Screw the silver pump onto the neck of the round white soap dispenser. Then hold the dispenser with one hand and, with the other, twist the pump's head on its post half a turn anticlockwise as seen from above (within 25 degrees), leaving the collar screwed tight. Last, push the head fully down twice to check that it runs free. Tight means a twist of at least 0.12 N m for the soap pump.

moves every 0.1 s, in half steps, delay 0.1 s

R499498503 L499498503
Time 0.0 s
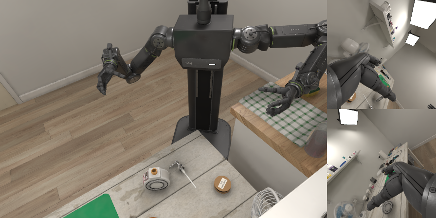C546 R436633427563505423423512438081t513490603i518589604m503590605r489590602l476588586e432690520 L576635393400497502501507600080t513510603i518411604m503411605r489410602l476412586e662627475

R499494503 L499494503
R499484503e500484500 L499484503e500484500
R501468502e503468501 L501468502e500468500
R501450502e502452499 L501450502e500452500
R501438502e495442496 L501436502e500444500
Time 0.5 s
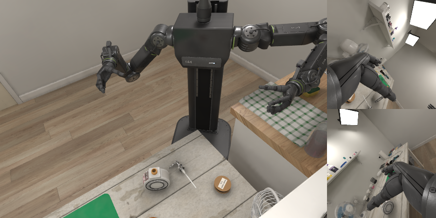C546 R435629427563505423423512438081t513490603i518589604m503590605r489590602l476588586e431687520 L576631393400497502501507600080t513510603i518411604m503411605r489410602l476412586e662625475

R499432503e491438494 L499432503e500442500
R499438503e493442497 L499438503e500444500
R499444503e498446501 L499444503e500448500
R499448503e501448502 L501446502e500448500
R499448503e501448502 L501446502e499448498
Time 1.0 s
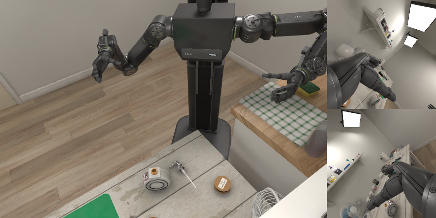C546 R435616427563505423423512438081t513490603i518589604m503590605r489590602l476588586e430675519 L576618393400497502501507600080t513510603i518411604m503411605r489410602l476412586e662613475

R499446503e500448500 L499446503e499446498
R501448502e500448500 L499448503e499448498
R501452502e504452502 L499454503e499450498
R501464502e510460505 L499464503e501456497
R499480503
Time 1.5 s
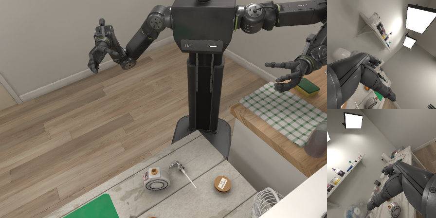C546 R436605427563505423423512438081t513490603i518589604m503590605r489590602l476588586e431662519 L576607393400497502501507600080t513510603i518411604m503411605r489410602l476412586e662600475

hold
hold
hold
hold
Ri499500500m500493500r500498500
Ri497500500m500474495r500479500l501492504
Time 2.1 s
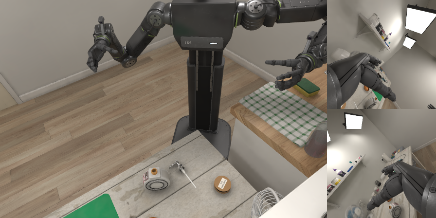C546 R435604427563505423423512438081t513490603i518589604m503589605r489590602l476588586e432661520 L576606393400497502501507600080t513510603i518411604m503411605r489410602l476412586e662598475

Ri496500500m501455478r501453487l503466504
Ri496500500m502456461r502449465l506447486 L501498502
Rm501473463r502466454l505455465
Rr501489468l503477463
Rr501499485l500497477
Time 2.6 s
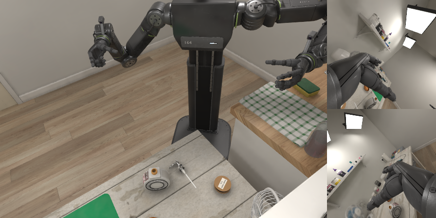C546 R435604427563505423423512438061t513490603i513588604m505538571r491535571l482536575e432661520 L576606392400497502501507600080t513510603i518411604m503411605r489410602l476412586e662598475

Rr500500496l500501491
R503504501t500501500i500501500
R513520494502496506500l501500498
R523542485503492512500t500502501i500499500r500500499
R537568476504486521500l500500499
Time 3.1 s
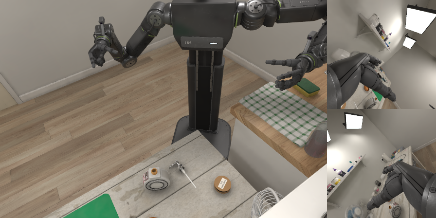C546 R437606426564507423423511437059t513491603i513588604m505537563r491534556l482533551e433662520 L576606393400497502501507600080t513510603i518411604m503411605r489410602l476412586e662598475

R546588468505478530500t500502501i500498501
R554604462505472540500
R559612459504464547500t500503501i500496501
R563616457502458554500i500497501
R564616459498452559500t500503500i500496500
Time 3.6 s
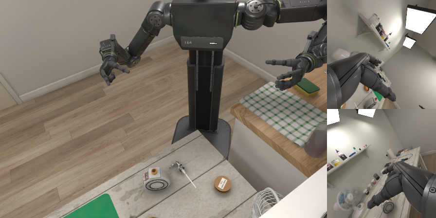C546 R446624420572524435433497426056t513493604i513585605m505537563r492534555l482533550e436664523 L576606392400497502501507600080t513510603i518411604m503411605r489410602l476412586e662598475

R560612461493448562500t500505501i500495501m500500499
R557606463487446564500t500515502i500484502m500500497r500500498l500500498
R554598465482446564500t500502500i500499500m500500499r500499500l501500500
R550594467479444564500t500508501i500493501m500500499r500500499l501500499e491498449
R550588470475444561500t500494498i500507498m500500501r500500501l500500501
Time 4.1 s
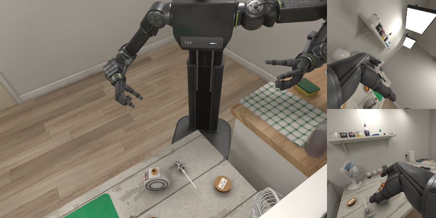C546 R460649411574554460473470409039t513504606i513573607m505537561r492534554l482533549e431660520 L576606392400497502501507600080t513510603i518411604m503411605r489410602l476412586e662598475

R548582471472444559500t500499499i500502499
R546578475467444555500
R544574476464442555500t500506500i500494500l500500499
R542572477460442552500t501521499i501479499m500500498r500500498l501500498
R541570478459444551500t500502500i500498500m500500501r500500501l501500500
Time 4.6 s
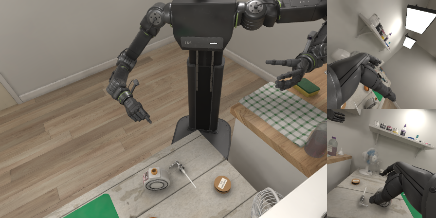C546 R470670405557578474533449420039t513504605i513574606m505537562r492534555l482533550e434663505 L576606392400497502501507600080t513510603i518411604m503411605r489410602l476412586e662598475

R539568479455444548500t500507499i500494499m500500499r500500499l501500500
R538566482454444547500t499493500i499508500m500500501r500500501l500500501
R538564482450444544500i500504499
R536564482449444543500t500496500i500504500m500500501
R535562480448444541500
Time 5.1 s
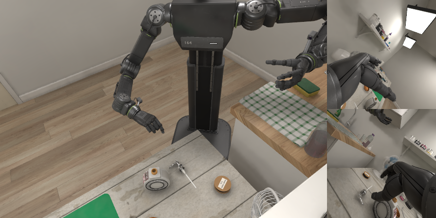C546 R478685400541585466576448462034t512508605i513571605m505537562r492534555l482533550e441666494 L576606392400497502501507600080t513510603i518411604m503411605r489410602l476412586e662598475

R533562481447446539500t500502500i500498500
R533560481446446538500t500508500i500491500
R532558479445446536500t500502500i500498500
R531556478444446534500t501511499i501489499m500500499r500500499l500500499
R528554477447448532500t500497500i500504500m501500500r500500501l500500501e516486451
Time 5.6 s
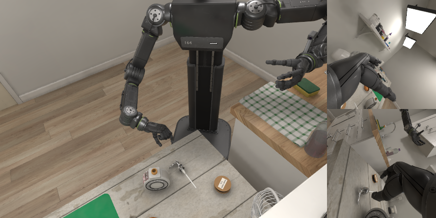C546 R486698394535578448594468515027t513512605i513566605m505537562r492534555l482533550e447666484 L576606392400497502501507600080t513510603i518411604m503411605r489410602l476412586e662598475

R525548476452454529500r500500501e513484454
R519540478459460525500m500500501r500500501l500500501
R514530481467468519500
R512522485474476515500
hold
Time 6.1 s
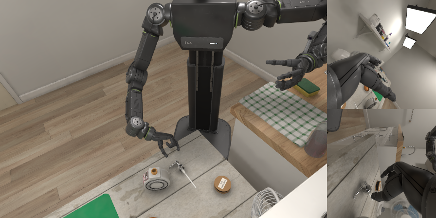C546 R491707389540566437587495549031t512509605i513570605m505537563r492534556l482533551e451664475 L576606392400497502501507600080t513510603i518411604m503411605r489410602l476412586e662598475

hold
R498502501498498501500
hold
hold
R500500500
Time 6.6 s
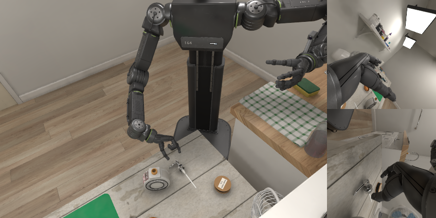C546 R491709388541564435585500553032t513509605i513570605m505537563r492534556l482533551e451663474 L576606392400497502501507600080t513510603i518411604m503411605r489410602l476412586e662598475

R509512492i500499500
R516526480t500505500i500495500m500500499r500500499l501500499
R522536471500502500500t500502500i500498500m500500499
R523540466t500502500i500498500
R521538467t500508499i500492499m500500499r500500499l500500499
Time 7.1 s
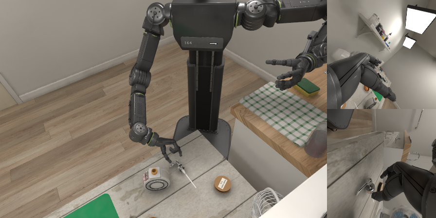C546 R494713384541564435585500553028t513512605i513567606m505537562r492534555l482533550e458662468 L576606392400497502501507600080t513510603i518411604m503411605r489410602l476412586e662598475

R519532471t500501500i500498500m500500501r500500501l500500501
R515522479t500507499i500493499m500500499r500500499l500500499
R512516485t500497500i500503500m500500501r500500501l500500501
hold
hold
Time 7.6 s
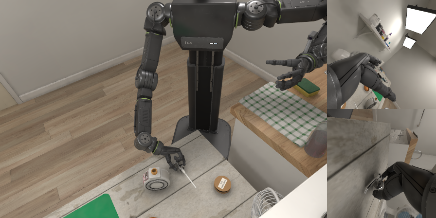C546 R498719378541564435585500553021t513516604i513562605m505537562r492534555l482533550e466657459 L576606392400497502501507600080t513510603i518411604m503411605r489410602l476412586e662598475

hold
Rt500504500i500498500
Rt500506500i500496500
Ri500496500
Rt500505500i500496500
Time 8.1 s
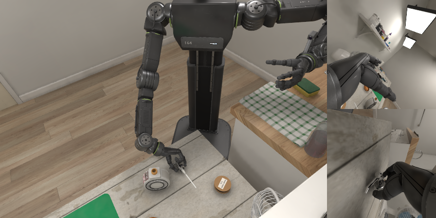C546 R498720378540564435585500553019t513518605i513562605m505537562r492534556l482533550e466657459 L576606392400497502501507600080t513510603i518411604m503411605r489410602l476412586e662598475

Rt500504500i500496500
Rt500504500i500496500
Rt500501500i500499500
Rt500506499i500494499m500500499r500500499l500500499
Rt501512497i501489497m500500497r500500497l500500498
Rt501515496i502486497l501500498
Rm500500497l501500498
Rt501515496i502485496m500500497r500500498l501500498
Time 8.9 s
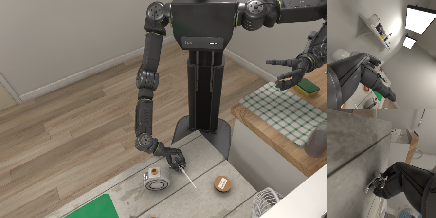C546 R498720378540564435585500553014t513521604i513559605m505537560r492534553l482533548e466657459 L576606392400497502501507600080t513510603i518411604m503411605r489410602l476412586e662598475

Rr500500498
Rm500500497r500500498l500500498
hold
Rm500500497r500500498l500500498
hold
hold
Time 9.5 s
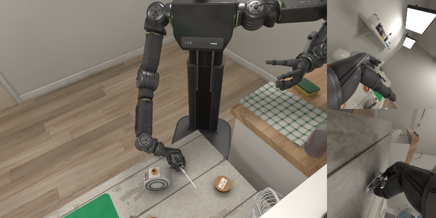C546 R498720378540564435585500553014t512522604i513559605m505537554r492533550l482533545e466657459 L576606392400497502501507600080t513510603i518411604m503411605r489410602l476412586e662598475

Rm500501498r500501498l500501498
R499496506
hold
hold
Rt502515496r499501499l500501499
hold
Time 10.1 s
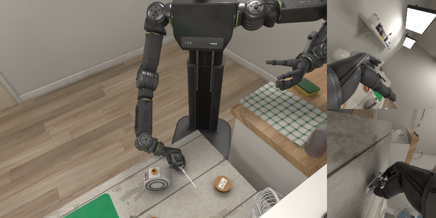C546 R498719378540564435585500553014t512522604i513559605m505538553r492534548l482534543e465658459 L576606392400497502501507600080t513510603i518411604m503411605r489410602l476412586e662598475

hold
R497476502 L490500480495498496500
R496448501e465504520 L481502455492496491500
R494418499504504499500e445500526 L468508425487494487500
R493398497513512498500 L457514404485492484500
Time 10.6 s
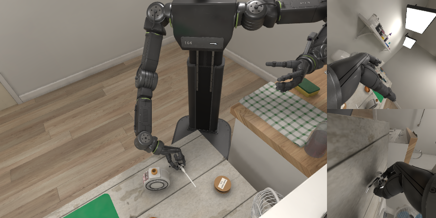C546 R498716378540564435585500552014t513521604i513559605m505538553r491535547l482535543e463658461 L575606389400499501501509600080t513510603i518411604m503411605r489410602l476412586e661600472

R490384495528524496500 L445524390485490484500
R486380490542536494500 L435534385485488481500
R484386487549546492500 L427546388488486482500
R481400486553550489500 L421558397490486480500
R480412484553552487500 L415572410494486483500
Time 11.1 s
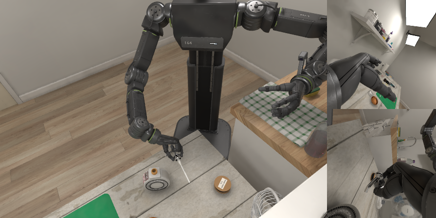C546 R495694376529577444593489534014t513521604i513559605m505538553r491535547l482535543e451655464 L564613366401511494497520598080t513510603i518411604m503410605r489410602l476412586e653612450

R480420484553554487500 L411584422495486482500
R480428484551554486500 L411596436498486482500
R477434484550556484500 L411604448501488483500
R476440485548556483500e486466483 L413612461504488483500
R476444485547556481500e486466483 L412616471506490484500
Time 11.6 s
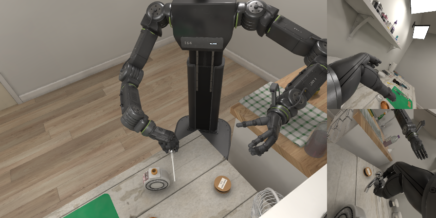C546 R490676373519593470595475484014t513521604i513559605m505538553r491535547l482535543e447647460 L544634348404524485490523597080t513510603i518411604m503410605r489410602l476412586e632629431

R476448482546556479500 L414620482508492483500
R475452483543558479500 L415620494511494483500
R475456483542558477500 L416622502511494483500
R473458484541558475500 L417622511512496482500e414552489
R472462483539558472500 L418622520513498484500e416548492
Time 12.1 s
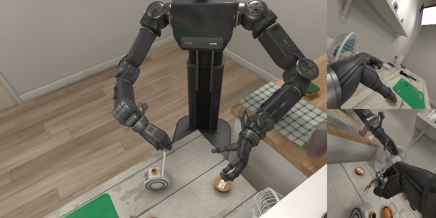C546 R486667370525596491578475442014t513521604i513559605m505538553r491535547l482535543e444642458 L528657344408535482488519598080t513510603i518411604m503410605r489410602l476412586e618640428

R470464484538560470500 L419620526513498484500e417544497
R470468484538560470500 L419618534513500484500
R470474484537558469500 L421616540513502484500
R469480485534556468500 L422612546513502484500
R467484483531556468500 L425606549515504486500
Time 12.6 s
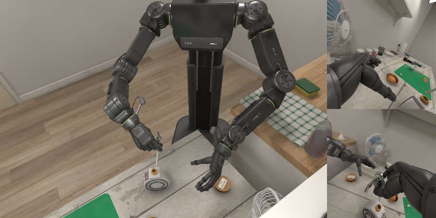C546 R479659366547588504536486408014t513521604i513559605m505538553r491535547l482535543e442640457 L509686350413548487490509599080t513510603i518411604m503410605r489410602l476412586e597652428

R470490484528550470500 L432594549513504487500
R471498485523542473500 L441578545511504488500
R474510486514528481500 L456560538508504490500
R477518486 L469546532507502493500
R485516491 L483526521504502495500
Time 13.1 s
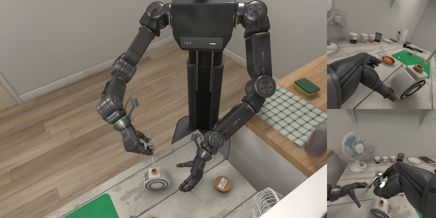C546 R473659362564577502504499400014t513521604i513559605m505538553r491535547l482535543e442640458 L496705359418556494493502600080t513510603i518411604m503410605r489410602l476412586e584657431

R492508495500502500500
hold
hold
hold
L501498502
R502498503t500515496r500501500
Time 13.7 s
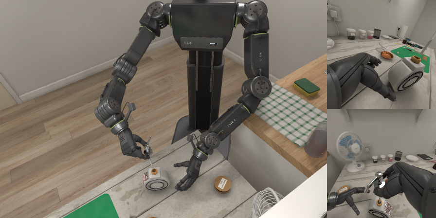C546 R472660360564577501503499400014t513521604i513559605m505538553r491535547l482535543e442640457 L494707361418558495494500600080t513510603i518411604m503410605r489410602l476412586e583657432

R504498502
hold
hold
R504498502 L492500503500498500500
L481504503500496500500t500499500r500501500
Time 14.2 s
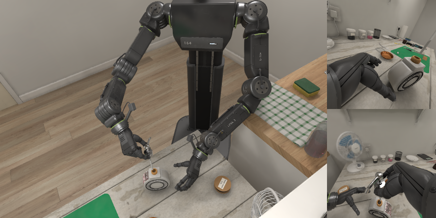C546 R472660360564577501503499400014t512522604i513559605m505538553r491536547l482535542e443640457 L494707361418558495494500600080t513510603i518411604m503410605r489410602l476412586e583657432

R505500504 L469508504i500501500m500501500
L464510504500496500500t500498501i500502501m500503500r500503500l500502501
R505500504503500501500 L463510502r500502500
R504500502 L463508502t500497501i500503501r500502500
R505500504 L467506500m500502500r500502500l500501501
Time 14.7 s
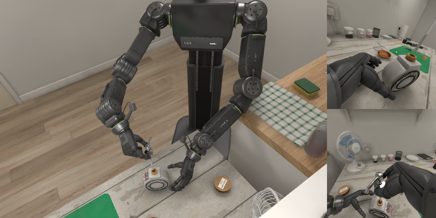C546 R472661361564577502503500400014t512522604i513559605m505538553r491536547l482535542e443640457 L486710361419558493492500600080t513508604i518413605m503413605r490413602l476414587e572658434

R505500504500500500500 L469504501t500497500i500503500m500503500r500503500l500499500
R504500502t503515496 L477504501t500494501i500501500m500501500l500502501
L482502502t500486502i500505501m500503500
Lt500501500i500501500m500501500
Lt500504499i500500499
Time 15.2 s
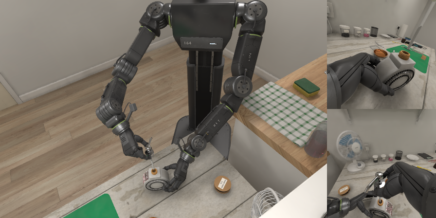C546 R473661361564577502503500400014t513521604i513559605m505538553r491536547l482535542e443640457 L481711361419558493492500600069t513499606i518418606m503416605r490416602l477418589e565656435

Li500498499
Lt500500499i500501500m500503500r500503500l500503501
R502498503 Lt500493500i500508500m500509500r500508500l500508503
Lt500487500i500513500m500512500r500512500l500512502
Lt500488500i500512500m500512500r500512500l499505501
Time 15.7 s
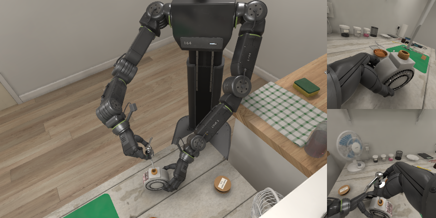C546 R473661361564577502503500400014t513521604i513559605m505538553r491536547l482535542e443640457 L481711361419558493491500600061t513498605i518424605m503424605r490423602l477427592e564656435

Li500506500
Lt500491500i500504500m500501500l500499499
Lt501475497i500512499m500503499
Lt503461491i499519498m500507499
Lt503461490i499520497m500509498r500506499
L501498502t504460488i499525496m500514498l500503500
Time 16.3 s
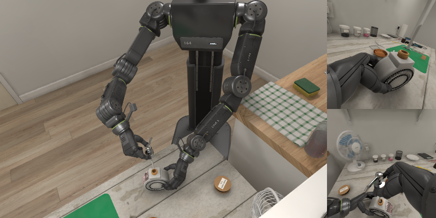C546 R473661361564577502503500400014t513521604i513559605m505538553r491536547l482535542e443640457 L481711361419558493491500600050t513491605i517428605m503428605r490429602l477429591e564656435

L501500502l500504500e490490495
Lt503461488r501507500e490490495
hold
Lt501462489i500524496m501512498
Lt500465490i500522496m501511498
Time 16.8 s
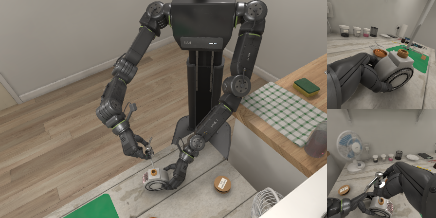C546 R473661361564577502503500400014t513521604i513559605m505538553r491536547l482535542e443640457 L480711361418557493492500600050t514491605i517429605m503429605r490431602l477433591e563655435

Lt500467492i500520497m500510498r500505499
Lt499470493i500517498m500509498r500504499
Lt499471494m500508499
Lt499472494i499516498
R504498502
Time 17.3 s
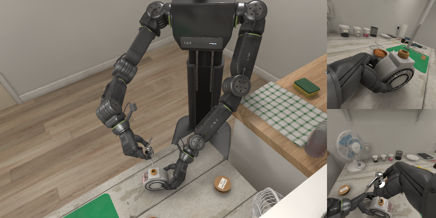C546 R473661361564577502503500400014t513521604i513559605m505538553r491536547l482535542e443640457 L480711361419558493492500600050t513492605i518429605m504429605r490431602l477433591e563655435

Lt500471494r500504500
Lt501466492i499519497m500510498
Rt501515496 Lt501463490i499521497r500505500
Lt501462490m500511498
Lt501463490
hold
R502500499
R499504496 Lt501464491i500520497m500510498
R499512496498500501500 Lt501465491
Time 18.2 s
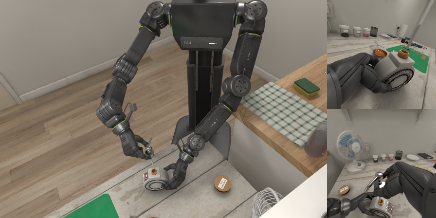C546 R473661361564577502503500400014t513521604i513559605m505538553r491536547l482535542e443640457 L480711361419558493492500600050t513492605i518429605m504429605r489431602l477433591e563655435

R499522498 Lt501466492i500519497
R501534502 Lt501467492i499518497m500509498
R501546502 Lt501468493
R501554502
R502562503 Lt500469493i499517498
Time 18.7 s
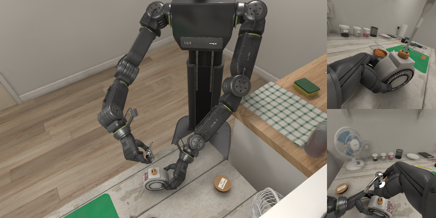C546 R472669360564577502503500400014t513521604i513559605m505538553r491536547l482535542e445642457 L480711361419558493492500600050t513493605i518430605m504430605r489431602l477433591e563655435

R503562505 Lm500508499
R503560505
R502548503
R502538503
R505524504
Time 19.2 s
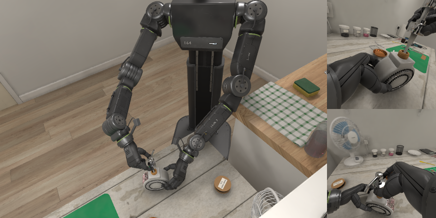C546 R472681360564577502503500400014t513521604i513559605m505538553r491536547l482535542e449645457 L480711361419558493492500600050t513493605i518429605m504429605r489431602l477433591e563655434

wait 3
R501498502
hold
hold
R501500502
R501504502
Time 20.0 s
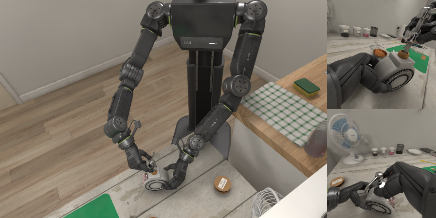C546 R472683360564577502503500400014t513521604i513559605m505538553r491536547l482535542e449646457 L480711361419558493492500600050t513493605i518429605m504429605r489431602l477433591e563655434

R501510502
R501514502
R504518502
R504520502
R504520502
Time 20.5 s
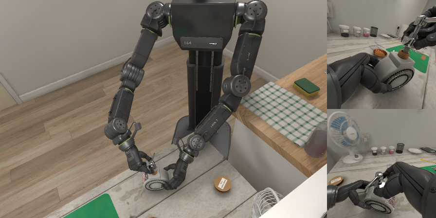C546 R472687360564577502503500400014t513521604i513559605m505538553r491536547l482535542e450646457 L480711361419558493492500600050t513493605i518429605m504429605r489431602l477433591e563655434

R502518503
R501518502
R501516502
R501514502
R502514503
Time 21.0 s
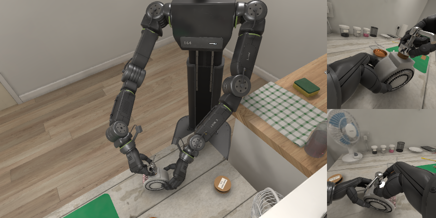C546 R472690360564577501503500400014t513521605i513559605m505538553r491536547l482535542e452647456 L480711361419558493492500600050t513492605i518429605m504429605r489431602l477433591e563655434

R504512502 Lt501468493i500518498m500509499r501504500
R502508503
Rt500515496
R502504503
hold
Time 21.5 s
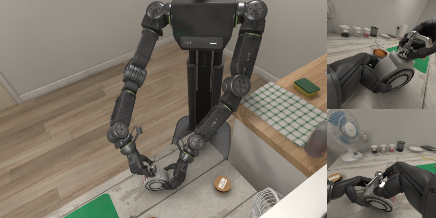C546 R472692360564577501503499400014t514521604i513559605m505538553r491536547l482535542e453646455 L480711361419558493491500600050t513492605i518429605m504429606r490430602l477433591e563655435

hold
R501504504500508500500
R501504504500516500500
R502504506500524500500
R503504508501530502500e476526537
R503504508501534502500e475524538
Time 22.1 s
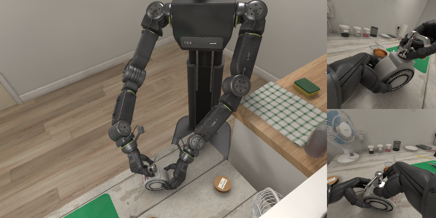C546 R472692360564577494491500400014t514521604i513559605m505538553r491536547l482535542e450650460 L480711361419558493491500600050t513492605i518429605m504429606r490430602l477433591e563655435

R504504507500536500500
R504504507499532498500t498514496
R504504507499526498500t499511497i501489497
R503504505500518500500t499504499i500496499
Rt501499500i500501500
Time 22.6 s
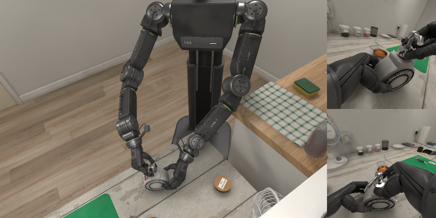C546 R472692360561577481471499404014t513522604i514559605m505538553r491536547l482535542e447654466 L480711361419558493491500600050t513492605i518429605m504429606r490430602l477433591e563655435

Rt500498500i500501500
Rt500498500i500501500
Rt500497500i500502500
Rt500493500i500505500m500500501r500499501l500500501
Rt499493500i499506500m500499505r500499504l501498502
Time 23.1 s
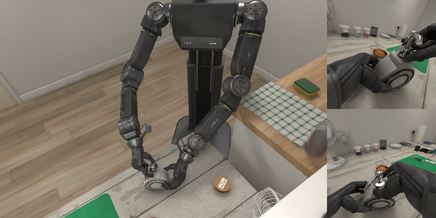C546 R472693361561577479468500405020t514518604i513563605m505538553r491536547l482535543e447655467 L480711361419558493492500600050t513492605i518429605m504429606r490430602l477433591e563655434

Ri499504500m500498506r500499503l500499503
Ri499501500m500499506r500499506l501498504
R501496502i500499500m500500505l500499505
R495488503 Lt502467493i498518497m500509498
R487478506m500500503r500500502
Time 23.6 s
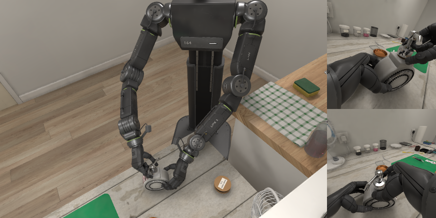C546 R472692361561577479468500405026t513512604i513566605m505536561r492534554l482532549e447655467 L480711361419558493491500600050t513492605i518429605m504429606r490430602l477433591e563655434

R479456509
R476438511m500500501r500500501l500500501
R476424511 Lt502466492i500519497m500509498
R480426510
R488446508
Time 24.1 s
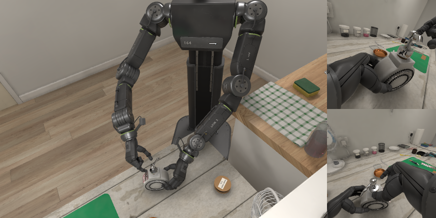C546 R467680362560577479468499405026t513512604i513566605m505536562r492534555l482532550e441652469 L480711361419558493492500600050t513493605i518430605m504430605r490431602l477433591e563655435

hold
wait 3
Ri500501500
Rt500495501i501507501m500501509r500499504l501500501
Rt500487501i502515501m499508527r499501521l501498512
Rt500481500i504517500m498532540r497523543l500508532
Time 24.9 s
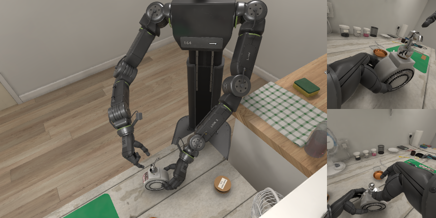C546 R466677363561577479468500405031t513510605i513570606m505536567r492533558l482532551e440651469 L480711361419558493491500600050t513493605i518430605m504430605r490431602l477433591e563655435

Rt500482498i504516498m498551533r498551542l495534539
Rm499546517r499551526l493553525
Rm500524502r500537505l494547506
Rm500510499l499523497
Rr500507499l501508497
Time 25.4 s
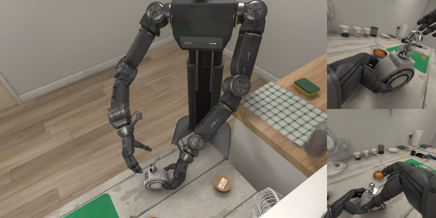C546 R466677363561577479468500405081t513490603i517589604m503587605r490585603l476582589e440651469 L480711361419558493491500600050t513493605i518430605m504430605r490431602l477433591e563655435

Rl500505497
hold
hold
R504494499501484516500t500510501i500492501m500494500r500494500l500495503
R508490497500468533500t500515501i500487501m500489500r500489500l500490505
R514486496498452552500t500515501i500486501m500488500r500489500l500489504
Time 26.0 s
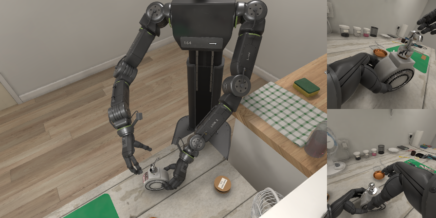C546 R466677363558580482473499404079t513494604i517584605m503587605r490587603l477583588e440649467 L480711361419558493491500600050t513493605i518430605m504430605r490431602l477433591e563655435

R520490494497442562500t500512500i500489500m500488500r500489500l500489502
R524494494498436566500t500505500i500489500m500488500r500489500
R529498493499434568500t500506500i500496500m500489500r500489500l500495500
R535508491498436563500t500505500i500496500m500495500r500496500
R535520491498440556500t500501500i500499500m501500500r500496500
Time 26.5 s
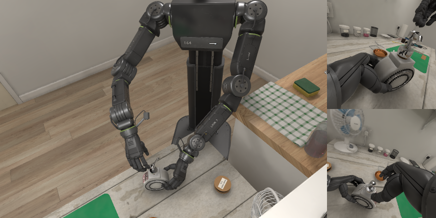C546 R469676362521598498518494402047t513509605i517568606m503569605r490569602l477569592e443640457 L480711361419558493491500600050t513493605i518430605m504430605r490431602l477433591e563655435

R527538494498450537500t500510499i500493499m500498499
R516552499498460518500t500501500i500498500m500498500
R506556501499472506500t500509499i500495500m500496500
R502554503501480502500t500497500i500502500m500499500
R502544503
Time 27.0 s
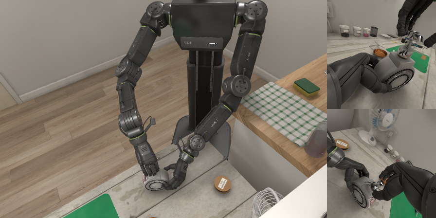C546 R473685360500600500548500412038t513515604i517564605m503566605r490567603l477569592e448640453 L480711361419558493491500600050t513493605i518430605m504430605r490431602l477433591e563655435

R502536503500494500500t500501500i500497500m500498500r500497500l500497500
R501522502t500509500i500490500m500492500r500491500l500491500
Rt500511500i500488500m500489500r500487500l500488500
Rt500510500i500497500m500489500r500489500l500489500
Rt500506498i500495498m500501499r500497499l500497500
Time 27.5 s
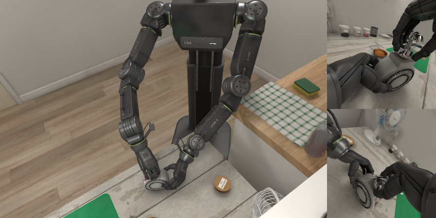C546 R473692360500600500553500415026t513520605i517559606m503559605r490557603l477559592e451641453 L480711361419558493491500600050t513493605i518430605m504430605r490431602l477433591e563655435

R501500504t502521492i500488496m500498498
Rt504533484i500480493m500494496
Rm500492497
R501498502500504500500t503532485i499476492m501488496r500498500l500498500
R503498501500522500500t503532485m501487496r500497500l500497500
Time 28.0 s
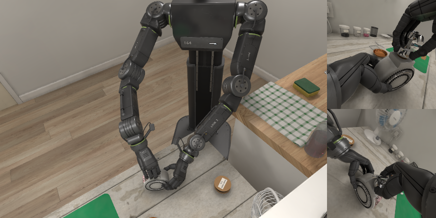C546 R473692361500600500553500415023t514525603i519560605m503560605r490556602l477558592e451641453 L480711361419558493491500600050t514493605i518430605m504430605r490431602l477433591e563655435

R504498502500544500500
R504498502501568502500e489512517
R504500502501588502500
R503500501500602500500t507533484
R503500501498612501500
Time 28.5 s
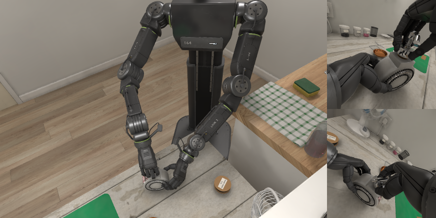C546 R473692361500600501513501401023t511524603i521558605m504560605r490553602l476555592e450644455 L480711361419558493491500600050t514493605i518430605m504430605r490431602l477433591e563655435

R503498501498616501500
R503498501498616501500
R502498499498608501500
R503500501498598501500e579474456
R506500501501580502500t507534484e560444449
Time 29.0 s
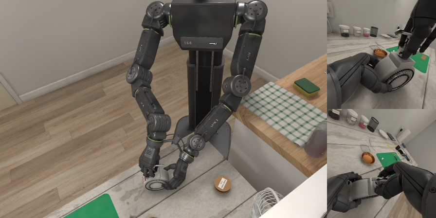C546 R473692360501600500437501423023t512524604i521558605m504560605r490553602l476555592e464645450 L481711361419558493492500600050t514493605i518430605m504430605r490431602l477433591e563655434

R501500502501564502500t506526489i497483494m500491497e541426449
R498498501501540502500t502509498i498494499m500497500
Rt500499500i501500500m500501500r500501500l500501500
R498498501500508500500t500499500i501501500m500501500r500502500l500502500
R499498503t500499500i501501500m500502500r500503500l500503500
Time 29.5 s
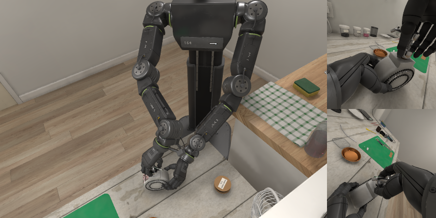C546 R474692360500600500414500450025t512522604i520559606m504561605r490553602l476555592e469636443 L481711361419558493492500600050t513493605i518430605m504430605r490431602l477433591e563655434

Rt500499500i500502500m500502500r500503500l500503500
Rt500494500i500505500m500505500r500507500l500507500
Rt501489500i498508500m500507500r500510500l500510500
Rt501491500i497505500m499504500
Rt501496500m499500500l501506500
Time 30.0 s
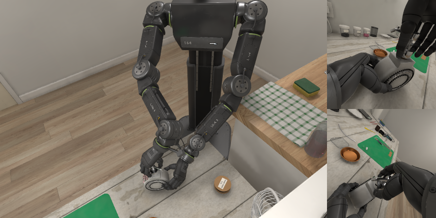C546 R473692360500600500413500451040t512514604i520566606m504567605r490563602l476564592e469636443 L481711361419558493492500600050t513493605i518430605m504430605r490431602l477433591e563655434

R499498503500496500500r500502500
R499498503498474497500e462504511
R501498504495446496500
R499498506493418493500
R497498507492400491500
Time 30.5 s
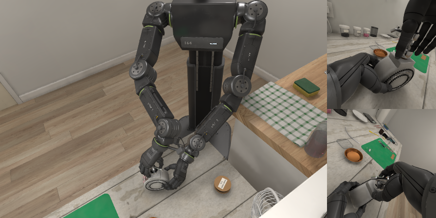C546 R473692360501600499424500435042t513512604i518567606m503566605r490566602l477568592e459637447 L481711361419558493492500600050t513493605i518430605m504430605r490431602l477433591e563655434

R497498507492392488500
R497498507494388487500e426490536
R498498504496394486500
R496496501496402486500
R494494499497418488500
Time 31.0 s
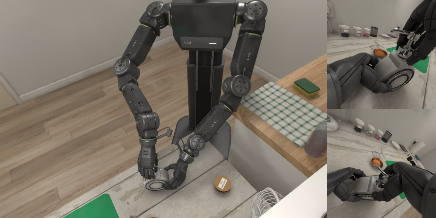C546 R473692361510600500484502401042t513512604i518567606m503566605r490566602l477569592e445637454 L481711361419558493491500600050t513493605i518430605m504430605r490431602l477433591e563655435

R496494498498434489500t500503500i500497500m500497500r500498500l500498500
R499494498498458494500t500509500i500491500m500492500r500492500l500492500
R503496501t500512500i500488500m500488500r500488500l500489500
Rt500511500i500489500m500489500r500489500l500489500
Rt500503500i499498499m500500499r500495500l500496500
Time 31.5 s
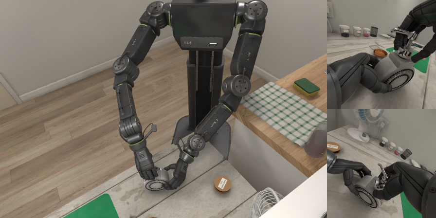C546 R473692360515599505528500404026t513520604i518560606m503558606r490557602l477560592e446636453 L480711361419558493492500600050t513493605i518430605m504430605r490431602l477433591e563655435

Rt501512496i499492497m501497498r500498500l500497500
Rt503526489i499484494m501494496
Rt504534483i499478492m501489496
R502498503500502500500t504532485i499478492
R502498503500520500500t504532485i499476492m500486496r500498500l500498500 Lt501465492m500509499r499505499
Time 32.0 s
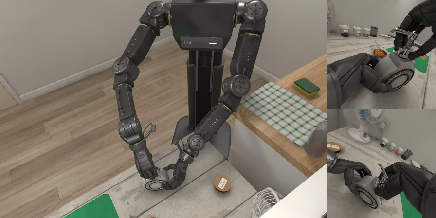C546 R473692360515599505528500404023t513523603i518559605m503559605r490554602l477556592e446636453 L480711361419558493492500600050t513493605i518430605m504430605r490431602l477433591e563655435

R502498503500542500500
R502498503500566500500
R505498504500584500500
R504498502500598500500
R506498501498608501500
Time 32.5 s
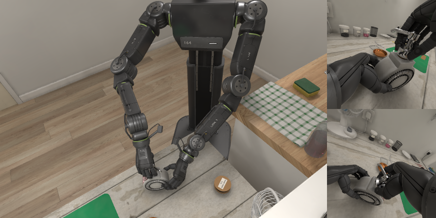C546 R473692361516599499489501401022t511524603i522558606m503559606r490552602l477554592e444637455 L480711361419558493492500600050t513493605i518430605m504430605r489431602l477433591e563655435

R506498501498612501500t507532484m501486494
R506498501498614501500e572510465
R506498501498614501500
R507500500500612500500e600474444
R508502502501602502500e603438435
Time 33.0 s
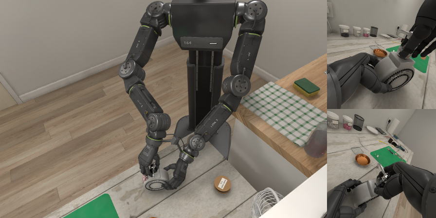C546 R473692360510599488420501440022t513523604i522557606m503558605r490552602l477554592e458638448 L480711361419558493492500600050t513493605i518430605m504430605r489431602l477433591e563655434

R505500504501592502500e611422435
R500498500501578502500
R499496498500564500500t505525490i496482494m501490497
R501496502500540500500t501509498i498494499m500497500
Rt499500500i500501500m500501500r500501500l500501500 Lt500466492r501505500
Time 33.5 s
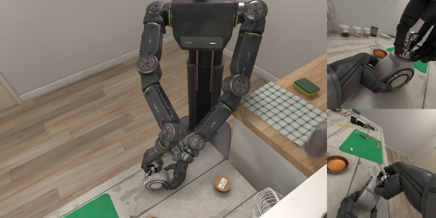C546 R473692359501599484400500495022t513523604i521558606m503558605r490552602l477554592e481628439 L481711361418557493491500600050t514492605i518429605m504430605r489431602l477433591e563655435

Rt500499500i501501500m500501500r500502500l500502500
Rt500499500i501501500m500502500r500503500l500503500
Rt501499500i501502500m500502500r500503500l500503500
Rt501494500i500505500m500506500r500507500l500507500
Rt501490500i498507500m500508500r500510500l500511500
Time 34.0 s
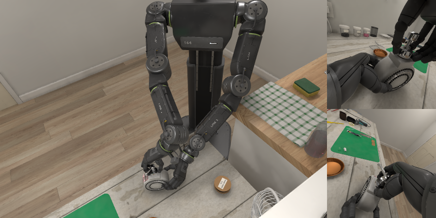C546 R473692359500599484400500500030t512519604i522561606m503562605r490556602l477558592e484628439 L481711361419558493491500600050t514493605i518430605m504430605r490431602l477433591e563655435

Rt500492501i497505500m500505500r500511500l500511500
Rt500496501m501501500r500507500
R501494504i498501499
R502478503t500501500e484476494
R502462503500498500500i499500500e466454489
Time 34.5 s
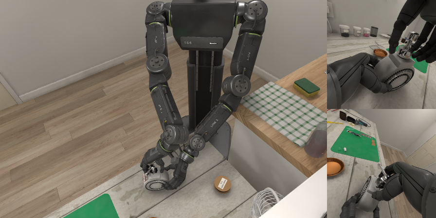C546 R474692359500599484400500500042t513512605i519566605m504567605r490566602l477569592e484628439 L481711361419558493491500600050t513493605i518430605m504430605r490431602l477433591e563655435

R497446507500496500500e448434486
R494438509503488501500e443426489
R494444509504468499500e427428498 Lt499466492
R495456508506444501500e415438505
R497472507507416500500e401446517
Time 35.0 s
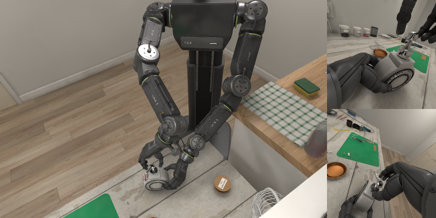C546 R473680359502599485401500483041t513513605i518566606m504566605r490566602l477569592e469612437 L481711361419558493492500600050t513493605i518430605m504430605r490431602l477433591e563655435

R499486506508396502500e400456527
R499494506507384503500e404466532 Lt499467493i499518498r501505499
R501498504507378503500
R499498503505376504500
R501500502503376505500e435496533 Lt500466492i499519497
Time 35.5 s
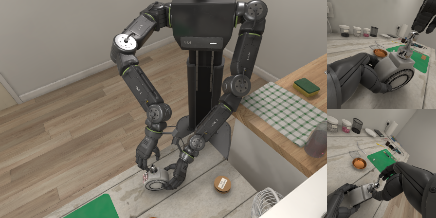C546 R473679360508600496446501416041t513513605i518566606m504566605r490566602l477569592e449605444 L481711361419558493491500600050t513493605i518430605m504430605r490431602l477433591e563655435

R499498503501382504500 Lt500464491i499520497
R500498500499388506500
R499496498496392505500 Lt501463490m500510498
R499498498496392505500
R497498499496396505500
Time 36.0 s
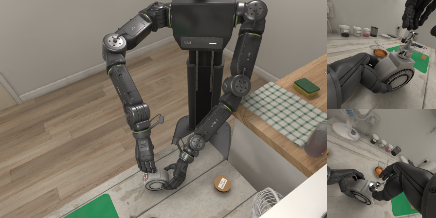C546 R473679361503600502526502403041t513513605i518566606m504566605r490566602l477569592e441609448 L481711361419558493491500600050t513492605i517430605m504430605r490431602l477433591e563655434

R500498500495402503500
R501498502494420502500 Lt500465491
R502500503496450501500 Lt500466492i499519497m501509498
R502500503497476499500
Lt500468493i499518498r500504500
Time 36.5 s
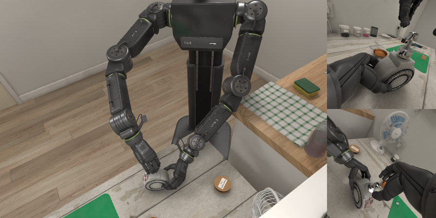C546 R473679361501600501570500428041t513513605i518566606m504566605r490566602l477569592e445619447 L481711361419558493491500600050t513493605i517430605m504430605r490431602l477433591e563655434

Lm500508499
hold
R501500502 Lm500509499
R501508502499494503500 Lt500467492
R501520502498488504500
R501534502499484503500
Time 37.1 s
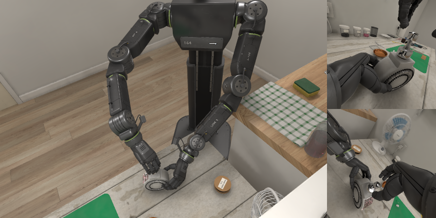C546 R472680361501600501572500430041t513513605i518566606m504566605r490566602l477569592e445619447 L481711361419558493491500600050t513492605i517429605m504429605r490431602l477433591e563655434

R501544502499484503500 Lt501466492i500519497
R499548503501488502500
R502544503500492500500
R502536503
R503530505t500502500i500497500m500498500r500498500l500499500
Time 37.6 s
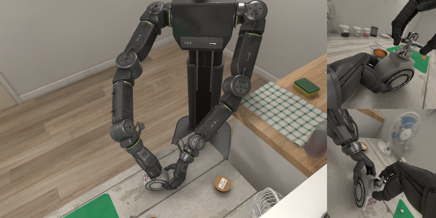C546 R472690360500600500578500437041t513513605i518566606m504566605r490566602l477569592e455626444 L481711361419558493491500600050t513492605i518429605m504429605r490431602l477433591e563655434

R501518504t500508500i500491500m500492500r500492500l500494500
Rt500512500i500487500m500488500r500488500l500489500
Rt500512500i500491500m500488500r500489500l500489500 Lt501467492
Rt500502499i500497499m500501499r500496500l500494500
Rt501514495i499491497m500499498
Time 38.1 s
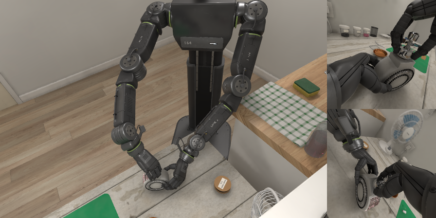C546 R473692360500600500578500438026t513520605i518559606m504559606r490554602l477557592e457627444 L481711361419558493491500600050t513492605i518429605m504429605r490431602l477433591e563655434

Rt503528488i499483494m500494496
Rt504534484i499479492m500490496
Rt504531485i499478492
R501496502499518503500t504533484i498475491m500487496r500497500l500497500
R502496503499542503500t502527489i498478493m501488497e443482518
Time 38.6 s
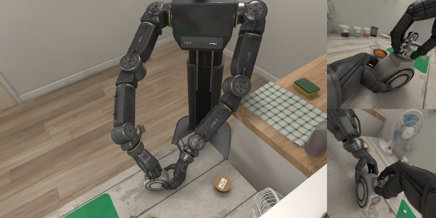C546 R472692360500600500576500436023t513524603i518560605m503560605r490555602l477557592e456627444 L481711361419558493491500600050t513492605i518429605m504429606r490431602l477433591e563655434

R502498503499566503500t502527488r500497500
R502498506500584500500t503532484i501475491m501488496
R504498507498590497500t503533484 Lt499468493
R504500507498592497500i500475491e492438491
R506500506499588498500t502533484m501487495e508462487
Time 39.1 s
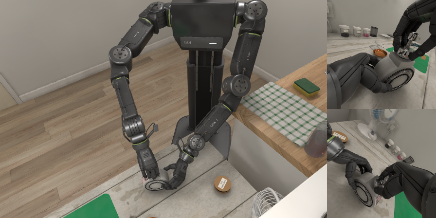C546 R472692360498600501536501407023t514524604i517560605m503559605r490552602l477554592e445620447 L480711361419558493491500600050t514492605i518429605m504429606r490431602l477433591e563655435

R504498502499590498500e517488489
R503498501497588499500
R502498499497580499500 L504498502
R500498500498566501500t505526490i498482495m500490497
R501498502498542501500t502509498i499494499m500496499
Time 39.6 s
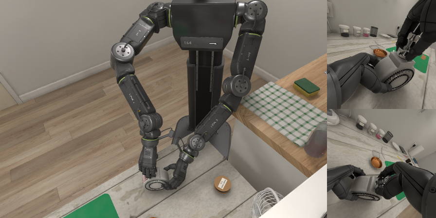C546 R473692360500600500471500404023t510524604i519558605m503560605r490552602l477554592e449616444 L480711361419558493492500600050t513492605i518429605m504429606r490431602l477433591e563655434

Rt501500500i500501500m500501500r500501500l500501500
Rt500499500i500502500m500502500r500502500l500502500
R501498502500502500500t500499500i500502500m500502500r500503500l500503500
Rt500499500i500502500m500502500r500503500l500503500
R501498502t500494500i500505500m500505500r500507500l500507500
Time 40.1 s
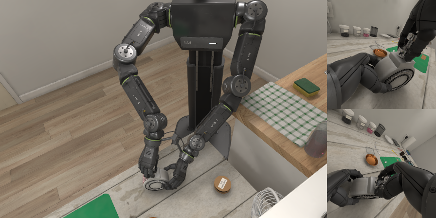C546 R473692360500600500462500408028t510521604i520561606m503562606r490554602l477556592e450616444 L480711361419558493492500600050t513492605i518429605m504429606r490431602l477433591e563655434

Rt501490500i499507500m500506500r500510500l500511500
Rt502491500i499504500m500504500r500510500l500510500
Rt502495500i498501499m500501499
R501498502500496500500t501499500
R501498502500474500500t501501500m500499500
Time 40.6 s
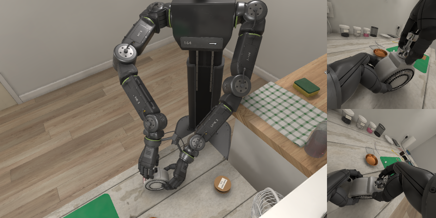C546 R473692360500600500462500408042t512512604i518566605m503567605r489566602l476568592e450616444 L481711361419558493491500600050t513492605i518429605m504429606r490431602l477433591e563655434

R501498502500448500500e481492508
R501498504500426500500 Lt501468492i499518497m499509498r501505499
R501498504500416500500
R499498503500422500500
R498496501497434499500t500503500i500498500m500497500r500497500l500499500 Lt502465491i499519497m500510498
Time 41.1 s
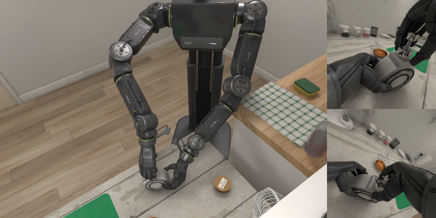C546 R473692361499600501504501400041t513513604i517566605m503566605r489566602l477568592e446615446 L481711361419558493491500600050t513493604i518429605m504430605r490431602l477433591e563655434

R500496500497458499500t500508500i500492500m500491500r500492500l500494500
R501496502497478499500t500512500i500488500m500488500r500488500l500490500 Lt501466492m500509498
R502498503500492500500t500511500i500489500m500489500r500489500l500490499
Rt500501500i500500499m500501500r500498500l500496499
Rt502515495i500494497m500499497 Lt501467493i499518498
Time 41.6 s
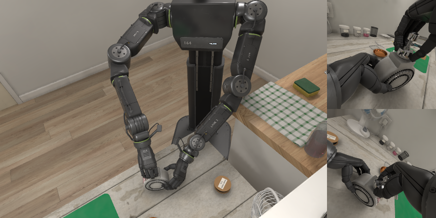C546 R473692360500600500529500404026t513520605i518560606m503558606r489554602l476558591e444617447 L481711361419558493492500600050t513493604i518430605m504430605r490431602l477433591e563655434

Rt503529488i499486495m501494496
Rt504533485i499481495m501490496 Lt501468493i499517498m500508499r500504500
R502498503500504500500t504529486i499480494
R503498501500520500500t504528487i499477493m500487496r500496500l501496500
R504498502500540500500t503520492i499481495m500489497 Lt501467492i499519497m500509498
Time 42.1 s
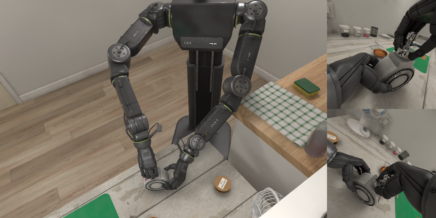C546 R472692360500600500525500403023t513525603i517561605m503559605r489557602l477558591e444617447 L481711361419558493491500600050t513492604i518429605m504429605r490431602l477433591e563655434

R504498502500562500500
R504498502500580500500t503522492m501491498e532482476
R506498501498594501500t503526489i500481494m501491497 Lt502465492
R504498499498602501500t504530487i500479494m501490497
R504498499498606501500t504533484i500477493m501489496
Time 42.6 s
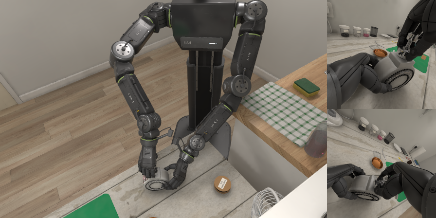C546 R473692360500600500476501403023t512523603i518560605m503558605r489553602l477555591e448613445 L481711361419558493492500600050t513492604i518429605m504430605r490431602l477433591e563655434

R502498499499606503500 Lt501467492
R503498501499600503500t505535483i498476491m501487495r500498500l500498500e594528472
R504500502501590502500
R502500503500574500500
R502500503500558500500t505528489i500482495m501491497
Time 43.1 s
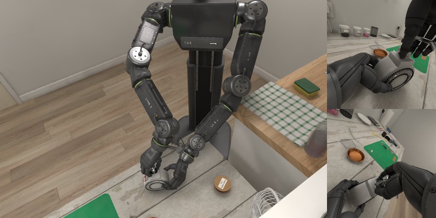C546 R473692360500600500418500443022t511523604i517559605m503557605r489552602l477553591e464618439 L481711361419558493491500600050t514492604i517429605m504429605r490431602l477433591e563655434

R501500504500536500500t502510497i501494499m501497499r500501500l500501500
Rt499500500i501500500m500501500
Rt500499500i500501500m500501500r500503500l500502500
Rt500499500i500502500m500502500r500503500l500503500
Rt500499500i500503500m500502500r500504500l500504500
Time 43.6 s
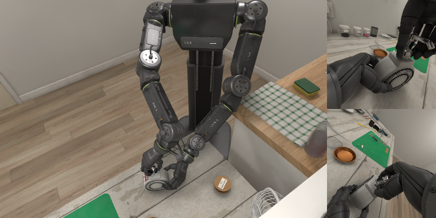C546 R473692360500600500408500462027t510520604i518561605m503559605r489554602l477555591e474622438 L481711361419558493491500600050t514492604i517429605m503429605r490431602l477433591e563655435

R501498504t501494500i500506500m500506500r500507500l500508500 Lt499467493
Rt502490500i500507500m500508500r500510500l500510500
Rt502492500i500504500m500506500r500510500
Rt501496500i499500500l500506500
R501496502t501500500i500499500m501500500 Lt500468493i500518498m500509499
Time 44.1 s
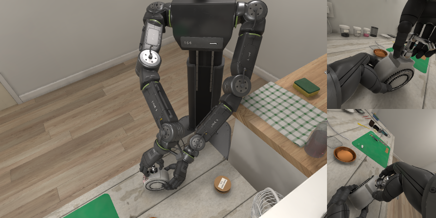C546 R473692360500600500408500461043t512511604i518567605m503567605r489566602l477566591e473622438 L481711361419558493491500600050t513493605i517429605m503430605r490431602l477433591e563655434

R501482502i500499500
R502466503500498500500
R501448504500494500500 Lt500465491i499519497m500510498
R501440504500488500500 Lt501464491i499520497r501505500
R499442503500474500500e453450502
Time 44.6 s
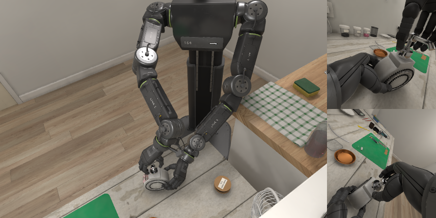C546 R473685360500600500409500458042t513512604i518566605m504566605r489567602l477568591e469616438 L481711361419558493491500600050t513492605i518429605m503430605r490431602l477433591e563655434

R499452503500456500500
R501468504500428500500
R499484506502406499500 Lt500465491i499519497
R499494506502392499500e413474535 Lt500466492
R499498506500388500500
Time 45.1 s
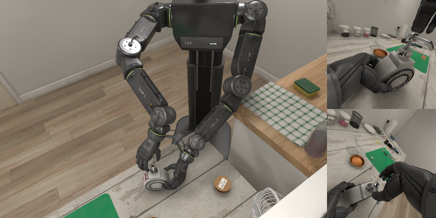C546 R473679360500600500442500418042t513512604i518566605m504566605r489567602l477568591e452608442 L481711361419558493491500600050t513492605i518429605m503430605r490431602l477433591e563655434

R501498504500386500500
R501498504500386500500
R499498503501388497500
R498498501499392498500 Lt501465491
R497496499496402498500
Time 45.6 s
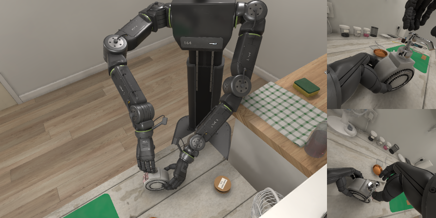C546 R473679361499600502521502402042t513512604i518566605m504566605r489567602l477568591e441609448 L481711361419558493491500600050t513492605i518429605m503430605r490431602l477433591e563655434

R497498499496412498500
R498498501498436497500
hold
Lt501466492r500505499
hold
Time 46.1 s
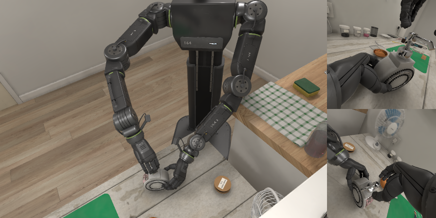C546 R472679360500600500559500419042t513512604i518566605m504566605r489567602l477568591e442617449 L481711361419558493491500600050t513492605i518429605m503430605r490431602l477433591e563655434

Lt501467493m500509499
hold
R502500503498492501500
R501504502499474503500 Lt500468493i500518498r500504500
R501514502499460503500 Lt501466492
R501534502500462500500 Lt501465491i500519497
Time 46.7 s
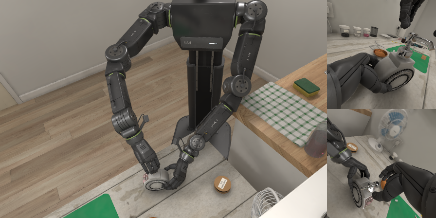C546 R472679360499600500566500425042t513512604i518566605m504566605r489567602l477568591e443618448 L481711361419558493491500600050t513492605i518429605m503429605r490431602l477433591e563655434

R504548502500472500500
R502554503500484500500
R502548503500490500500
R502540503
R503530505t500505501i500495500m500495500r500496500l500495500
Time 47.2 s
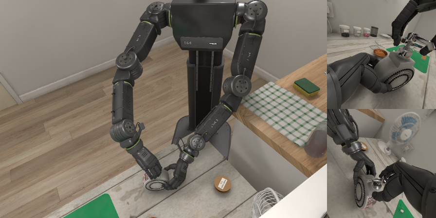C546 R472690360500600500578500438042t513512604i518566605m504566605r489567602l477568591e455627444 L481711361419558493491500600050t513492604i518429605m503429605r490431602l477433591e563655434

R502516503t500510501i500490500m500490500r500490500l500489500 Lt501467492i499519497
Rt500512500i500488500m500488500r500488500l500487500
Rt500507500i500493500m500495500r500493500l500495500
Rt501509497i499495498m500499498r500498500
Rt502523491i499488496m500496497
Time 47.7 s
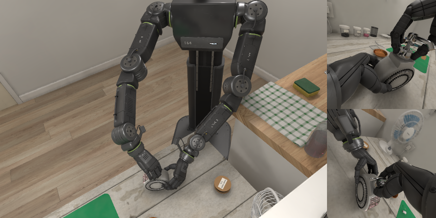C546 R473692360500600500578500438026t513521605i518560606m504559606r489556602l477557592e458628443 L481711361419558493491500600050t513492604i518429605m504429605r490431602l477433591e563655434

Rt504534483i499481493m500491496
Rt503530486
R502496503499508503500t502523491i499481494m500489497r500497500l500497500
R502496503499528503500t501521492e455490515
R501498504501552502500i499482495m501490497r500497500l500497500
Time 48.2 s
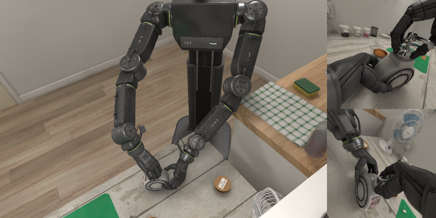C546 R472692360499600500575501434023t513524604i518560605m503559605r489554602l477556592e454627445 L481711361419558493491500600050t513492605i518429605m504429606r490431602l477433591e563655434

R502498506500576500500t502524490i499481494m501490497
R502498506499588498500t503528488i499479494m501489497
R504498507496592498500t503531485i499477492m501488496
R506500506498590497500t503533484e498450489 Lt500468493r501505500
R505500504499594498500i498477492e512476490
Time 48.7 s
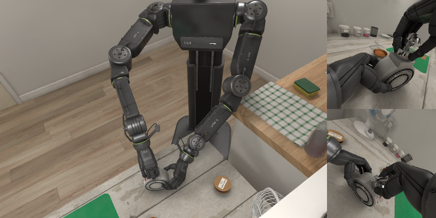C546 R473693360499600500524501403023t512524604i520559605m503559605r489553602l477555592e445617447 L481711361419558493491500600050t513492605i518429605m504429606r490431602l477433591e563655434

R504498502499606498500
R503498501498616501500
R502498499497622502500
R502498499497618502500
R502498499498608501500t507533484m500487495e597524466
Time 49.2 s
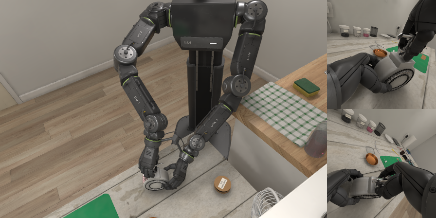C546 R473693360500600501453500412023t511524604i518559605m503559605r489553602l477555592e451617444 L480711361419558493492500600050t513492605i518429605m504429606r490431602l477433591e563655434

R501498502498594501500
R501498502498578501500
R501498502498556501500t503520493i499487497m501493498
R502498503500532500500t499502500i500499500m501500500
Rt498499500i500501500m501502500r500501500l500501500
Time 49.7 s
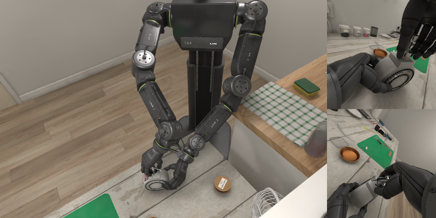C546 R473693360500600500410500455024t512522604i518559605m503559605r489553602l477555592e470622439 L481711361419558493492500600050t513492605i518429605m504429606r490431602l477433591e563655434

Rt499499500i500502500m500502500r500502500l500502500
Rt500499499i500502500m500502500r500503500l500503500
Rt500499499i500502500m500503500r500504500l500504500
Rt500491500i500507500m500508500r500510500l500511500
Rt501491500m500506500r500510500
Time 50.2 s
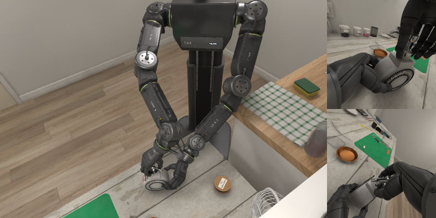C546 R473693360500600500410500457032t511519604i518563606m503563605r489558602l477560592e471623438 L481711361419558493491500600050t513492605i518429605m504429606r490431602l477433591e563655434

R499498503t501493501i500504500m500503500r500509500l500508500
Rt501498501i500499500r500504500
R499490503500498500500
R502474503498494501500i500499500e484478498
R501456502497482499500e461462499 Li499518497m500509498r500504499
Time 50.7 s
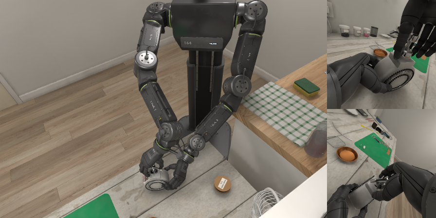C546 R473691360500600500410500456042t512512605i518566606m503567605r489566602l477568592e470621438 L481711361419558493491500600050t513492605i518429605m504429606r490431602l477433591e563655434

R499440503496462498500
R499436506497438495500
R499444506496414493500 Li499518498
R497460507495396492500e392464544
R499478506495384489500e406476547
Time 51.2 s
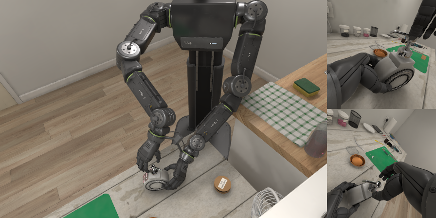C546 R473681360502600498434500425042t512512605i518566606m503567605r489566602l477568592e455612441 L481711361419558493492500600050t513492605i518429605m504429605r490431602l477433591e563655434

R499490506497384488500
R498494504497394488500
R498496501496418491500 Lt501467492i499519497m500510498
R497494499494450494500
R500496500496478498500
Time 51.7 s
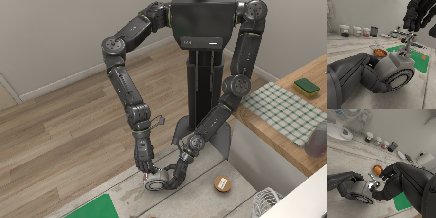C546 R473679361511599501505501400042t512512605i518566606m503567605r489566602l477568592e439611449 L481711361419558493491500600050t513492605i517429605m503429605r490431602l477433591e563655434

hold
hold
hold
R501510502501484494500
R499520503501468490500
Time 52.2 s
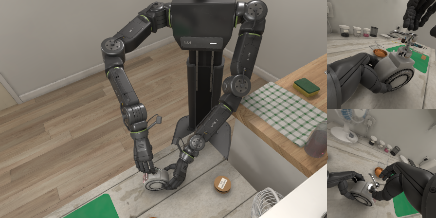C546 R473679360512599501510500401042t512512605i518566606m503567605r489566602l477568592e439612450 L481711361419558493492500600050t513492605i517429605m503429605r490431602l477433591e563655435

R498536501502454492500
R500544500499450496500
R501548502499456498500
R501544502500468500500
R502538503500480500500
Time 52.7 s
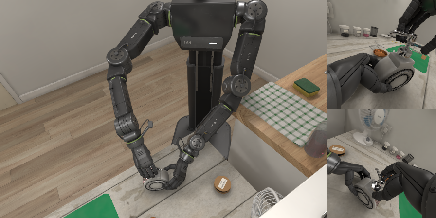C546 R472687360515599506538500408042t512512605i518566606m503567605r489566602l477568592e443622449 L481711361419558493491500600050t513492605i517429605m503429605r490431602l477433591e563655434

R502528503498488501500t500503500i500497500m500497500r500497500l500497500
R502518503t500509500i500491500m500491500r500491500l500492500
Rt500513500i500487500m500488500r500488500l500488500
Rt500507500i500493500m500493500r500494500l500494500
Rt501507498i499496499m500500499
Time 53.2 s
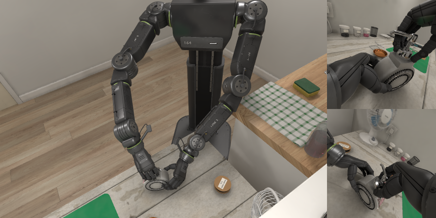C546 R473692360514599507545500411026t512521605i518560606m503559606r489557602l476559592e448627448 L481711361419558493492500600050t513492604i517429605m503430605r490431602l477433591e563655435

Rt502520492i499490496m501497497
Rt504533484i499482493m501493496 Lt501466492
Ri499480493m501491497
R501496502500504500500t503526489i499480494m500489497r500497500l500498500
R501496502500520500500t502521493i499481495m500490498r500496500l500496500
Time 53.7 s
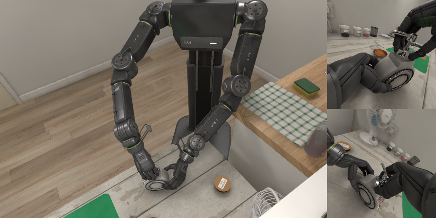C546 R472693360514599507545500411023t513525603i518561605m503560605r489557602l477559592e448628448 L481711361419558493491500600050t513492605i517429605m503429605r490431602l477433591e563655434

R502496503501538502500t502521492
R502498503501560502500i499482495e473454503
R502498506500574500500t503528488i499480494m501490497
R503500508499584498500t504532485i499478493m501489496e492452491 Lt501467492
R504500507501590497500t504533483i499477492e505476492
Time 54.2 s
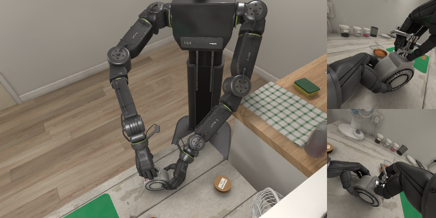C546 R473693360515599501504501400023t512524604i519559606m503559605r489553602l476555592e443619449 L480711361419558493491500600050t513492605i517429605m503430605r490431602l477433591e563655434

R503498505499596498500t504533484e517496489
R504498502497600499500m501488496 Lt501466492
R503498501498598501500
R503498501498592501500
R503498501500580500500t508532484m499487496e561512472
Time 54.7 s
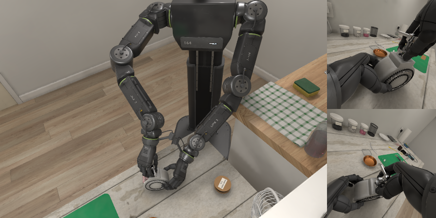C546 R473693360513599492444500417022t509525603i521558605m504560605r489553602l476555592e446619446 L480711361419558493492500600050t513492605i517429605m503429605r490431602l477433591e563655434

R503498501500566500500
R501498502500556500500t511532484
R502498503500548500500
R501498504500544500500e548506483
R499498503500542500500t513533484i495479492
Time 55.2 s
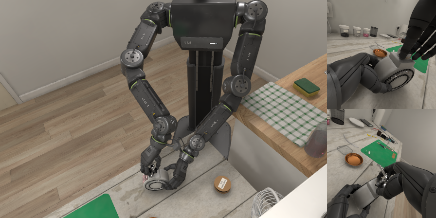C546 R473693360508599486412500453021t507525603i522557605m503560605r489553602l476555592e459621441 L480711361418558493492500600050t513492605i518429605m504429605r490431602l477433591e563655434

R499498503500542500500 Lt501467492r500504500
R501498502500542500500t515533483
R499498503500532500500
R499498503500520500500t515532486i498481493m501488496
Rt508515496i499491498m500495499
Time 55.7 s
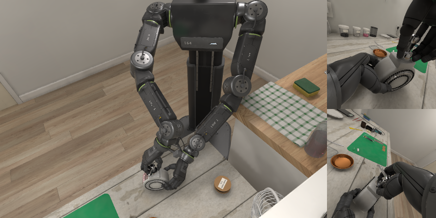C546 R473692360504599485403500476022t506524603i519557605m503560605r489553602l476555592e468623439 L480711361418557494492500600050t512492604i518429605m504429605r490430602l477433591e563655434

Rt501500500i500501500m499500500
Rt501499500i500502500m500501500r500501500l500501500
Rt502499500i499503500m500502500r500502500l500502500
Rt502499500i499502500m500503500r500503500l500504500
Rt502498500i500504500m500505500r500505500l500505500
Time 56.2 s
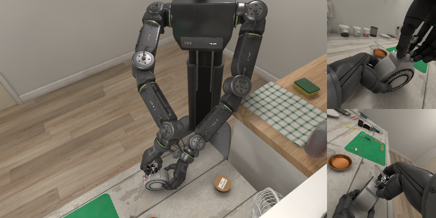C546 R473692360504599485403500478028t506521604i519560606m503561605r489555602l476557592e468623439 L481711361419558493492500600050t513492604i517429605m503429605r490430602l477433591e563655434

Rt505490500i500508500m500509500r500510500l500511500
Rt507489500i499505500r500510500
R502500503t505493501m500504500l500507500
R502498503t502499501m500499500
R502482503m500497500
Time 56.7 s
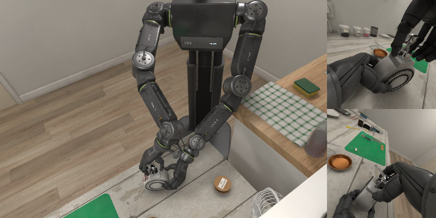C546 R473693360504599485403500478044t512511604i518566606m503569605r489566602l476568592e468623439 L481711361419558493492500600050t513492604i517429605m503429605r489430602l477433591e563655434

R501458502
R501438502t500501500e482454498
R499428503e482440495
R499436503e490440495
R499450503e497454495
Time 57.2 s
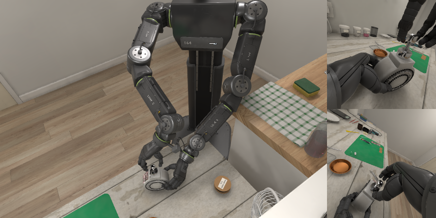C546 R473681360504599484403500477041t512512605i518566606m503567605r489566602l476568592e464614438 L481711361419558493492500600050t513492604i517429605m503429605r489430602l477433591e563655434

R499468503
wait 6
Lt502467492
R499500503
hold
hold
hold
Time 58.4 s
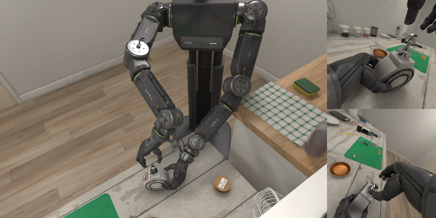C546 R473678360504599485403500477041t512513605i518566606m503567605r489566602l476568592e464610438 L481711361419558493492500600050t513492604i517429605m503429605r489431602l477433591e563655434

Rt501500500i500501500
Rt518510500i501509500m500505501r500502500
Rt539528492i502530494m500519503r499514500l499505499
Rt545546478i504547482m500545493r498534495l496515495
Rt527557464i504544476m501549485r497547484l493523490
Rt499552464i503524483m501538483r497539481l492526484
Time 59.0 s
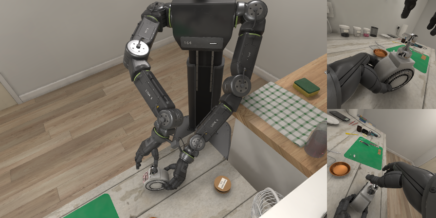C546 R473678360504599485403500477043t560553587i521610592m503606602r487598599l473581588e464610438 L481711361419558493492500600050t513492604i517429605m503429605r489431602l477433591e563655434

Rt488534475i501508492m501521485r498519488l494519487
Rt491514490i500502498m500506495r499507493l497509493
Rt498499502i496489510m500491506r500501500l499505496
Rt496486509i492463522m499454516r501478513l501492506
Rt488474511i493436522m500421496r504434509l506459512
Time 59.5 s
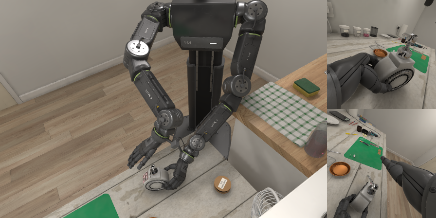C546 R473678360504599485403500477020t551583566i520613589m504620594r485618586l467600575e464610438 L481711361419558493492500600050t513492604i517429605m503429605r489431602l477433591e563655434

Rt477465505i496437512m502425469r506419478l512436493
Rt474466496i500453499m503456462r505441459l512444470
Rt481476493i500478497m502487475r503477463l512472466
Rt489487496l506495479
Rm500499495r500499495
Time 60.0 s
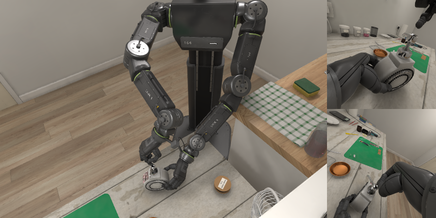C546 R473678360504599485403500477000t521540569i514542605m505537567r492534559l481533554e464610438 L481711361419558493492500600050t513492604i517429605m503429605r489431602l477433591e563655434

R499498503498496501500t499498499m500500496r500500496l501500496
R497498502494486506500t499499499i500501500l500500498
R494498502490474511500t498498499i500501500
R491500501487460513500i500499500
R491500501485448517500i501497499
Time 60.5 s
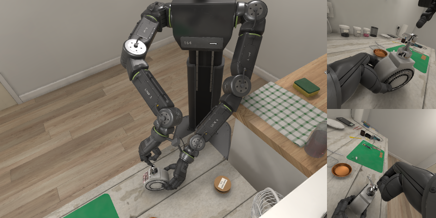C546 R472678360501598481406494465000t518538568i514542605m505537563r492534555l481533550e459609439 L481711361419558493492500600050t513492604i517429605m503429605r489431602l477433591e563655434

R491500504485438521500i500497499e447478521
R492500503486434523500i500499500e449478521
R492502503489430524500e450484526
R492502503491430523500e443502530
R491502501492428524500
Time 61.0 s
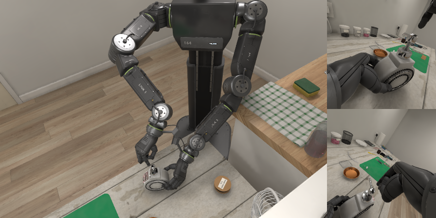C546 R470678359497596471432477431000t518537568i514540605m505537563r492534555l481533550e450605443 L481711361419558493491500600050t513492604i517429605m503429605r489431602l477433591e563655434

R489500502494428523500
R488500500496428524500e450510533
R488504500498432523500
R490514499498446518500
R492522498499462513500
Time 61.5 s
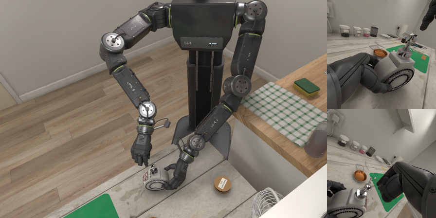C546 R467679359496594467480467408000t518537568i514540605m505537563r492534555l481533550e439606450 L481711361419558493491500600050t513492604i517429605m503429605r489431602l477433591e564655434

R498530497499478506500
R503530493
R510522489
R515508486500500500500
R521502484
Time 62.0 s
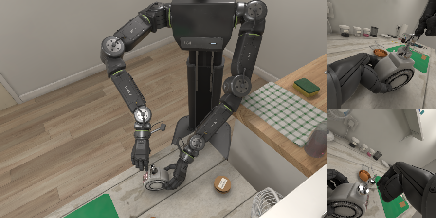C546 R467684357498594466494466406000t518537568i514540605m505537563r492534555l481533550e439611450 L481711361419558493491500600050t513492604i517429605m503429605r489431602l477433591e564655434

R525498486
R528498491
R530498495
R530498502
R529498508e513498491
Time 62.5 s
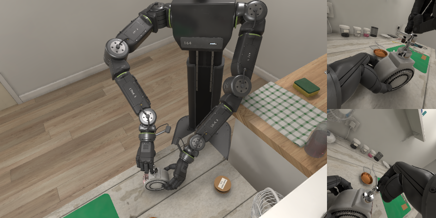C546 R472684355497594466493466406000t518537568i514540605m505537563r492534555l481533550e442612448 L481711361419558493491500600050t513492604i517429605m503429605r489431602l477433591e564655434

R528498513i500501500e510496493
R525498517
R521498522
R516498525
R511498528i500499500
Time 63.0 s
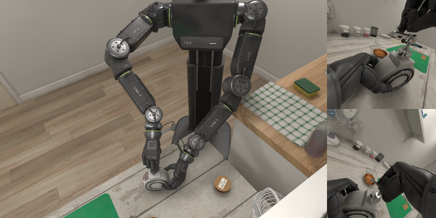C546 R478684358497594466493466406000t518537568i514541605m505537563r492534555l481533550e442611447 L481711361419558493491500600050t513492604i517429605m503429605r489431602l477433591e563655435

R507498529
R501500531i500497499
R495500529i500499500
R491500527
R490498521i500499500
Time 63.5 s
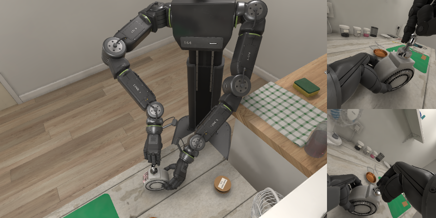C546 R477684364497594466493466406000t518537568i514541605m505537563r492534555l481533550e438611450 L481711361419558493491500600050t513492604i517429605m503429605r489431602l477433591e563655435

R489498517i500499500
R492496510e493494504
R498492504e502492496
R503484498e507484493
R504472495
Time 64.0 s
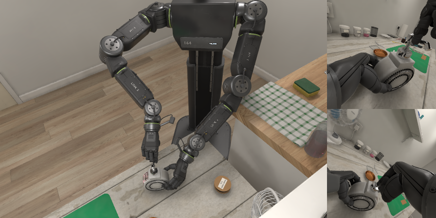C546 R476683366497594466493466406000t518537568i515540604m505537563r492534555l481533550e437610451 L481711361419558493491500600050t513492604i517429605m503429605r489431602l477433591e564655434

R498464489
R489468483 Lt501467493i500518498
R481478479
R481492479
R486502485
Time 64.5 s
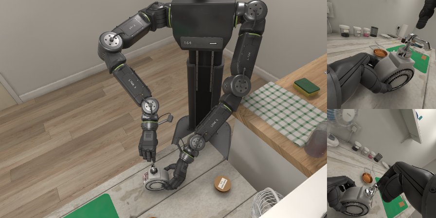C546 R474678362497594466493466406000t518537568i515540604m505537563r492534555l481533550e437606451 L481711361419558493491500600050t513492605i518429605m503429605r489431602l477433591e563655434

R493504493
hold
hold
hold
R501508502
R501518502
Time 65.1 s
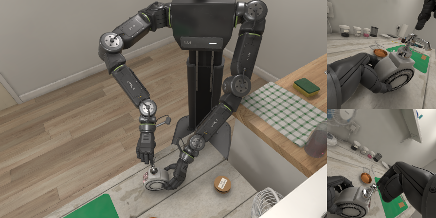C546 R472679361497594466493466406000t518537568i515540604m505537563r492534555l481533550e437607451 L481711361419558493491500600050t513492605i518429605m503429605r489431602l477433591e563655434

R501526502
R501530502
R501534502i500501500
R501536502 Lt501467492i499519497r501505500
R501532502
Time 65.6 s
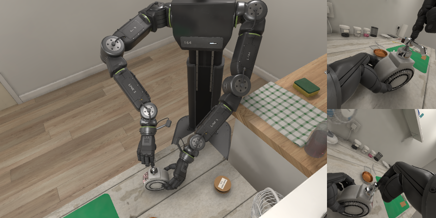C546 R472684361498594465493465406000t518537568i515540604m505537563r492534555l481533550e438611451 L481711361419558493491500600050t513492605i518429605m503429605r489430602l477433591e563655435

R501526502
R501526502i500500501 L501500502501500502500t501466491i500521496m500511498
hold
hold
R500524500i500501500
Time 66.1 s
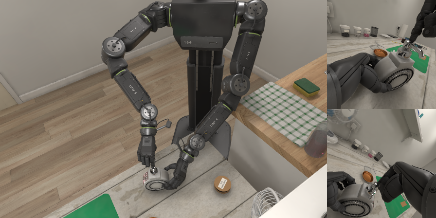C546 R472684361498593465493464407000t518537568i515539604m505537563r492534555l481533550e438612451 L481711361418557493491500600050t513491604i518428605m503428605r490430602l477433591e562655435

Lt501468492i499521497
hold
R501518502e507504496 Lt501469493i499520497m500511498r500505500
R501506502e507494493
R501494502
R501482502
R502478503
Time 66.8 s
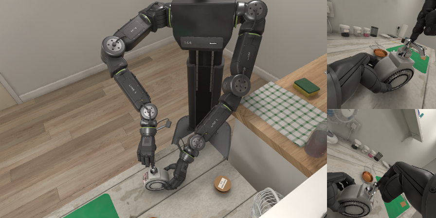C546 R472683361498594465493465406000t518537568i515539604m505537563r492534555l481533550e438610450 L481711361418557493491500600050t513492605i518429605m503429605r489430602l477433591e563655435

R501478502
R501482502i499502501
hold
R501496502i500502501
R501506502
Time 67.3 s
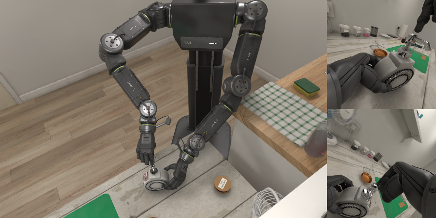C546 R472680361497594466493466406000t518537568i514540605m505537563r492534555l481533550e437607451 L481711361418557493491500600050t513492605i518429605m503429605r489430603l477433591e563655434

R501516502
R501526502
R501530502
R501536502e511522495
R501534502i500499500
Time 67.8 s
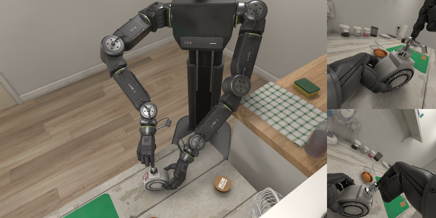C546 R472683361498594465493465406000t518537568i515541605m505537563r492534555l481533550e438611450 L481711361418557493491500600050t513492605i518429605m503429605r489430603l477433591e563655435

R501530502
R501526502
R501524502i499500500
hold
hold
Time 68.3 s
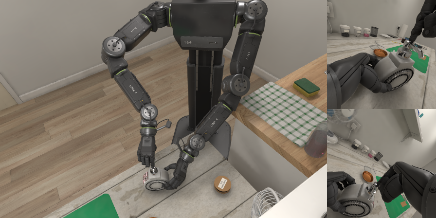C546 R472684361498593465493464407000t518537568i514541605m505537563r492534555l481533550e438612450 L481711361418557493491500600050t513492605i518429605m503429605r489430603l477433591e562655435

R501512502
R501500502
R500488500
R501480502 Lt500476496i500514499m500508499r501504499
R501478502 Lt500492500i500505500m500503500r500501500
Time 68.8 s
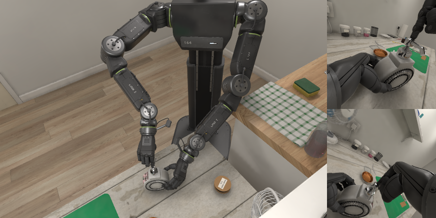C546 R472682361498594465493465407000t518537568i514541605m505537563r492534555l481533550e438610450 L481711361418557493491500600050t513492605i518429605m503429605r489430603l477433591e563655435

R501478502 Lt500501500i500499500m500499500r500499500l500499500
R501470504 Lt500501500i500499500m500498500r500498500l500498500
R498458508e495466503 Lt500501500i500498500m500498500r500497500l500497500
R496444519e486456512 Lt500501500i500497500m500497500r500497500l500497500
R494436530e479450519 L502496503t500505499i500494500m500494500r500494500l500493500
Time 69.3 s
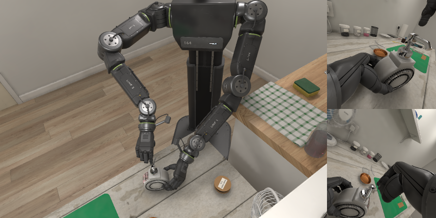C546 R472676361497594466493466406000t518537568i514540605m505537563r492534555l481533550e436606451 L481711361418557493491500600055t513495605i518427605m503427605r490428602l477431591e563655435

R487436549 Lt500510499i500490500m500489500r500490500l500490498
R482440564e452464548 Lt500513499i500487499m500486500r500486500l500488496
R480448575e441482563 Li500491500m500490500r500491500
R478456579e443488566 L504496502i500497500m500496500r500495500
R479468574e451492561 L517492504t500501501m500501500
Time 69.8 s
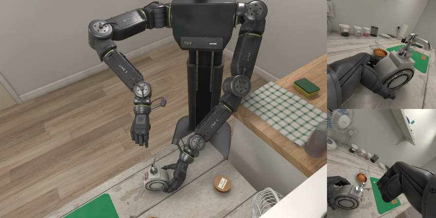C546 R468664373497594466493465406000t518537568i514540605m505537563r492534555l481533550e428597460 L481711361418557493491500600080t513508604i518412604m503412605r489414603l477417588e563655434

R482476567e463492550 L533488503m500501500
R487484554e471492543 L553482504
R491490542 L565476505
R498494525 L574468507
R499496513 L574460507
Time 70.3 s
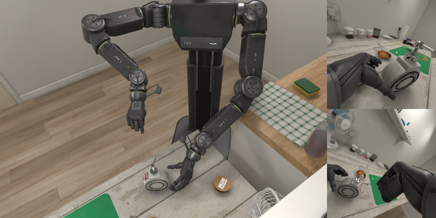C546 R464660385497594466493466406000t518537568i514540605m505537563r492534555l481533550e419595471 L489708361418557493491500600080t513508604i518414605m503413605r489413603l477416588e575657432

L565458508t499500500
L555458507
L539464505
L528470503
L518480502
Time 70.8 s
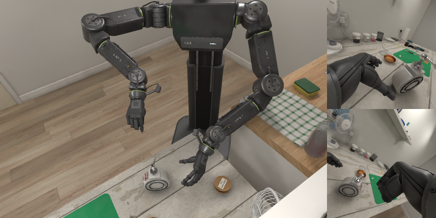C546 R464659385497594466493466406000t518537568i514540605m505537563r492534555l481533550e418595472 L502699362418557493491500600080t512508604i518414605m503413605r489413603l477416588e595654429

hold
hold
hold
hold
hold
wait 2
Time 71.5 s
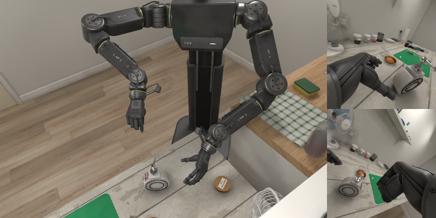C546 R464659385497594466493466406000t518537568i514540605m505537563r492534555l481533550e418595472 L503698362418557493491500600080t512508604i518414605m503413605r489413603l477416588e597653429

L501498502
hold
hold
hold
hold
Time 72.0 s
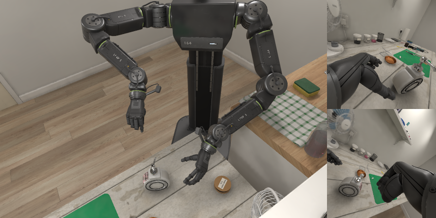C546 R464659385497594466493466406000t518537568i514540605m505537563r492534555l481533550e418595472 L503698362418557493491500600080t512508604i518414605m503413605r489413603l477416588e597653429

hold
hold
hold
hold
hold
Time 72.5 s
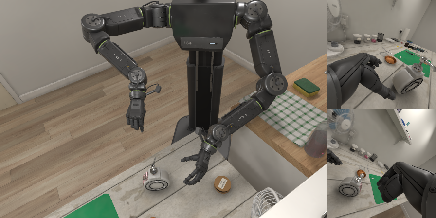C546 R464659385497594466493466406000t518537568i514540605m505537563r492534555l481533550e418595472 L503698362418557493491500600080t512508604i518414605m503413605r489413603l477416588e597653429

done
